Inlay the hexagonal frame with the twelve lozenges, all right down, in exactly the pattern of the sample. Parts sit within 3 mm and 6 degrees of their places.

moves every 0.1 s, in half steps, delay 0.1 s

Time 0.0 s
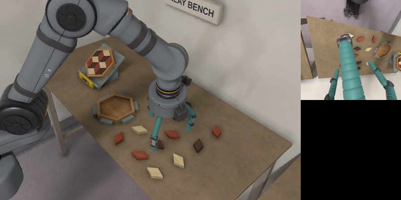C539 R512652406501598520400502494128e462547386

hold
B505500504
B517500516
B533500530
B546499540
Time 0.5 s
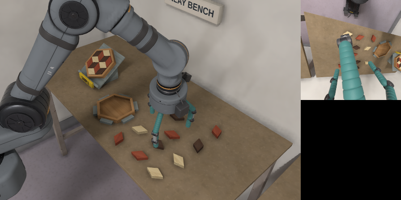C539 R513651412501598521400503491128e463547389

B552497545
B550496544
B540496536
B525496524
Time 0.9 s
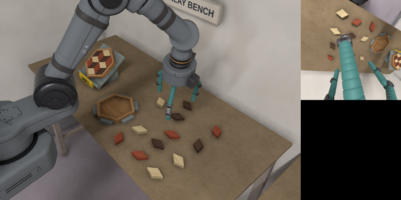C539 R521652445498598520402502478128e474547413

B509498509
hold
hold
hold
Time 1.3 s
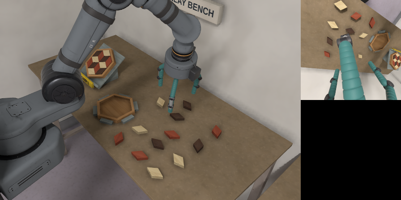C539 R522652450497598520403502476128e477547421

hold
hold
hold
R497498497500498500500
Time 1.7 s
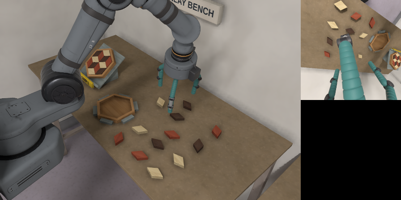C539 R522652450497598520403502476128e477547420

R488496492494490500500
R478494485487482502500
R470492480483474501500
R465490476482470499460
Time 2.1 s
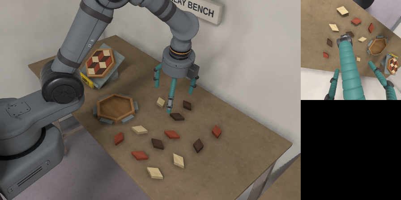C539 R519651448495599514406500466128e476546421

R464488474479470499460
R465488476479470499460
R465490476480468498460
R465490476479468497460
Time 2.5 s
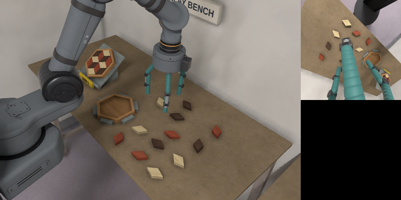C539 R511648442495600498416495446108e470543423

R464488474480470495460
R465488476481470494466
R467488474480470492500
R468488476480470492500
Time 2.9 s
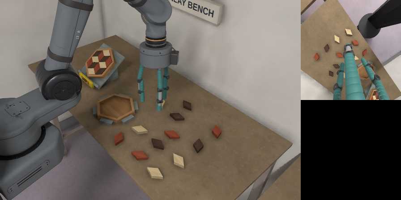C539 R504646437503599484431490429072e460540425

R467488477481468491500
R467488477481468491500
R467488477484470491500
R471488478485474489500
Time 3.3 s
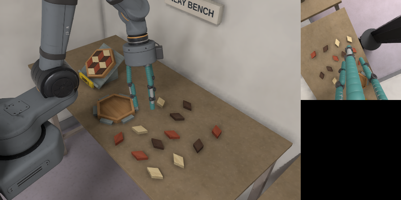C539 R496643432515595473449484416060e449537425

R480494484488480492500
R488500492493488496500
R494504497
R499506499
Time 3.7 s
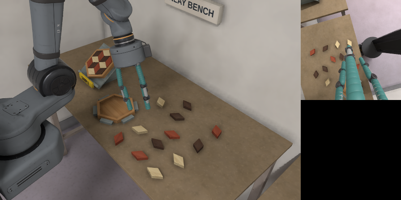C539 R492642429524592469459481411060e440536423

hold
hold
R500500500500500500500
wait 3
R500504500
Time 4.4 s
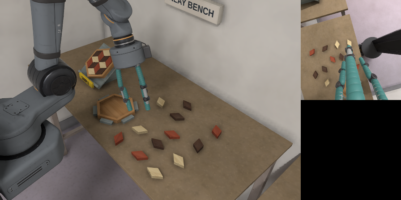C539 R492643429524592469459481411060e440536424

R500514500e500514500
R500524500e497528497
R499532501e497536497
R499540501e501538501
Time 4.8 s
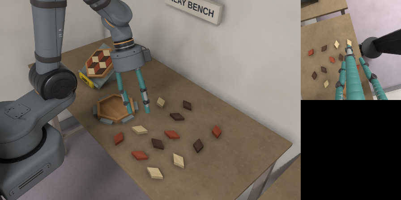C539 R492647429524592469459481411060e441539424

R500550500e506540505
R501548499e504542504
R500544500e501542501
R500540500e500540500
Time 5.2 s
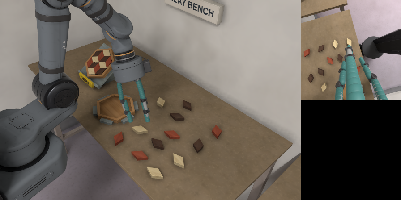C539 R492657429524592469459480411060e441548424

R500542500e500540500
R500540500e499540499
R500540500e499540499
R500538500e499540499
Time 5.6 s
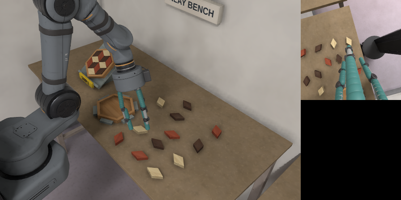C539 R492666429524592469459481411060e441557424

R500540500e500540500
R500538500e499540499
R500542500e500542500
R500542500e500542500
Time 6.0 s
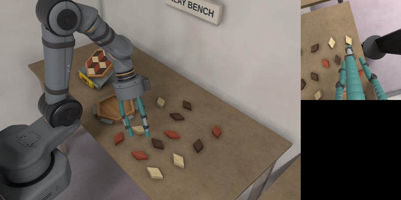C539 R492675429524592469459481411060e441565424

R500542500e500540500
R500538500e499540499
R500536500e499540499
R500540500e500540500
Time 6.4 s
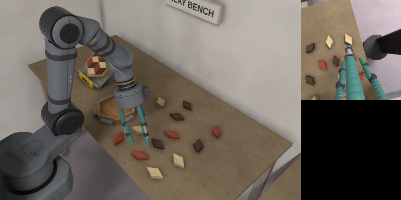C539 R492684429524592469459481411060e441575424

R500540500e500540500
R500542500e500540500
R500540500e500540500
R500538500e499540499
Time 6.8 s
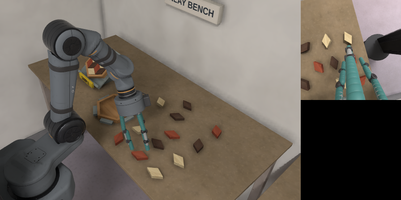C539 R492692429524592469459481411060e441583424

R500534500e497540497
R500530500e494538495
R500520500e494528495
R500510500e497514497
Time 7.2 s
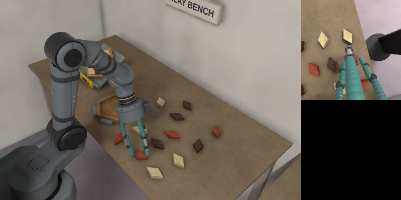C539 R492700429524592469459481411060e441592424

Re501502501
hold
hold
hold
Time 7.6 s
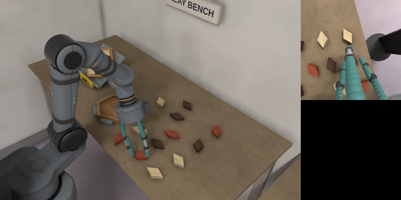C539 R492700429524592469459481411060e440594423

R496516502
R494530503500502500496
R497526503
R501514501500500500479
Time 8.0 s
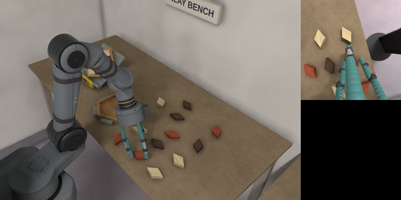C539 R492704429524592469458480411057e442594426

R500508497
hold
R500502500
hold
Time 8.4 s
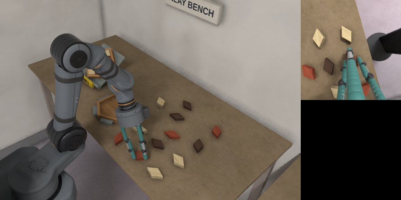C539 R492706429524592469458480411043e443595427

hold
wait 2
R500486503500498500500
R499472507500494500500
R497468521500484500500
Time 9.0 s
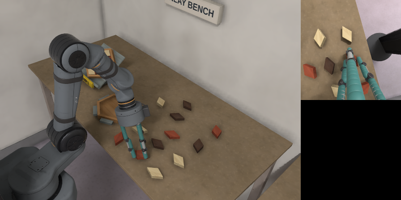C539 R492704430524592469460480411043e442594426

R493468537500472500500
R489472550500466500500
R488480554500464500500
R489486558500462500500
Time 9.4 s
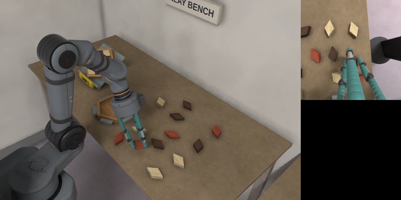C539 R490697438530592475479481404043e436593423

R489488558500462500500
R488490557500462500500
R488492557500462500500
R486494558501462501500
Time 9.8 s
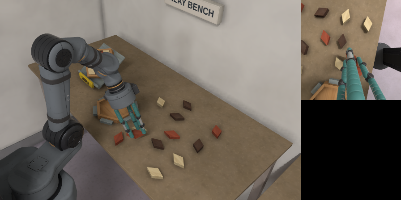C539 R487695451537592484508480402043e432593424

R488496557501462501500
R488496557500462500500
R488498557500462500500
R486498558501462501500
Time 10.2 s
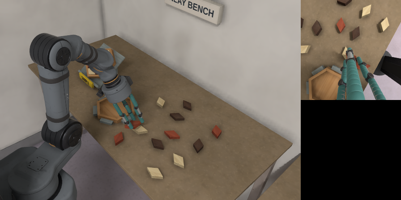C539 R485694463539592494535479409043e431593425

R488498557501462501500
R488500557501462501500
R488502557501462501500
R486502556501464501500
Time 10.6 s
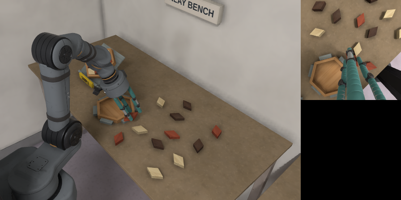C539 R482693476539592506560480423043e431593427

R486502556500462500500
R486504558501462499500
R485508557503462500500
R485510554501464501500
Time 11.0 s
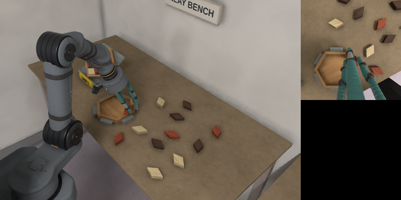C539 R479694489536592517579479443043e433594431

R489512550501466501500
R491518536501476501500
R494520521501484501500
R497514509
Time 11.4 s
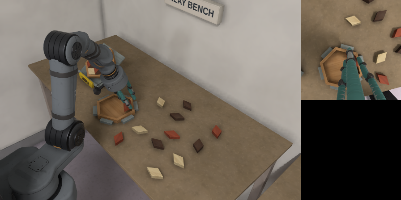C539 R476698498531592524590480461043e436595435

R500506500500498500500
hold
R500500500
hold
hold
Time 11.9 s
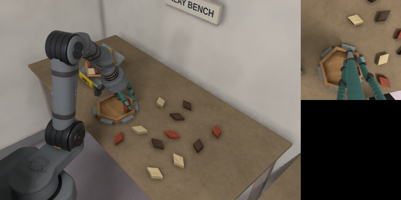C539 R476699499530592525591480463043e437596436

hold
R499502499
R500504497
R500508497
R500512500
R501514501494500495500
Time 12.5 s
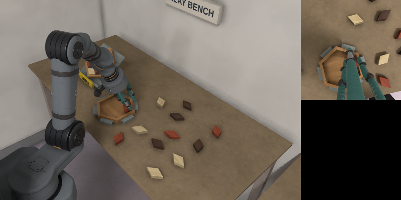C539 R476700499530592525591480463043e437596437

R501516501488500489509
R499512501490500490500
R500506500496500493514
R503502497500500497504
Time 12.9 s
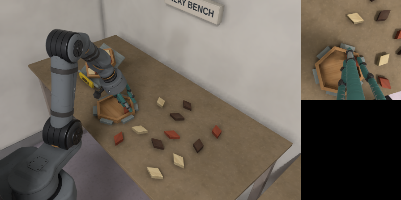C539 R476703499535592519590473464043e435597442

R501500499500500500500
R501500499
R503500500500500500503
R500500500
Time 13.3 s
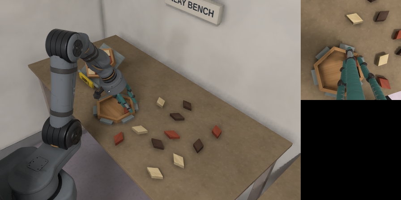C539 R477703498536591519589472464047e435597442

hold
hold
hold
R500486500
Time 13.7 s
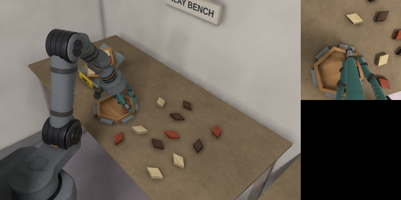C539 R477703498536591519589472464052e435597442

R506474503500498500500
R530472515503488500500
R558478526504476501508
R580486534506468503500
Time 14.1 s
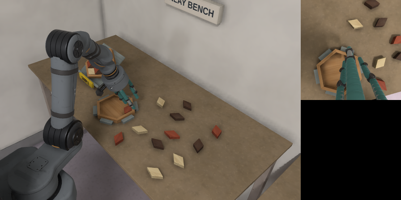C539 R481698501535591522591472470052e436597440

R588492538509464503500
R592496539509464503500
R592498539509464503500
R585504538510464504500
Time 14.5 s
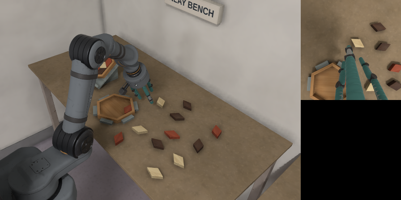C539 R500697509526590534597475493060e453600439

R578510534510468504500
R556514525509476503500
R532518516507486501500
R514514508503494500500
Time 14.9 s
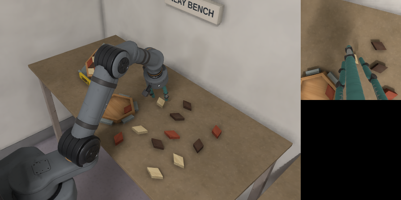C539 R514699515516589542597477512060e470609440

R506508503
hold
hold
hold
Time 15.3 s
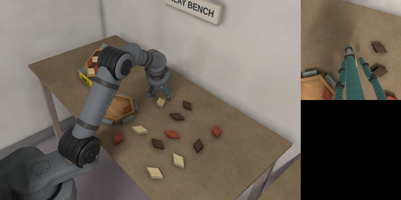C539 R515701515515589543596477514060e472611440

hold
hold
R498512496
R496524493501500501496
R497522494
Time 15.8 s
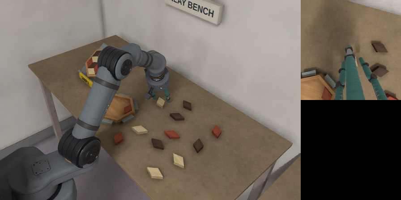C539 R515702515515589543596477513060e472611440

R499514499500500500478
R500506500
R500504500
hold
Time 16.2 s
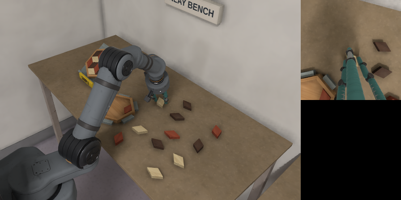C539 R515705515515589544596477513044e473612440

hold
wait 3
R500488500500498500500
R493474499500496500500
R470460500500490500500
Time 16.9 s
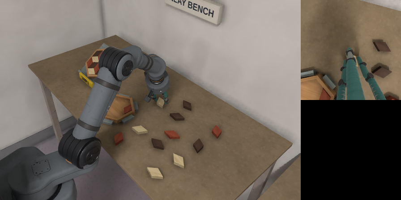C539 R515704514515589544596477514043e473611440

R442458501500482500500
R418464500500472500500
R400474499500466500500
R392486498499464501500
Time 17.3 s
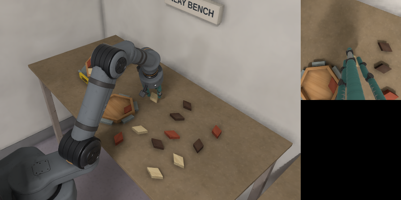C539 R503696514510588546594476526043e467606436

R390494498499464501500
R397504499499468501500
R411510499499472501500
R438516499500478503500
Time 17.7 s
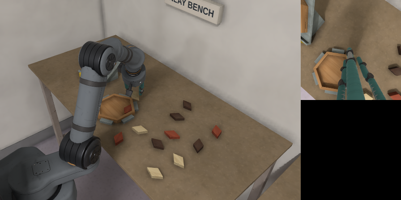C539 R480694514498589546584476549043e460602432

R466520498500486503500
R486518498
hold
R500502500
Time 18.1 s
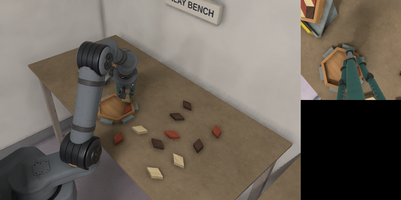C539 R471698514492589546578477558043e458603433

hold
hold
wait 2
R501504501
R501506501
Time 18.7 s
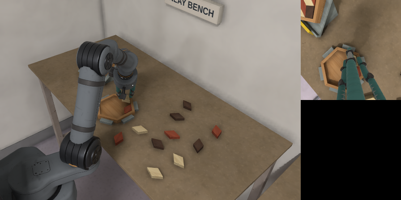C539 R471698514492589546578477558043e459603433

R501510501
R501512499501500499500
R501516499501500493500
R500516500502500489509
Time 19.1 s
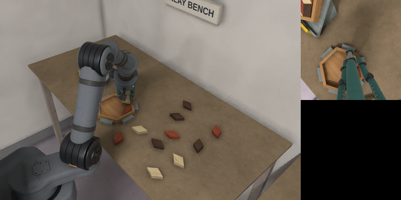C539 R471700514492589546578477558043e459603434

R499512501501500490500
R500506500501500493514
R503502500500500497504
R503502500
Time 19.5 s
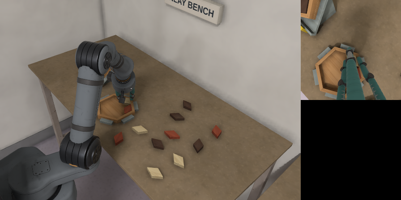C539 R472703514499588547576470558047e457603434

R504502501
R503500500500500500505
hold
R500500500
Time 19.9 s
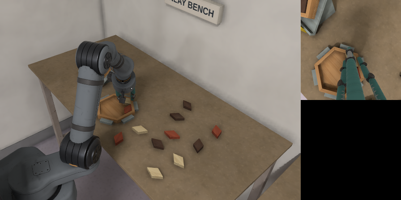C539 R472703514498588547576471558048e457603435

hold
hold
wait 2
R499488499
R503476500
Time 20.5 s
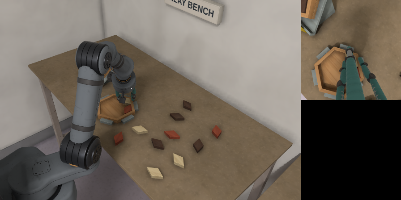C539 R472703514499588547576471558052e457603435

R528472499500504500500
R557474498500506503508
R582478497500508503500
R595484495500508503500
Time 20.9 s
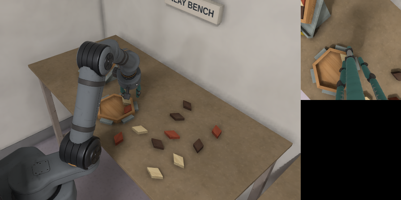C539 R480697514499588547578472555056e459602432

R600492495500508503500
R603494495500510503500
R603496495501510501500
R600498495501510501500
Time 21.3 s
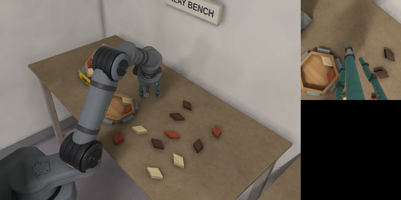C539 R502695512500589546582474550060e470607433

R600502495501510501500
R602504496501510501500
R602506496501510501500
R600508495501510501500
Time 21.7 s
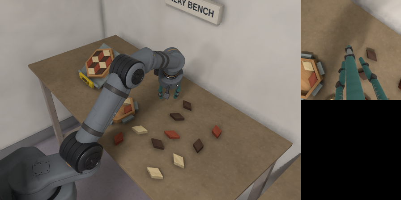C539 R525695511501589546586475544060e482615435

R593510497501508501500
R581514499501508501500
R555518499
R533518500
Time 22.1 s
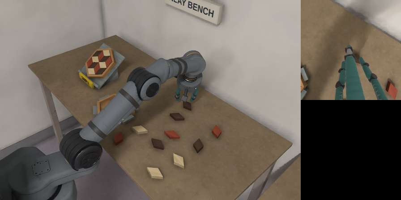C539 R543698510502589546589478539060e494629439

R514512502501502499500
R506506503
hold
hold
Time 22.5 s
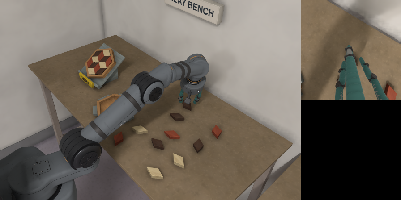C539 R546701510503588547590477538060e497634440

hold
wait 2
R500512497
R500524497501500499496
R499522499
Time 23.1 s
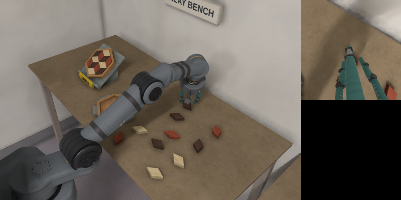C539 R546702510503588547590477538060e497634440

R497512500500500500478
R500506500
hold
hold
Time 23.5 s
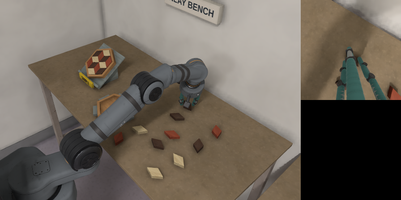C539 R546705510503588547589477538046e497634439

hold
hold
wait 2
R497488500
R492474500500496500500
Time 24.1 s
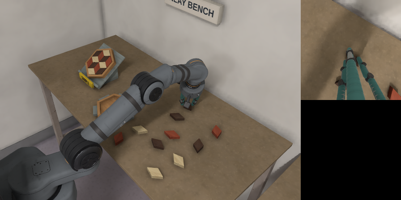C539 R546705509503588547589477538043e497634439

R468462503500486500500
R442460506500476500500
R421466508500468500500
R410474509499462501500
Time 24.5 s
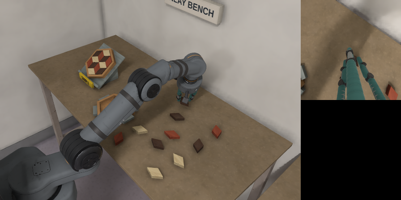C539 R539698510499588547585476546043e494629438

R405482508499462501500
R405488508499462501500
R405490508499462501500
R405492508499462501500
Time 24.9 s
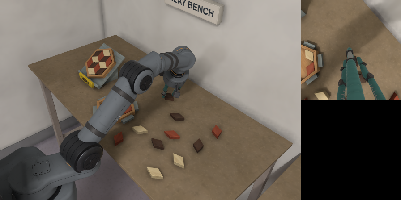C539 R519694512487588545569476568043e487622438

R405496508499462501500
R405496508500460503500
R405498508501462501500
R407500506500462500500
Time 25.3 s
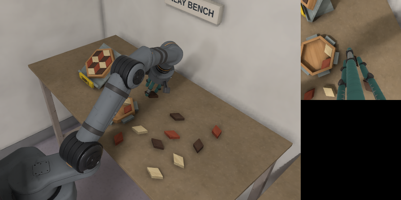C539 R499692514474588539547476585043e481619440

R407500506499462501500
R407504509499462501500
R408508507499462501500
R410508506499462501500
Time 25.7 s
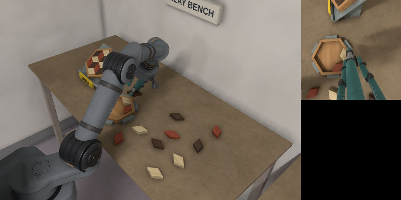C539 R478693516464588530521476595043e474617444

R415512506500466500500
R421516506500468500500
R445520503501476501500
R468522503501486501500
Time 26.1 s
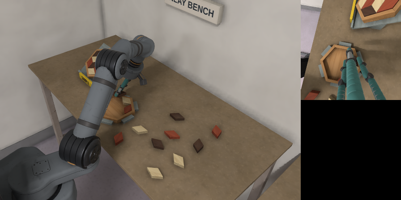C539 R460695517457588519495476597043e467618451

R489518500
R497508500
R500502500
hold
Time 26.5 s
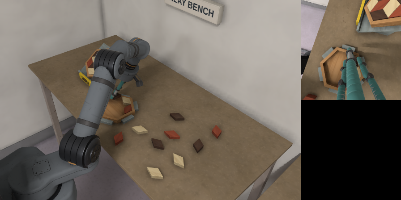C539 R455699518456588517489476596043e466619452

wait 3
R503502500
hold
R503506500
R500510500
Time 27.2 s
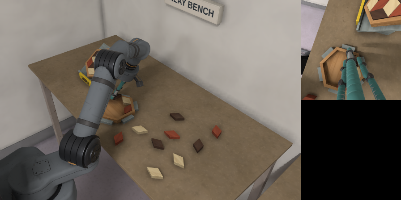C539 R456699518456588517489476596043e466620453

R500516500506498497500
R500518500510500495509
R500512500510500495500
R501506501507500498514
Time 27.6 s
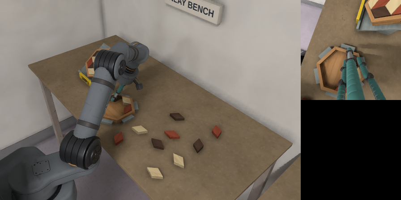C539 R456703518457588521488472595043e466619451

R500502503503500500504
R502500504
hold
R500500503500500500505
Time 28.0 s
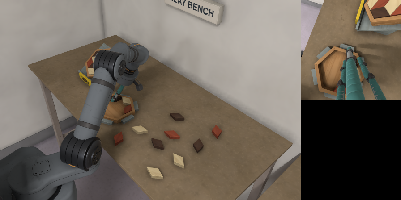C539 R456703518458588523488470595048e466619450

R500500500
hold
hold
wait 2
R500488500
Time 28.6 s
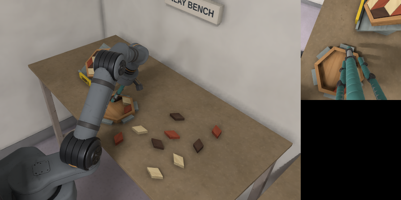C539 R456703518458588523488470595052e466619450

R506474497500504500500
R527466489500514500500
R552468477499524501508
R571474471499530501500
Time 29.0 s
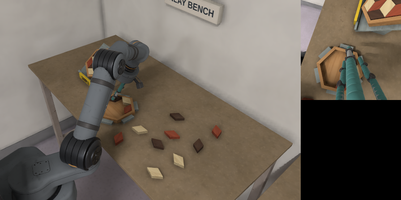C539 R458698517459588525492470595052e466616447

R581482466497534500500
R582486465497536500500
R582490465499538501500
R585492464499538501500
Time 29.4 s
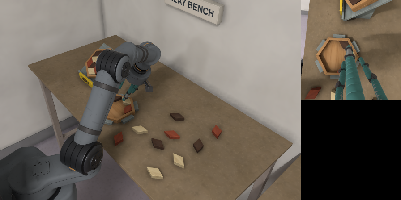C539 R475694510466588533517471594060e472612437

R584494466499536501500
R581496466497536500500
R584496466499536499500
R585496464499536499500
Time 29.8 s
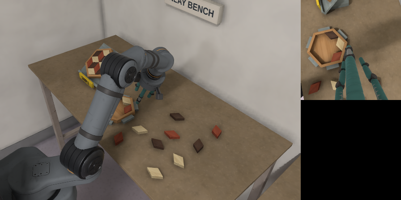C539 R493692502475588541543472586060e477610428

R584498463499538501500
R585498464499538501500
R584498466500536500500
R585500464500536500500
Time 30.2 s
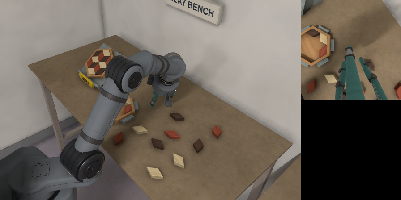C539 R512692494487588545566474571060e481609422

R584502463499538501500
R584502463500538500500
R584502466500536500500
R585502464500536500500
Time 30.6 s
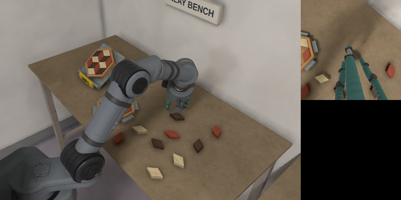C539 R530692486499588547583474549060e486610417

R584506463500538500500
R584508463500538500500
R585506464500538500500
R584508463500538500500
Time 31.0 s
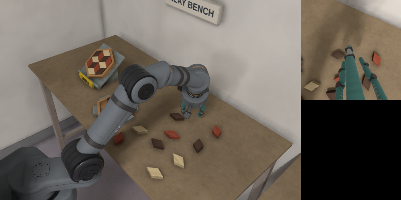C539 R549693478511588546594475524060e491613415

R584510463500536500500
R579514465500534500500
R570520469500532500500
R549524480499524499500
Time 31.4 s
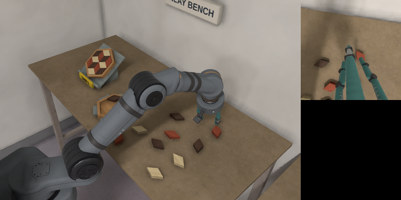C539 R567695470522589541597477498060e498618415

R529524489500514497500
R513516495
R504508498
hold
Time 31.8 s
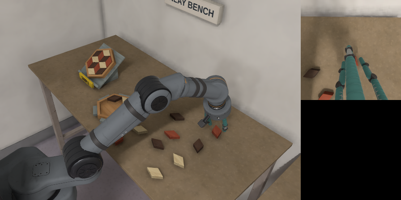C539 R574700466527588538596477486060e501622415

R499500501500500500500
hold
hold
hold
R499514499
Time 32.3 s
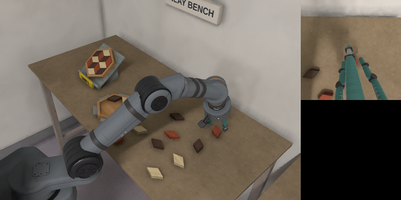C539 R574700466527588538596476486060e501622415

R497526494500500500496
R498524496
R500514497500500500478
R500508500
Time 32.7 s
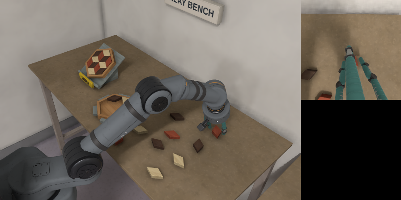C539 R574704466527588538596476486059e502623415

R500504500
R500502500
hold
hold
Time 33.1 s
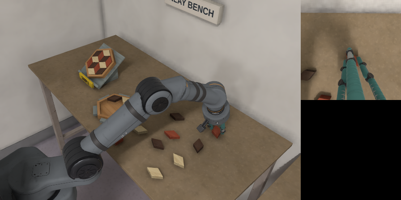C539 R574705466527588538596476486043e502623415

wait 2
R499488501
R492472503
R468460514500502500500
R441458525500504500500
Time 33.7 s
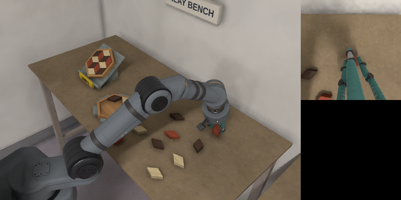C539 R573703466527588538596476486043e501621415

R418464535499506501500
R404472539499506501500
R400480540499506501500e428452512
R398484542499506501500e430460514
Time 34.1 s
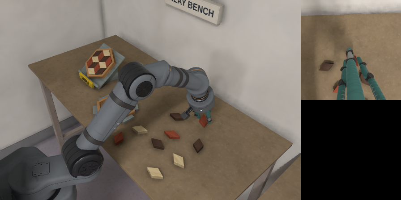C539 R557695473529588537595476482043e487610417

R400488540499508501500e431466518
R398490542499508501500
R397492543499506501500
R398496542499506501500
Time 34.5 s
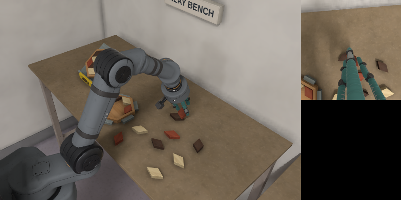C539 R535692482531588536594476476043e472601420

R398498542499508501500
R398498542499508501500
R397500543500508500500
R398502542499508499500
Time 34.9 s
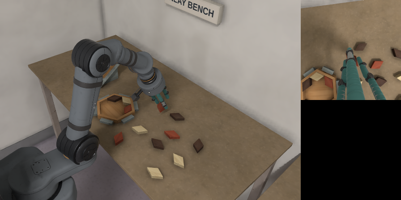C539 R512691492533588534593476472043e456597426

R398502542497508500500
R398504542499508501500
R400508540500508500500
R400512540500508500500
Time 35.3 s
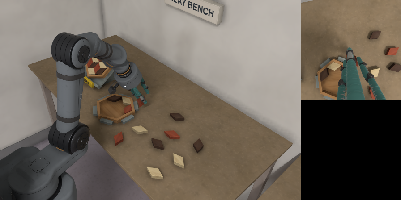C539 R490691501535588532591476467043e441595433

R407516539500508500500
R416522534500506500500
R441526525500504500500
R469524512
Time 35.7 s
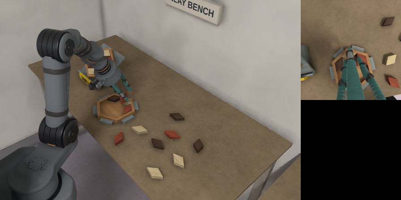C539 R469695509536588530589476462043e428596441

R487518505
R497508500
R500502500
hold
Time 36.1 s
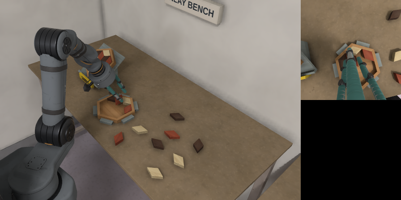C539 R465699511537588530589476461043e426597444

hold
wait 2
R499502499
R497504500501502501500
R497506500
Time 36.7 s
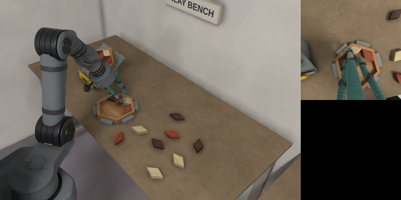C539 R465699511537588530589476461043e426597444

R500510500503500500500
R503512500511500500500
R504514498520500502509
R501510499516500504500
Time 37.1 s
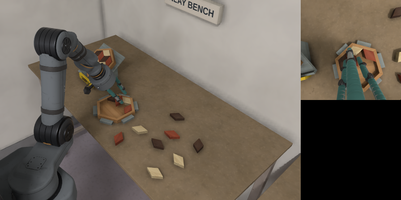C539 R465701511536586535589479459043e425597445

R500506500509500503515
R500504503503500500504
R499502504500500500500
R500500506
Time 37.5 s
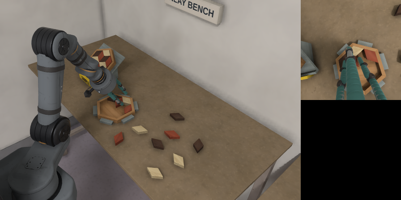C539 R465702511535584541589483458048e424597444

R502500504500500500505
hold
R500500497
hold
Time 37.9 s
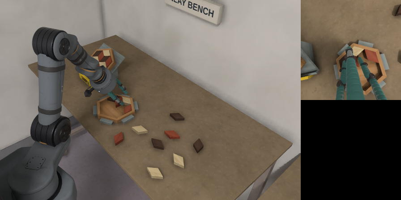C539 R465702512535585541589483458052e425597444

hold
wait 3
R501488501
R506478500
R528472491497506500500
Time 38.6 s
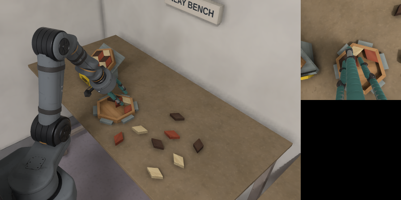C539 R465701512535585540589483458052e425597443

R550474481497514500508
R573482475496520502500
R588488470494522500500
R595494468494524500500
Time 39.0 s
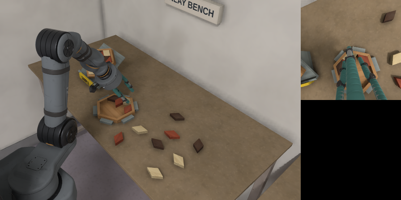C539 R475696508538585535585482450056e430596439

R599494467494526500500
R596496467496526502500
R594498467497524500500
R595500468496524499500
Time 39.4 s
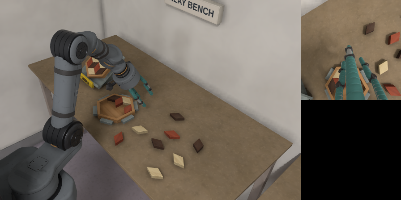C539 R496695501543587524574481436060e441598440

R595502468494524500500
R596506467494526500500
R594508467496524499500
R585510470497522500500
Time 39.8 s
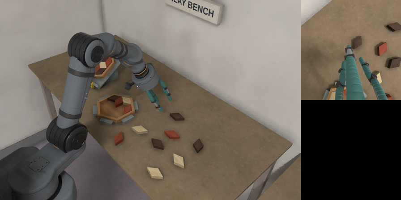C539 R517695493545588512561479424060e452602443

R573512475497518500500
R550516484497512500500
R528518491499508499500
R511514497
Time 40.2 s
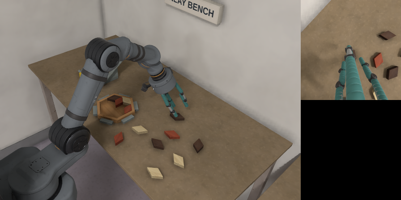C539 R533698488545589503551477417060e463608446

R503508500
hold
hold
hold
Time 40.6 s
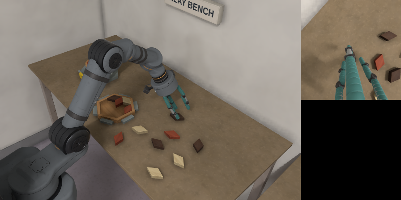C539 R534701487546589502549477416060e464609447

hold
hold
R499512501
R497524503500500500496
R499524501
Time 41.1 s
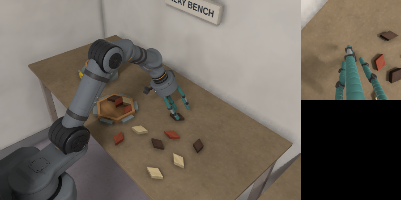C539 R534702488546589502549477416060e464609448

R499516501501500501478
R499508499
hold
R500500500
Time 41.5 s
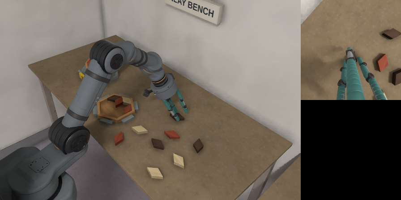C539 R534705488545589503549478416044e465610449

hold
hold
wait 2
R499486501499498499500
R492472500499496499500
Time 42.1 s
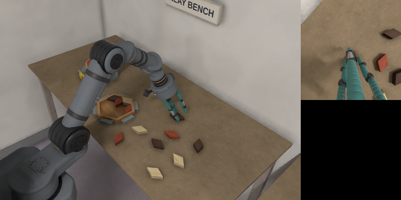C539 R534705488545589503549478416043e465610448

R466462501500490500500
R438460499500484500500
R412464500499478501500
R397472499499474501500
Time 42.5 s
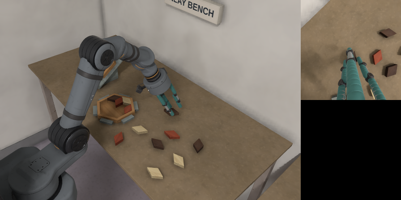C539 R524697488546588508557477421043e458604444

R391482500499474501500
R388490500499472501500
R387494501497472503500
R385498500497472503500
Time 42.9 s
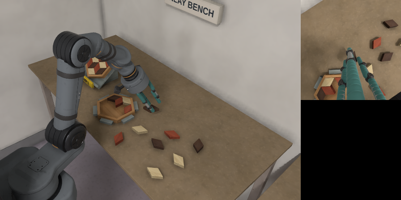C539 R501693488544588517572477435043e443596435

R388502500497472503500
R388506500499472501500
R395512501500474503500
R407516500500476503500
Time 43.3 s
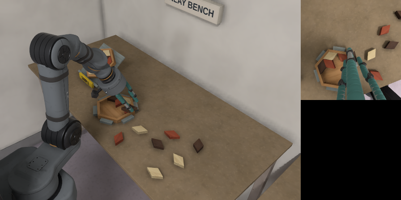C539 R476693488539588525584477451043e430593427

R434522501497482503500
R462526500499490501500
R483520501
R496510502
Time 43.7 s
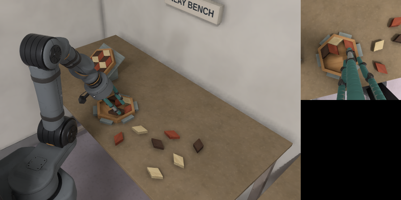C539 R464698488535589529589477461043e424593425

hold
hold
hold
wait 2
R501502499
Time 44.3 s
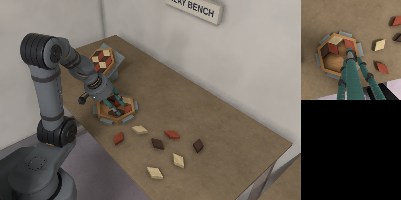C539 R464698489535589529589477461043e424593426

R503506497
R501508499
R499512499
R499516499496500496500
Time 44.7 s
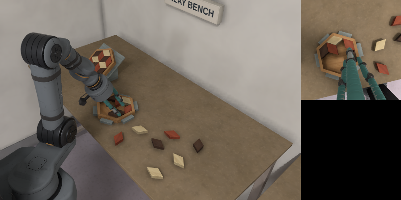C539 R464700488535589529589478461043e424593427

R500516500490500490509
R500510500491500492500
R500504500494500495514
R503502497499500499504
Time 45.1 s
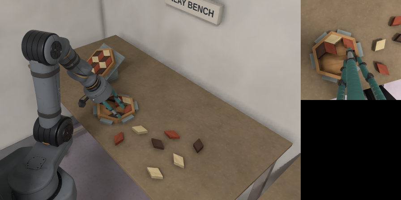C539 R464703488539589524588471462045e422594432

hold
R501500496
R500500497500500500505
hold
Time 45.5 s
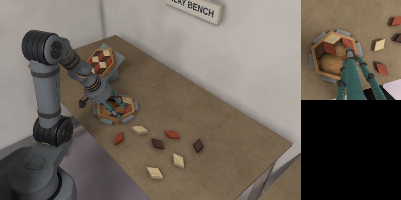C539 R464703488539589524588471463048e422594432

R499500501
hold
hold
hold
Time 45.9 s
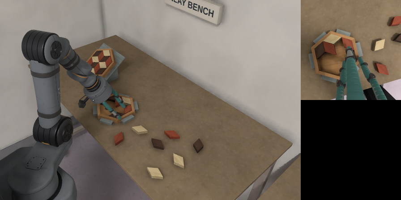C539 R464703488539589524588471463052e422594433

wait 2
R501488501
R507474498
R526470486497508503500
R550472473496516507508
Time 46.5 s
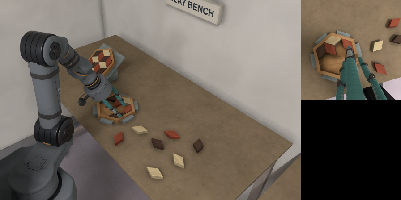C539 R465699487540589523588471462052e422593430

R572478464495522512500
R586484457493526513500
R590490456495528514500
R592494454495528514500
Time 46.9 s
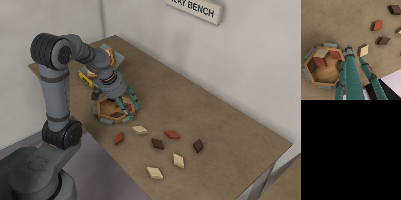C539 R481695479535593513582476448060e431593426

R593496453496528513500
R592496454496528513500
R592498454496528513500
R592500454499528513500
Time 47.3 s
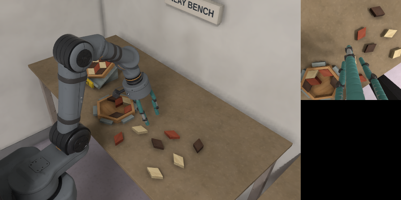C539 R499694470527596504573482434060e445595427

R592502454499528513500
R592504454499528513500
R590506456502528513500
R590508456503528511500
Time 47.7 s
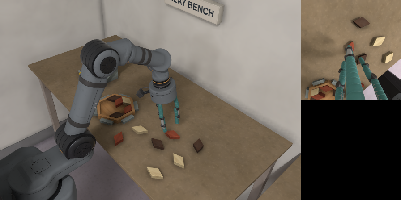C539 R521694459515599498557490418060e463600428

R592510454503528511500
R591512459505526513500
R582518462503524511500
R572522466503522508500
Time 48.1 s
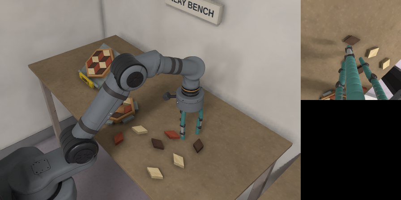C539 R541697449504600498539497408060e483609425

R550524478503516506500
R527524489501508501500
R510516498501502499500
R503506500
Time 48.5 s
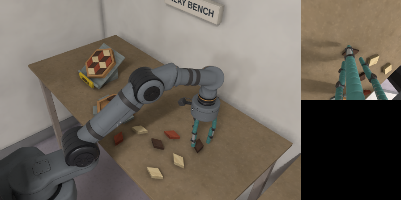C539 R550701444499600499530500405060e496619423

hold
hold
hold
hold
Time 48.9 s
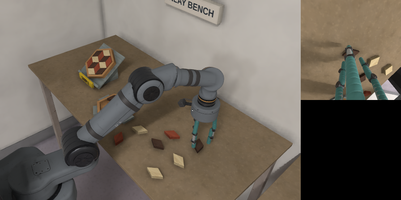C539 R550702444500600500530500405060e496619423

hold
R500514500
R500526500500500500496
R500524500
R499514499500500500478
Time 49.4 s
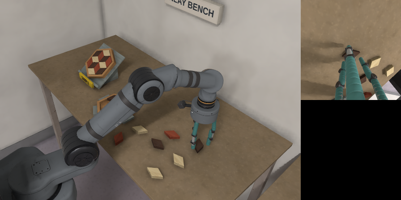C539 R550705444500600500530500405060e496620423

R499508499
hold
hold
hold
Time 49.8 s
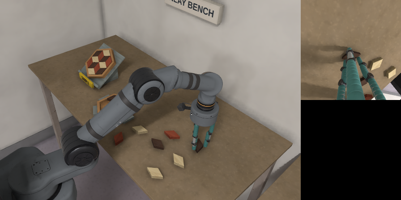C539 R550707444500600500530500405042e497620423

hold
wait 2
R500488500
R496474504500496500500
R482466513500486500500
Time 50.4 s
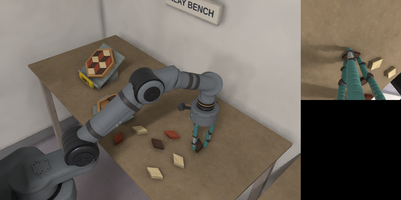C539 R550706444500600500530500405042e496620423

R467464524500476500500
R453468533500468500500
R447476536499464501500
R446482537499464501500
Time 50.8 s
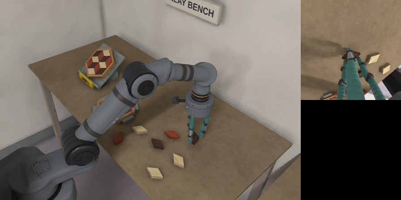C539 R543699449500600500545500411042e490614425

R448486539499464501500
R448488539501464501500
R446490537500464503500
R446492537499464501500
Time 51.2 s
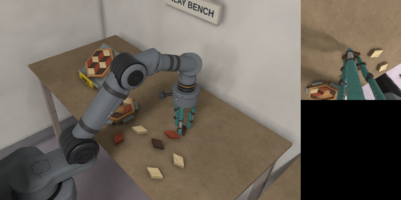C539 R532696458500600500568500427042e482609428

R446492537500464500500
R446494537500464500500
R446494537501464501500
R448496539500464503500
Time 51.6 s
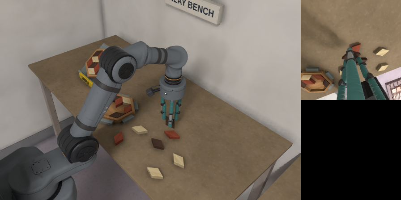C539 R520694466500600500586500449042e474606431

R448496539499464501500
R448498539500464500500
R446498537500466500500
R447498536501466501500
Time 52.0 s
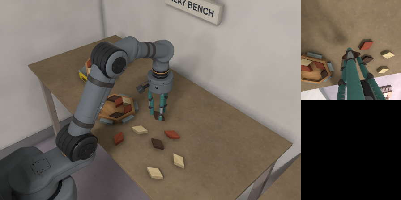C539 R508693475500600500597500474042e468604434

R448500539500464503500
R448500539499462501500
R448502539500464500500
R446502537500466500500
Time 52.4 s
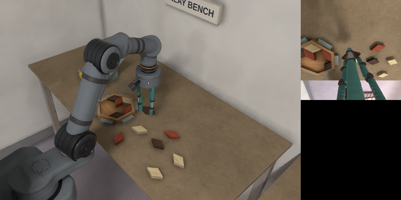C539 R497693483500600499600500502042e462603438

R446502537501464501500
R448504539501464501500
R448506539501464501500
R448506539500464500500
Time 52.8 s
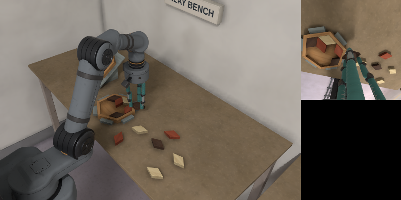C539 R485694491500600500596501529042e457603443

R448508539500464500500
R449512534500466500500
R454516531503470500500
R468520522501478501500
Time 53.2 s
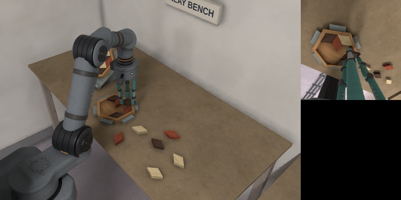C539 R474696500500600499584501554042e452605448

R482522513500486500500
R492516506
R497508503
hold
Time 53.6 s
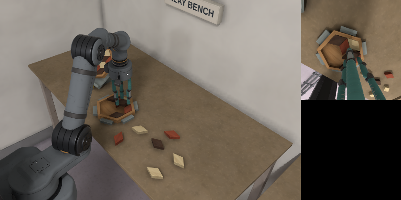C539 R469700503500600499578500563042e450606451

hold
hold
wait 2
R501502499
R503506497501498499500
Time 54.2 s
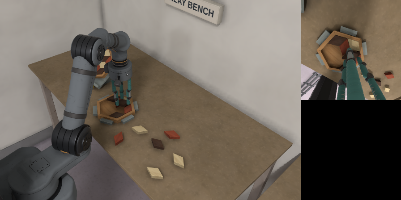C539 R469700503500600500578500563042e450606451

R501508499
R499508499
R500508500
R501508499
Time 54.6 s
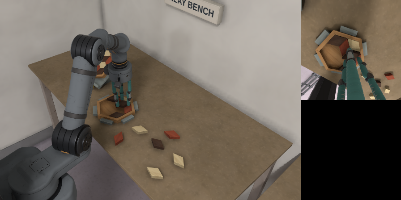C539 R469702503501600500577499564042e450606451

R503508500
R503508503500500500509
R503506503
R503504503
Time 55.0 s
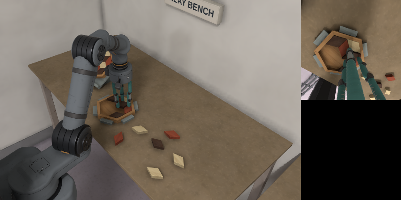C539 R469703503501600500577499564042e450607452

hold
hold
R500500500500500500515
R500500500500500500507
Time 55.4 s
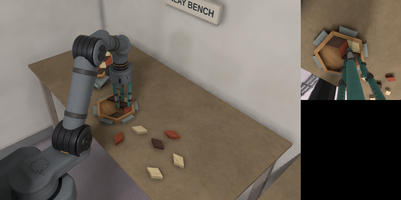C539 R469704503500600500577499564044e450607452

hold
R500500500
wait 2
R500488500
R504474496500502500500
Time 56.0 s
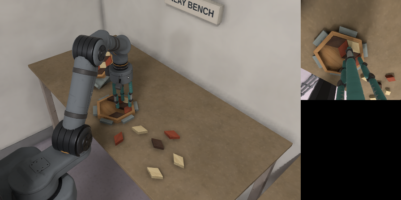C539 R469704503500600500577500564050e450607452

R518466475500512500500
R535468453500522500511
R551474433500530500500
R558482423499534501500
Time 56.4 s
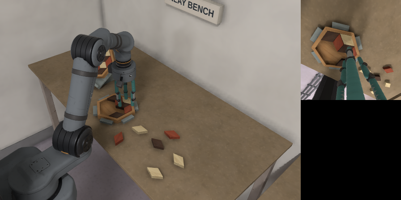C539 R475697496501600501584499554051e451604447

R561488420499536501500
R561492417499536501500
R561494417499536501500
R562496419499534499500
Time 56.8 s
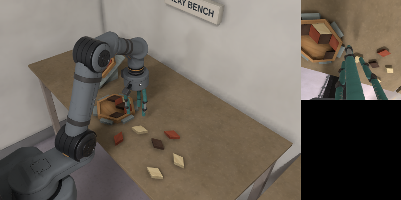C539 R488694478500600501596500530061e457600434

R562498419499536499500
R561500417497536500500
R562502419499536501500
R562502419499536501500
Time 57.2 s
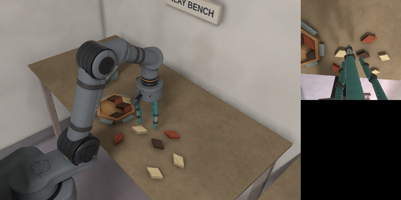C539 R502694460500600500600500503061e461598423

R561504420499534499500
R562506419499536499500
R562510419499536499500
R562512419500536500500
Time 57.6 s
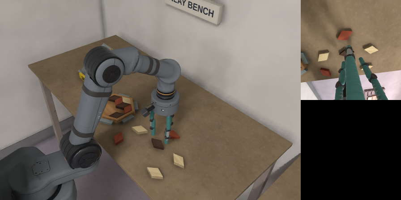C539 R513695445500600500598500479061e468598415

R557516424500532500500
R549520436499528499500
R533524459499520499500
R518524478499512499500
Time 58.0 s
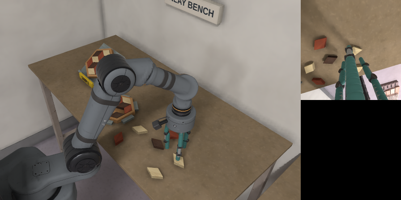C539 R527699427499600500589501454061e476600408

R507516490
R503508497
hold
hold
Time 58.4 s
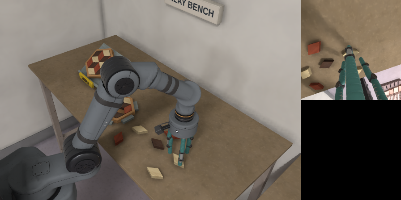C539 R528702425500600500587500451061e479601407

hold
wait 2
R481494526501500501500
R459488555503500503500
R445484577504502501500
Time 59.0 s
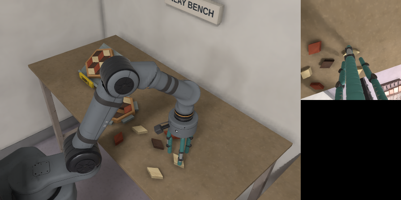C539 R527702427499600500587501451061e478601408

R438482584504502501496
R435482587503502503500
R435482590504502504500
R435484590504502504500
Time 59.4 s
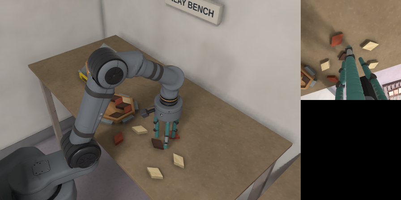C539 R514698445499600503586503449057e469598416

R435482590506502503500
R437484589506502503500
R437484589506502503500
R435486590504502504500
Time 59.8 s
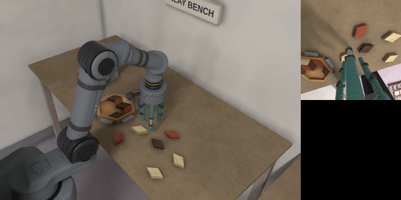C539 R500694465497600507585506448057e461598424

R435488590506502503500
R437490589506502503500
R435490590506500503500
R435494590506500503500
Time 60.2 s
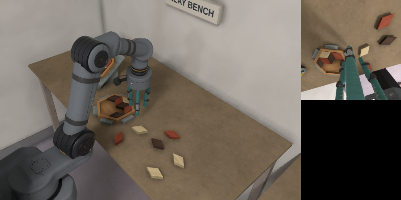C539 R486691485495599510584510447057e455599433

R437500589506502503500
R439508583506502503500
R447516574504502501500
R465524549
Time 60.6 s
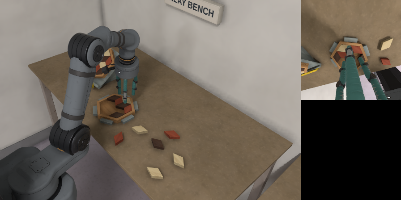C539 R472691504493599513584513447057e450602444

R482528525503500500500
R496520507
R501510501
R501504499503500500500
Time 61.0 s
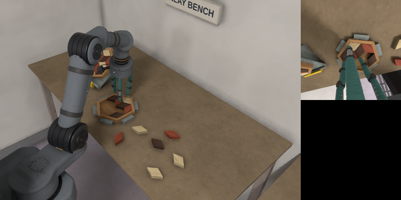C539 R467696511493599514583514446057e448604450

R501500499
hold
hold
hold
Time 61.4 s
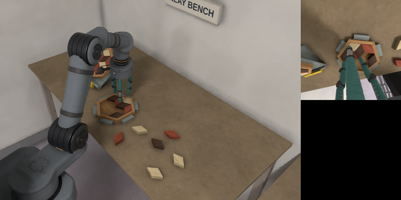C539 R467697511493599515583514446057e448604450

R499500504496494496504
R497500506493486490500
R496504507491482486500
R496508507492480485500
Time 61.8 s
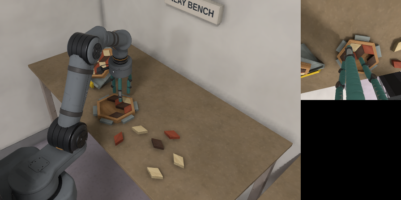C539 R467697512497599511587508452061e447605452

R497514506492480485500
R499520504492482488500
R499524501494490492500
R500522500498496496496
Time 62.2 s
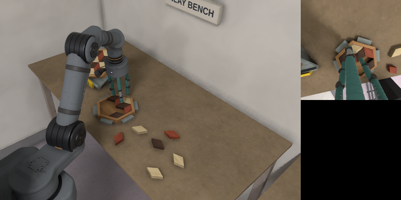C539 R466700513505600506593497464061e444606456

R501516499
R500510500500500500478
R500506500
hold
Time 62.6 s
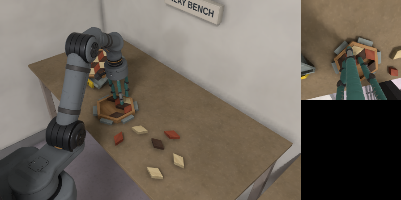C539 R466703513506600505593496465048e444607457

hold
hold
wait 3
R500488500
R503476497
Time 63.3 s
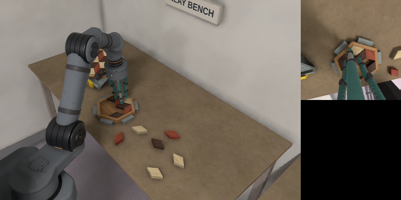C539 R466704513506600505593496465039e444607458

R516468477
R532470454499502501522
R547474435499504501500
R554482425499504501500
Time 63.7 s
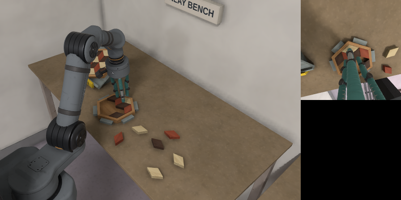C539 R468698509506600505593496465039e445604452

R558488420497504503500
R561490417497504503500
R559492416497506503500
R558494417
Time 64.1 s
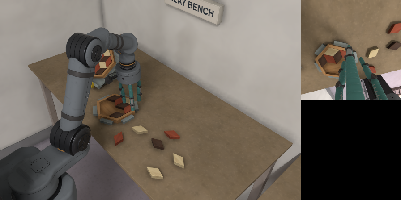C539 R482694490505600504592497462061e451600440

R559498416496504502500
R559500416496506502500
R561500417497506503500
R561500417
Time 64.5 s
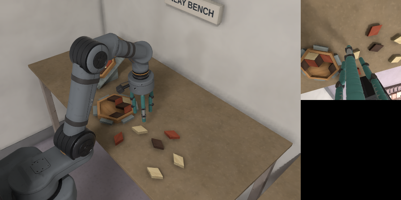C539 R495694472504600503591498458061e456598429

R558502417499504501500
R558504417497506500500
R559506419496504502500
R559508419497504503500
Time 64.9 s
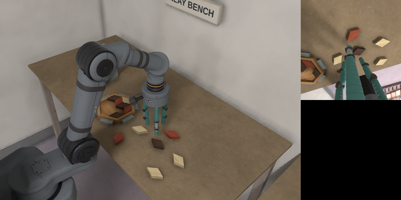C539 R508694454503600502589499455061e463597419

R561510417499504501500
R558512417499504501500
R553516426499504501500
R545520438499504501500
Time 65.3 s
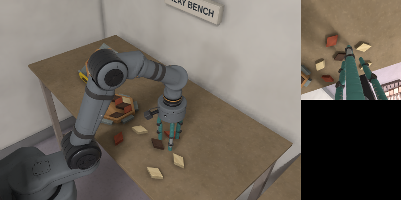C539 R521696435500600501588500453061e472599411

R530524459
R516524480499502499500
R505516491
R503508497
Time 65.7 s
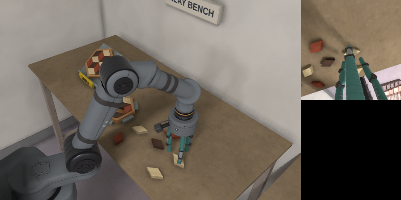C539 R528701426499600500587501451061e479601407

hold
hold
hold
hold
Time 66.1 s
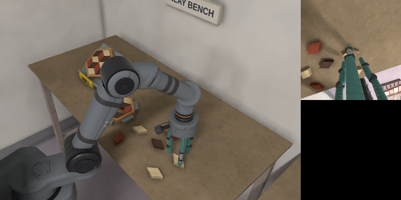C539 R528702425500600500587500451061e479601407

hold
R499514499
R500526497500500500496
R500524497
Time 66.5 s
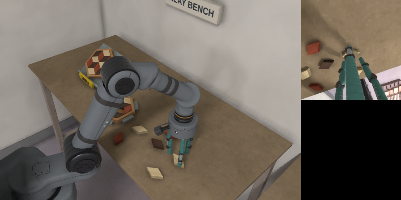C539 R528704425500600500587500451060e479601408

R500514500500502500479
R500506500
hold
R500502500
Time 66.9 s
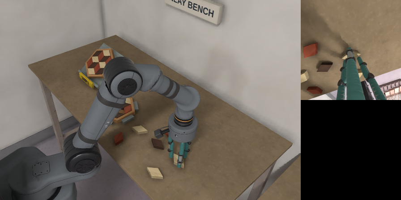C539 R528707425500600500587500450043e481602408

hold
hold
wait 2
R499488501
R493472507500498500500
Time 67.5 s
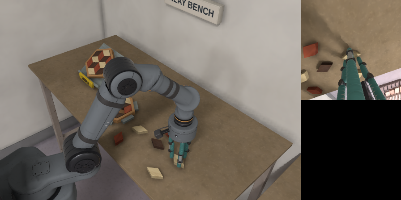C539 R528707425500600500587500450042e481602408

R475460526
R456458547500496500500
R441464566
R432472576499496501500
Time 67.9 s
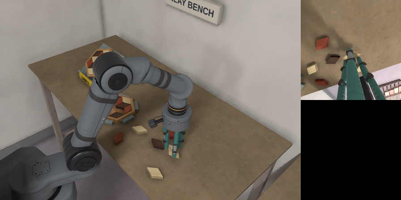C539 R523699430500600500588500452042e474599409

R428480580499494501500
R426486582500494503500
R426490582501494501500
R426492582500494500500
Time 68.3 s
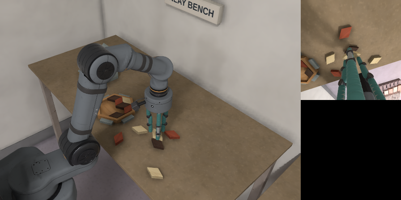C539 R508694448500600500589500455042e463597417

R425494583500494500500
R426498582501496501500
R426502582501496501500
R426502582501494501500
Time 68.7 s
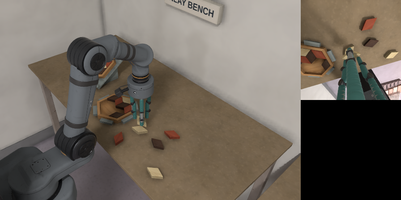C539 R489693468500600500591500459042e455596426

R425504583501494501500
R426508579500494500500
R432514576500494500500
R440518567
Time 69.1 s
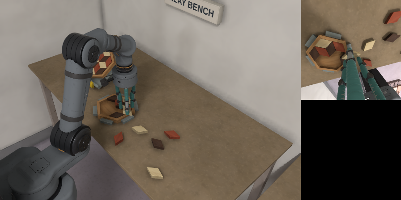C539 R475694484500600499593500462042e448598437

R458522548503498500500
R477524525503498500500
R492516509
R499508501
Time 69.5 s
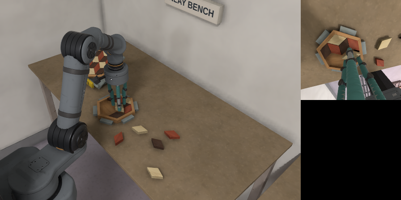C539 R465700495500600499593500464042e444601446

R500502500
hold
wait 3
R501502499
R503506500
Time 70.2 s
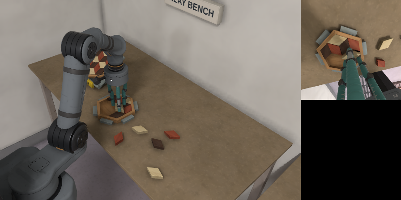C539 R465700495500600500593500465042e445601446

R503508500
R503506500
R500506500
R500508500
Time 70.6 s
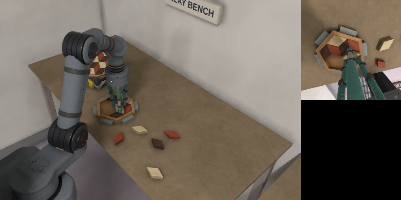C539 R466701495500600500593500464042e445601447

R501510499
R504510498500500500509
R504506498
R503504500
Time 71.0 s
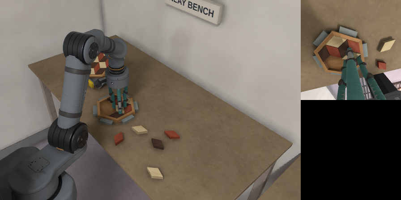C539 R466704495500600500593500464042e446602447

hold
hold
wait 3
R501500499500500500515
R501500499500500500507
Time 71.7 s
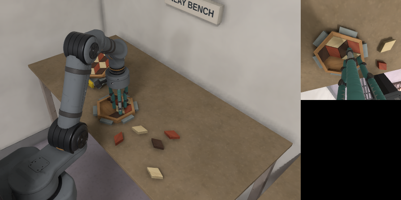C539 R466704495500600500593500464042e446602447

hold
hold
hold
hold
R500486500
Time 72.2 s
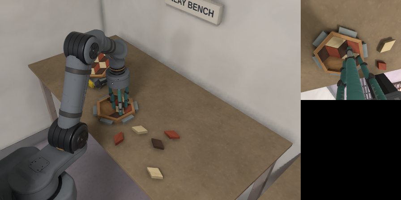C539 R466704495500600500593500464050e446602447

R506474497501502499500
R529468483505508494500
R557472468507516490511
R579478453509524487500
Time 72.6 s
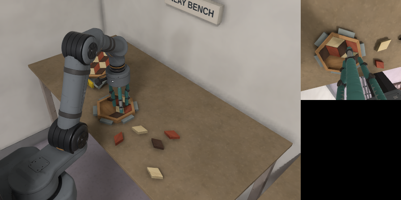C539 R469699493502600502593499462050e446600444

R590486447509528484500
R594490446508528483500
R594494446508528483500
R594498446508528480500
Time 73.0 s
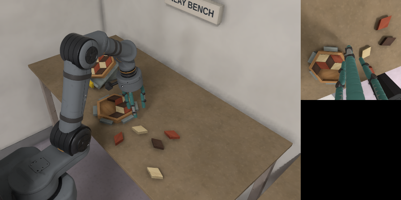C539 R485696484512599507584493447061e448597433

R596500444506528479500
R596502444505528480500
R596504444505528480500
R587510447502528480500
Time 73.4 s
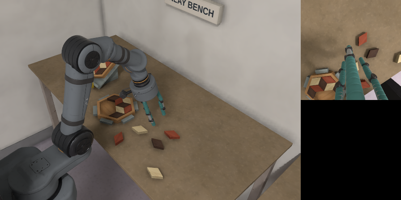C539 R509696470529595508567485428061e452596427

R578512455501524482500
R553518470500516486500
R530520482500510492500
R512514492
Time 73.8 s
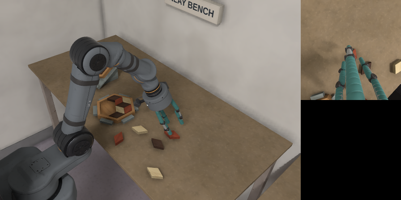C539 R525699460541591503552480417061e457597427

R504508498
hold
hold
hold
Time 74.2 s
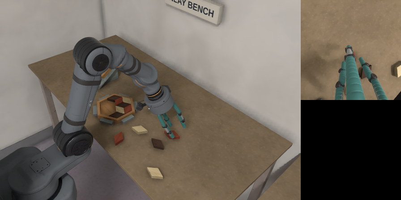C539 R527701459543590502550479416061e458598428

hold
hold
R497512503
R496524504501502499496
R497524503
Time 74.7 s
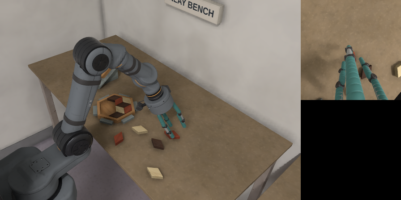C539 R526702459543590502550479416061e458598429

R499514501500500500478
R501506499
R501504499
hold
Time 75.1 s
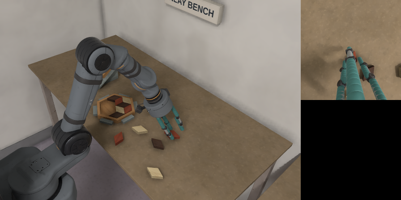C539 R526705460543590502549479416046e459599431

hold
hold
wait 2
R499488501500498500500
R494476503500494500500
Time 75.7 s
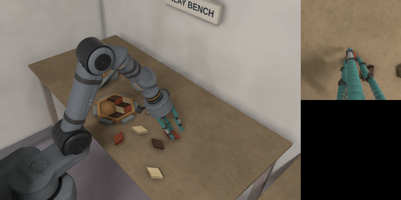C539 R526705460543590502549479416043e459599431

R481466509500486500500
R467466518500476500500
R456470524500470500500
R450478527499466501500
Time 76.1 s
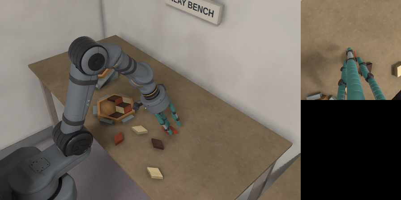C539 R522699462543590507558478421043e454596427

R449484529499464501500
R449488529500462503500
R449490529501462501500
R447492530501462501500
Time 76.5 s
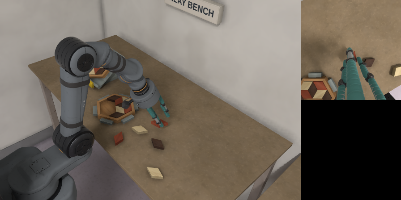C539 R511695468540590518577478440043e448594420

R446494529500464503500
R446496529500464503500
R447496527501464501500
R446496529501462501500
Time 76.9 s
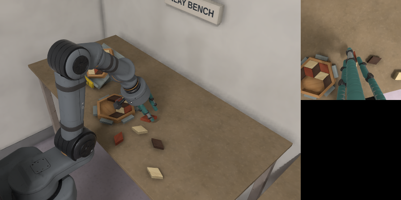C539 R499693474533590528590478463043e445593415

R444498530499462501500
R446500529499462501500
R446500529501462501500
R444500527501462501500
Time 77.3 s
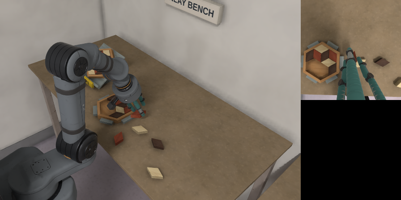C539 R488692480525590535597477490043e445593412

R446500526500464503500
R446502529500464503500
R446502529501462501500
R446504529501462501500
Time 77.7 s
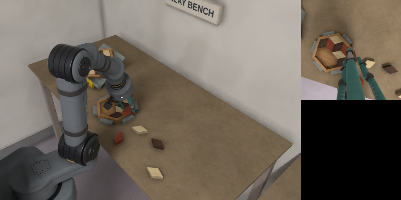C539 R476692486514590541596478517043e447593411

R444506527500462503500
R446508526500464503500
R449510526501466501500
R453512524501468501500
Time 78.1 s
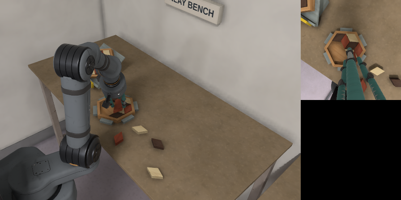C539 R464694492501590543588478543043e449594414

R467516518500476500500
R482520511500486500500
R492514503501494501500
R497508500
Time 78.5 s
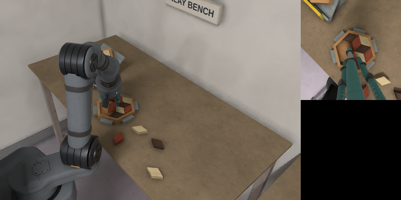C539 R456697496494590542579478558043e450596419

hold
hold
hold
hold
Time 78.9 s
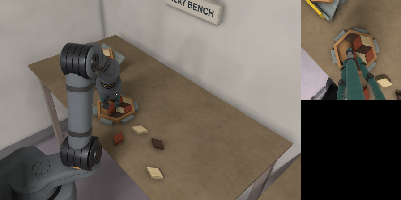C539 R456698496493590543578478558043e451596419

hold
R500504500500498500500
R500508500
R500510500500498500500
R499512499
R501516496501500487500
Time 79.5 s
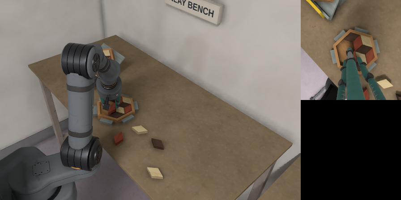C539 R456700496492590543578478559043e451597420

R501516496505500474509
R496510499505500477500
R499504499501500487515
R504502498500500494504
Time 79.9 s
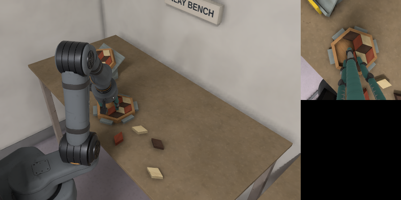C539 R456703496504589545574467559043e447595421

hold
R504500498
R503500500500500500505
hold
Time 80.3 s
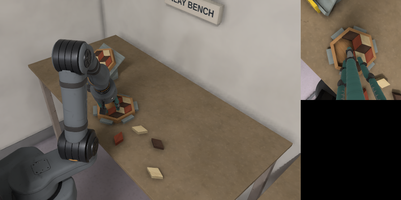C539 R456703496506589545573466559047e445595422

hold
R497500500
hold
hold
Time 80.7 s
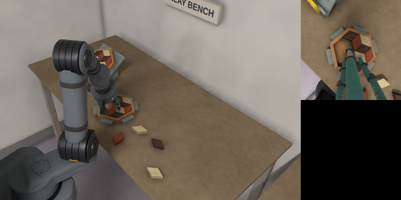C539 R456703496506589545573466559052e445595422

hold
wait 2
R500488500
R503476494
R507472471497500503500
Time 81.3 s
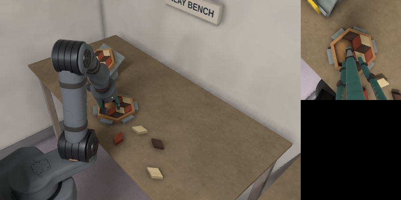C539 R456701495506589545573466559052e445595421

R516476444495498506508
R524484421495496509500
R528490408496496510500
R526496404496496510500
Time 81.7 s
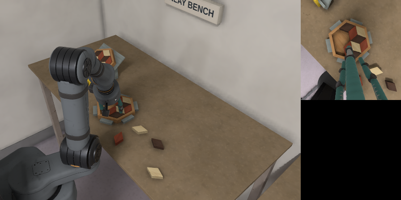C539 R460697482501590543574470561060e448593408

R526502401495496512500
R524508410493496510500
R523512423495496509500e517502453
R515518446496498507500e519504471
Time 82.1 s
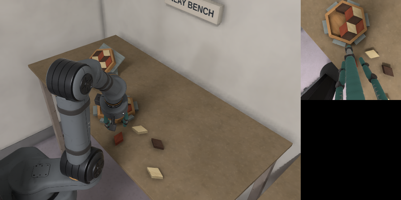C539 R466697462494592540574477564060e451593392

R509520467
R505514488
R501508499497500500500
hold
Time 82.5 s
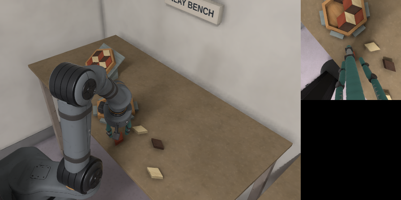C539 R468700456491592539574480564060e454593388

hold
hold
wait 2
R499514499
R497526500500500500496
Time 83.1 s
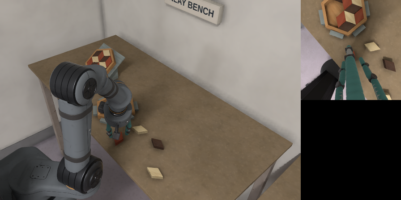C539 R468701456491592538574481564060e454593389

R499524499
R500514500500500500479
R500506500
R500504500
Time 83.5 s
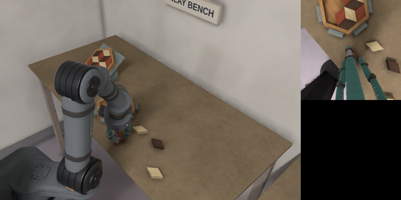C539 R467705456491592538574481564053e456594392

hold
hold
hold
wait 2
R499488501
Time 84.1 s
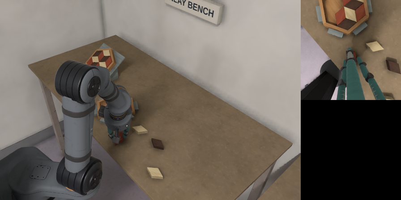C539 R467705456491592538574481564043e456594392

R496474507
R487460532500502500500
R477458557
R467466582500502500500
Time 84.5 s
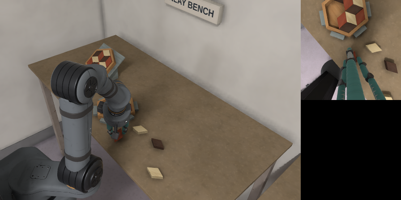C539 R466700459491592538574481564043e454593391

R462474596e498506555
R457482602500502500500
R454488602501504501500
R457494605503504500500
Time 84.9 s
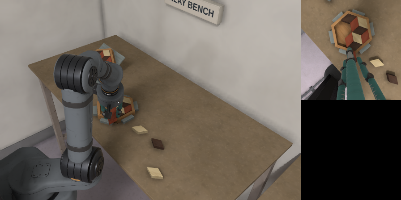C539 R458694478492593537575482563043e452594403

R460500602
R461506595503502500500
R465512585503504500500
R475518559
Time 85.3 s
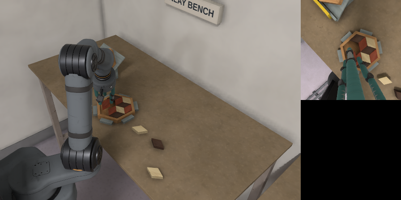C539 R449694500492593537577482562043e449597422

R487522532
R496516513
R500508503
hold
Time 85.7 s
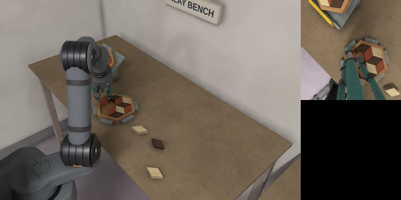C539 R445698509493592538577481560043e447600431

hold
hold
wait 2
R500504500
R500506500
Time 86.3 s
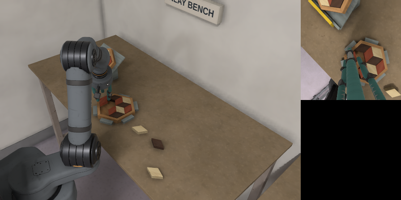C539 R445698509493592538577481560043e447600431

R500510500
R500512500
R500516500499500507500
R500518503498500511509
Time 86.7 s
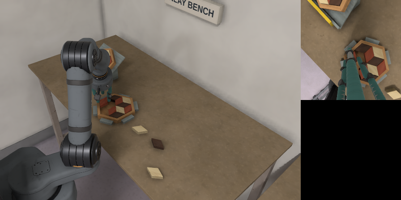C539 R445701509492592538577482561043e447601432

R502512504499498510500
R500506503500500506515
R496500502500500503504
R494500500
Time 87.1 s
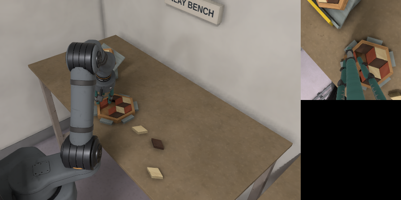C539 R445703510486592537578487561050e450603434

hold
R499500499500500500505
R500500500
hold
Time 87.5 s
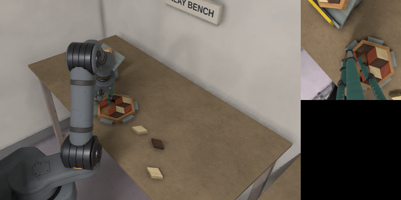C539 R445703510486592537578487561049e450603434

hold
hold
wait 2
R501486499
R504472496500502500500
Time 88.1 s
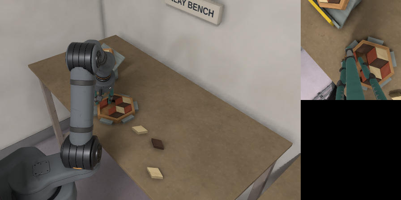C539 R445703510486592537578487561052e450603434

R517466473497506497500
R533468446494512497508
R547474423491518497500
R555482412489520498500
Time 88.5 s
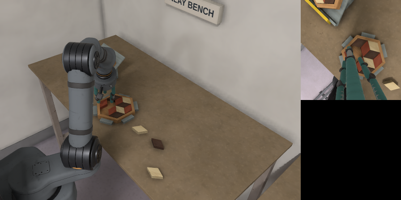C539 R449697504489593536581487557053e450599426

R558490406487520499500
R558492406487522499500
R558494406487522499500
R559496405486522498500
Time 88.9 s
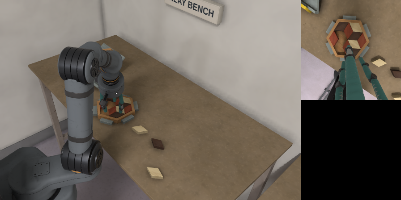C539 R462693482496595530590490543060e452595412

R559498405486522498500
R559500405487522499500
R559502405487522499500
R559502405486520500500
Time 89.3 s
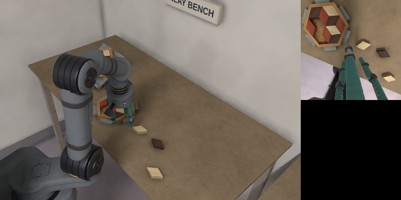C539 R473693464500597523595493531060e453593399

R558504406487520502500
R557506403487522502500
R556506405487522502500
R558508406487522502500
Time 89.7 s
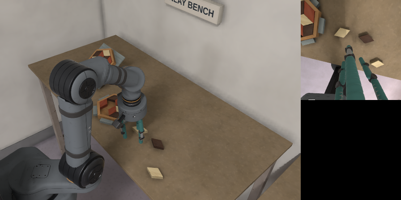C539 R487694440502599513599496514060e454593390

R558512406487522502500
R555514409487520502500
R549518415487518502500
R544522426490518502500
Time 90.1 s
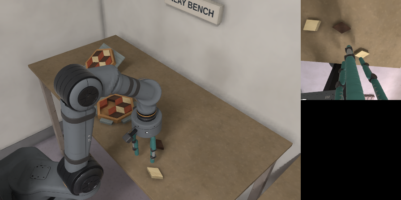C539 R499696420501600505600499498061e457593385

R531526449493512502500
R517526473496506502500
R507518490
R501508499499502499500
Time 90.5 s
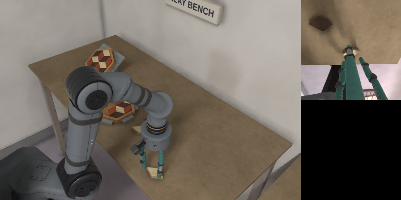C539 R505702410499600500600501490061e463595385

R500502500
hold
hold
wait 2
R501514501
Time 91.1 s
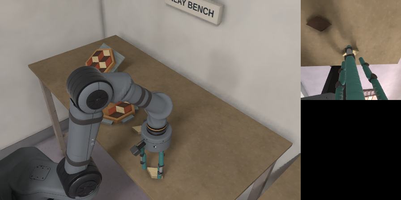C539 R505702410500600500599500490061e464595385

R503528503500500500496
R501526501
R500514500500500500478
R500506500
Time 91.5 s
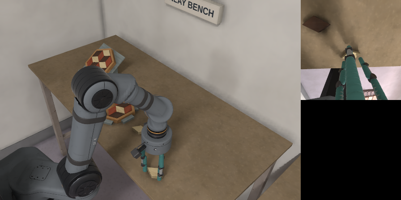C539 R505706411499600500599501490058e466596387

hold
hold
hold
hold
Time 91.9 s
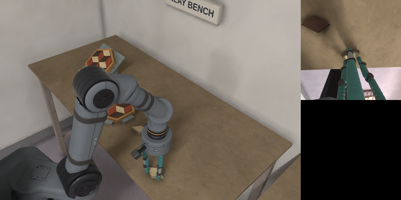C539 R505707411499600500599501490042e467596387

hold
hold
R499488501
R496474504
R482464522499502499500
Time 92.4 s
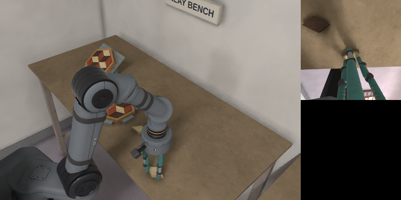C539 R505705411500600500599500490042e466596387

R468460546499504499500
R453464568500506500500
R443472578501508501500e478496521
R439480583500508503500
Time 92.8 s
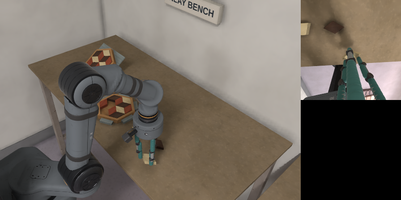C539 R499698420501600500599499487042e459594388

R441484584500508503500
R441490587501508501500
R438492587500506500500
R439494586500506500500
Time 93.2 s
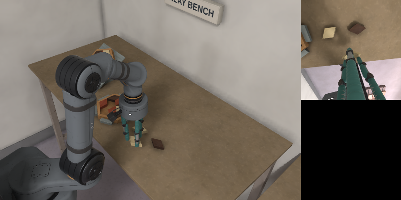C539 R484694441500600499598500480042e456593396

R439496586501508501500
R439498586501508501500
R438498584501508501500
R438502587503508500500
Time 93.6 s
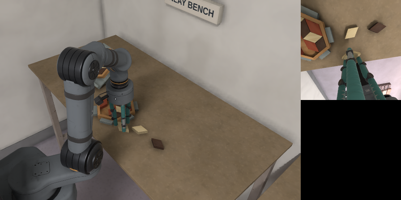C539 R471693460500600499597500474042e453594409

R439504586503508500500
R441506584501508501500
R441510584501506501500
R446514578503506500500
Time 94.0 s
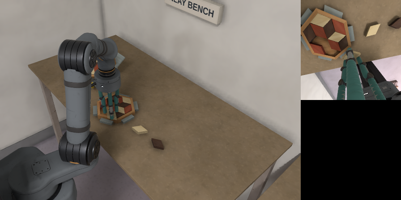C539 R457694478500600499595500468042e448596424

R453518568503506500500
R468522546503504500500
R484524526
R495516509
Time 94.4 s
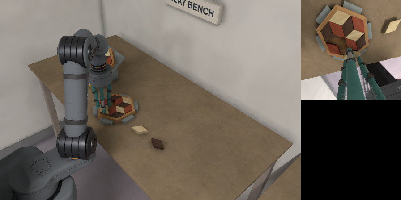C539 R448699491500600499594500465042e444600438

R499508501
hold
hold
hold
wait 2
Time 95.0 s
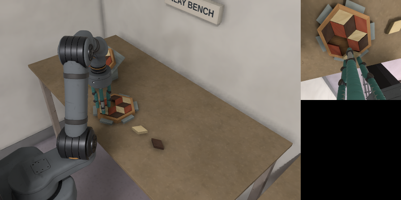C539 R448700492500600500594500465042e443601439

R500502500
R501504499500502500500
R501506499
R500506500
R500508500
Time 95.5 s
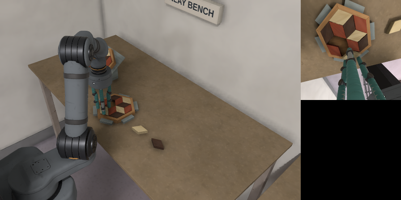C539 R448701492500600500593500464042e444601439

R500508500
R500508500
R501508499500500500509
R500506497
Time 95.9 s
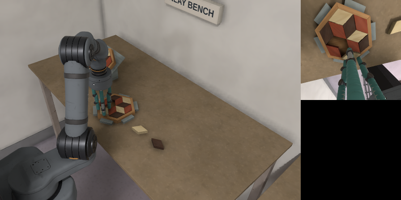C539 R448703492500600500593500464042e444601440

R500504497
hold
hold
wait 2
R499500499500500500515
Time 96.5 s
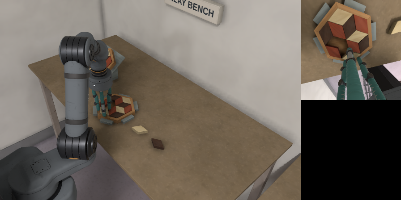C539 R448704492500600501593500464042e444601440

R499500499500500500507
R500500500
hold
hold
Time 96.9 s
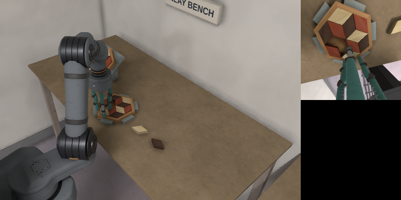C539 R448704491500600501593500464050e444601440

hold
R500488500
R503474497
R523468484
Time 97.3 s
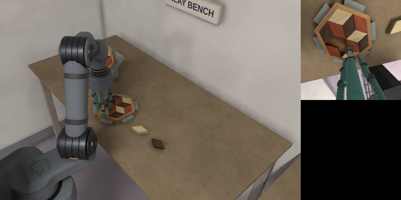C539 R448702491500600501593500464050e444601439

R546470466500498500511
R568476451
R579484442499498499500
R583490438497498500500
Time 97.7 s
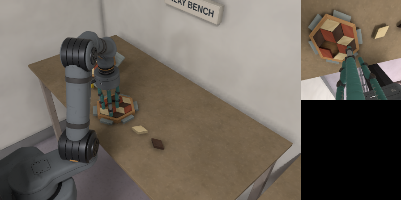C539 R459696483500600501594500465057e448598431

R583494438499498501500
R583498438500498500500
R583500438499496499500
R583500438
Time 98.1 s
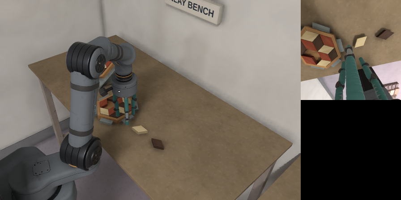C539 R477695469500600501594501467061e455597421

R581502439499498499500e537506463
R583506438499498499500
R583510438500498500500
R574514444500498500500
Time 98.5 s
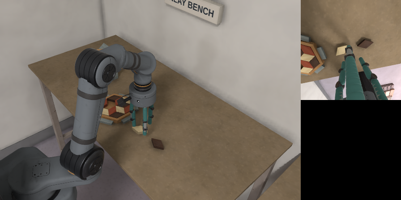C539 R496696455500600500595500469061e463598413

R563520452499498499500
R544522467
R525524482
R510516493
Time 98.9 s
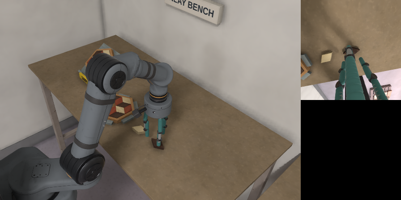C539 R507700446499600500595500470061e470600409

R501508499
hold
hold
R500500500
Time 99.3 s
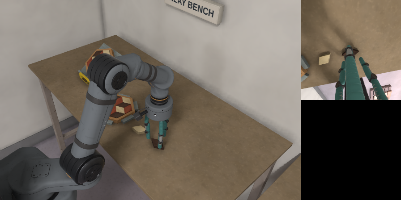C539 R508702446500600500595500470061e471600410

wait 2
R501514501
R503526503500498500496
R501524501
R499516501500500500479
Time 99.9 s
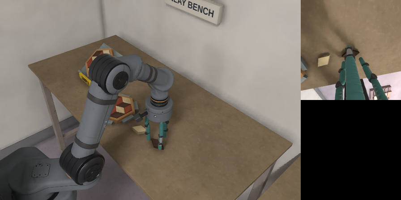C539 R508705446500600499596500471060e472601411

R499508501
hold
hold
hold
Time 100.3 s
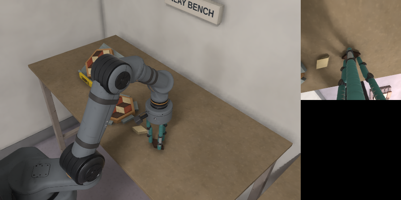C539 R508707446500600499596500471042e473602412

hold
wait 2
R500486500
R495472506500496500500
R475462524500486500500
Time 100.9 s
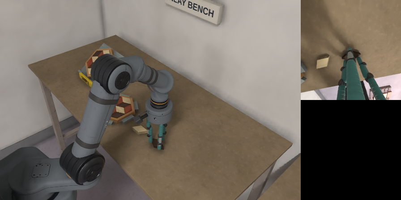C539 R508707446500600499596500471042e473601411

R455458543500476500500
R437464559500468500500
R429474568499464501500
R423482573499462501500
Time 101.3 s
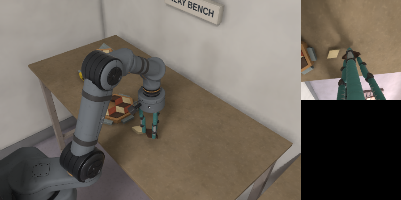C539 R502698453501600500599499483042e466599413

R425488572500464500500
R422490572501462501500
R423494571501462501500
R425498572501462501500
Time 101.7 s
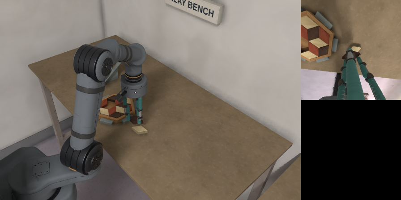C539 R483694471500600499599500516042e459599422

R423500573500462500500
R423502573500462500500
R425506572501464501500
R430512566501466501500
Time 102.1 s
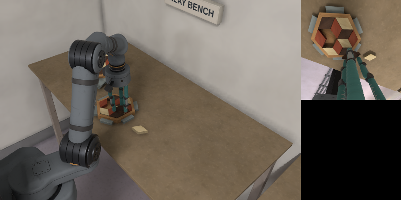C539 R466694487501600499590500544042e452601434

R437516559501468501500
R456520541501478501500
R475524524501488501500
R492516509503494500500
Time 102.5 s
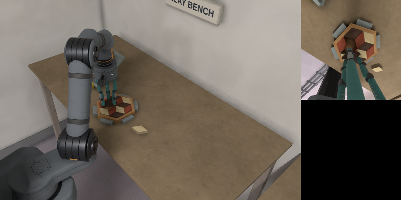C539 R453698499500600499578501563042e446605445

R499508501
R500502500
hold
hold
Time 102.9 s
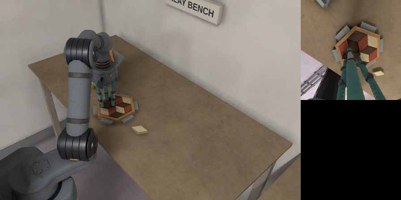C539 R451700501500600500576500565042e445605446

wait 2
R500504500
R500506500
R500508500
R500508500
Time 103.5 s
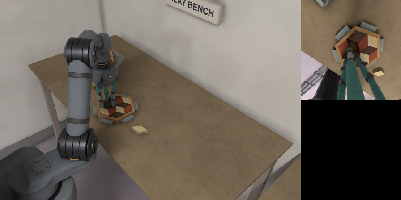C539 R451701501500600500576500565042e446606446

R500506500
R500506500
R499508499500502500500
R498508496500502500509
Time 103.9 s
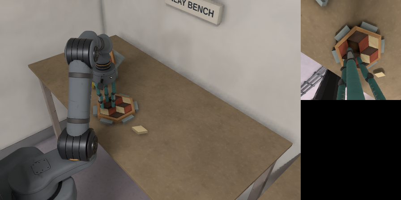C539 R451702501500600500576500565042e446606447

R500506497500502500500
R500504500
hold
hold
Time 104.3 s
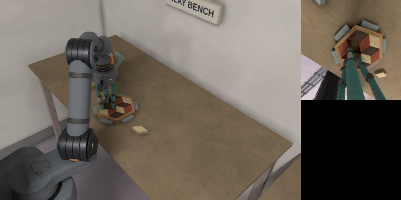C539 R451704500500600500577500564042e446606447

hold
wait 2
R499500499500500500515
R499500499500500500507
hold
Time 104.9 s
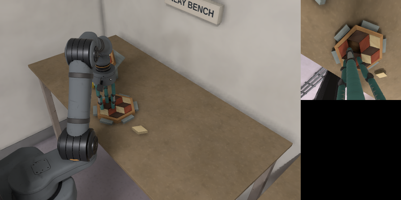C539 R451704500500600500577500564043e446606447

hold
hold
hold
R500488500
R506476497
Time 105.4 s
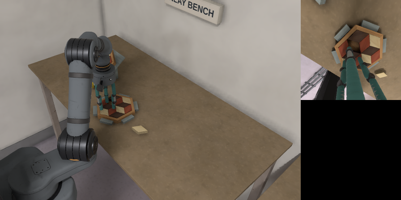C539 R451704500500600500577500564050e446606447

R522470482500506500500
R543472463500516500511
R560478447500522500500
R570486437499524501500
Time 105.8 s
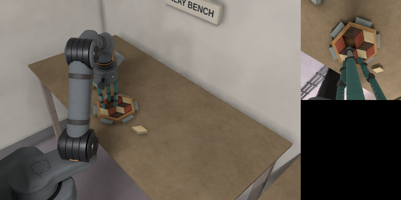C539 R456698496500600500581500559051e448603441

R576494434499526501500
R577498432500526500500
R577502432499526499500e538496451
R574506435497526500500
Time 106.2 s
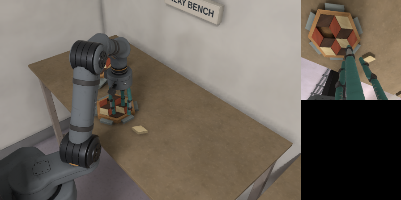C539 R472696482500600501590500543061e455600429

R570512440500524500500
R559516448500522500500
R538520465499514499500
R522522482499508499500
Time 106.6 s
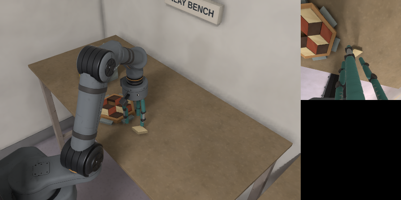C539 R487699468499600500597500525061e462600421

R510516493
R503508497
hold
hold
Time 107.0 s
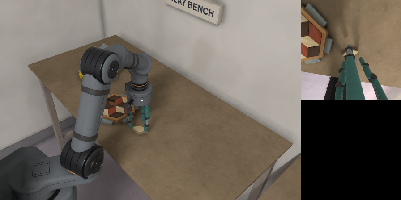C539 R490702466500600500598500522061e464601421

hold
hold
hold
R499514501
R499528504500498500496
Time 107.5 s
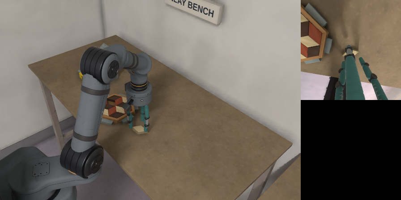C539 R490702466500600500598500522061e464601421

R499526501
R500514500500500500479
R500506500
R500504500
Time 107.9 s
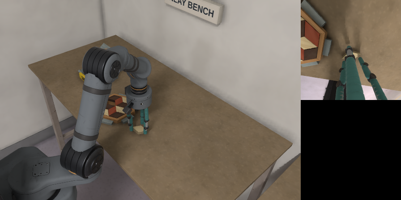C539 R489707466500600499597500523053e465602423

hold
hold
hold
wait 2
R499488501
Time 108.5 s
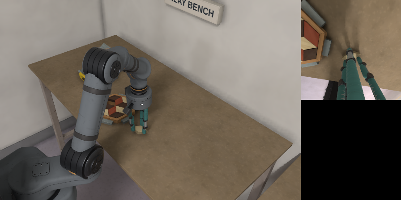C539 R489707466500600500597500523042e465602423

R495472506500502500500
R481460523500510500500
R465458544500518500500
R447466566500524500500
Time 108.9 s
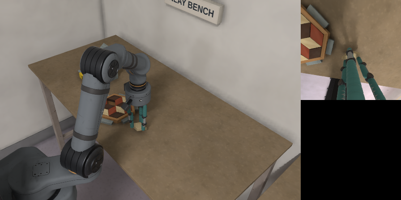C539 R488702468500600500598500519042e463601422

R436476577500528500500
R431484583500532500500
R431490583500532500500
R431496583500532500500
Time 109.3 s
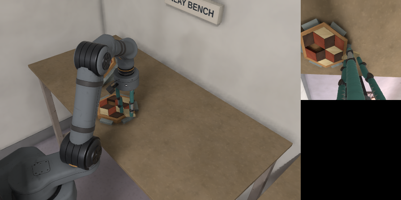C539 R475696484500600500600500498042e456602432

R432500582500530500500
R438506576503528500500
R444512566503526500500
R461520545503518500500
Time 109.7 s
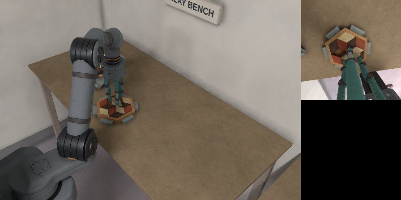C539 R460696502500600499597500475042e449606447

R478522526501510501500
R492516512501504501500
R500508503
hold
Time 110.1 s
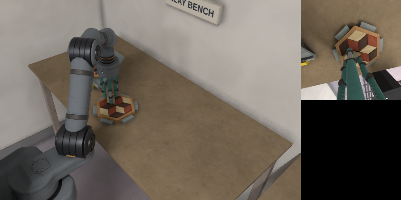C539 R454700509499600500594500466042e446609454

hold
hold
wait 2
R500502500
R500506500500500497500
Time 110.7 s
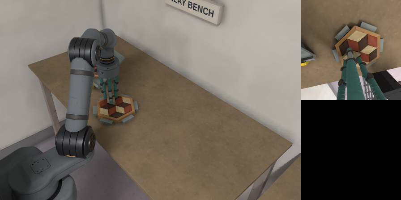C539 R454700509499600500594501466042e446609453

R500508500
R497508500
R499508499
R500508500
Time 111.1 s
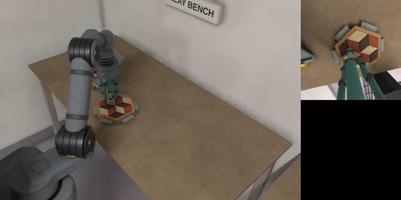C539 R454702509501600500594499466042e446609454

R500508500
R500508500500500500509
R500506500
hold
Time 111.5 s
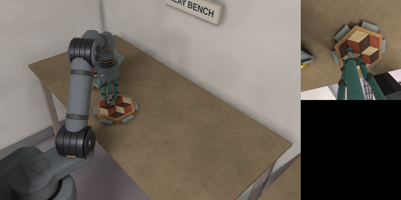C539 R454704509501600500594499466042e446610454

hold
R501500499
hold
R500500500
hold
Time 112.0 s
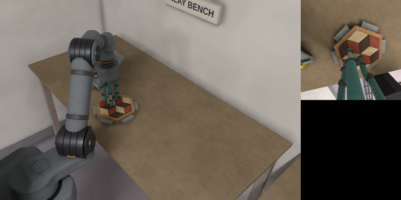C539 R454704509501600500594499466042e446610454

hold
R500500500500500500515
R500500500500500500507
hold
hold
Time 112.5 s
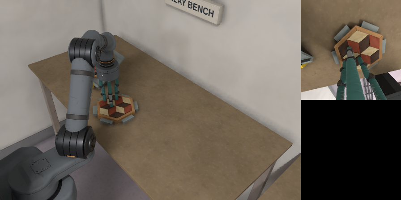C539 R454704509501600500594499466049e446610454

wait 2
R500488500
R500472500501498499500
R501450496504490496500
R501434490510482493540
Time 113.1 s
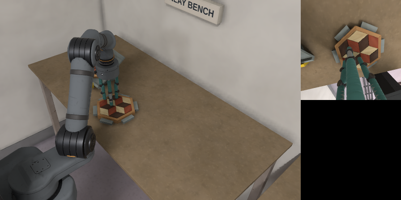C539 R454701509501600500594499467049e445609453

R502430480512476490540
R505432472514474488540
R506440467514472488540
R506450464515470490540
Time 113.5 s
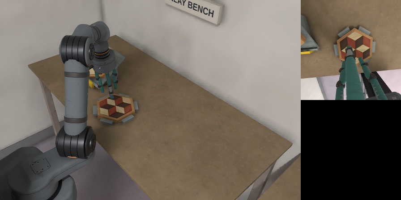C539 R455686505508599510598494482060e443601440

R504460463517470491500
R504464463517470491500
R503468462515472492500
R504470463515472495500
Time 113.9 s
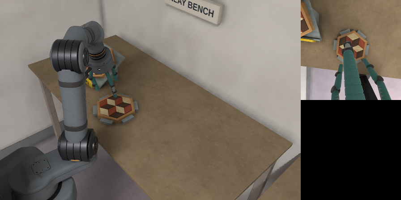C539 R456677497512596526599487504095e444594421

R504474466515474495500
R502480472513480498500
R501490484506488500500
hold
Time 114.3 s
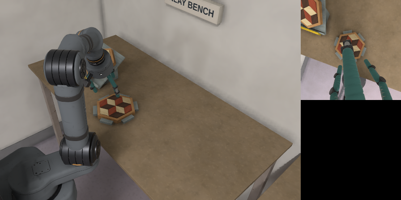C539 R456671490509592539596481521100e445593403

hold
hold
hold
hold
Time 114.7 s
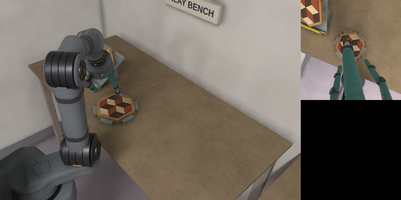C539 R457671489508592539596481523100e446593402

hold
hold
hold
hold
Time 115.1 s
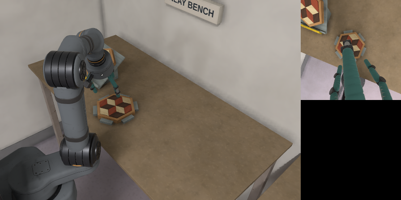C539 R457671489509592539596481523100e446593402

hold
hold
hold
hold
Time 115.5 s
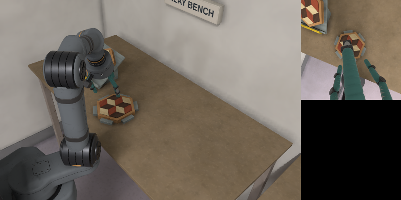C539 R457671489509592539596481523100e446593402

done
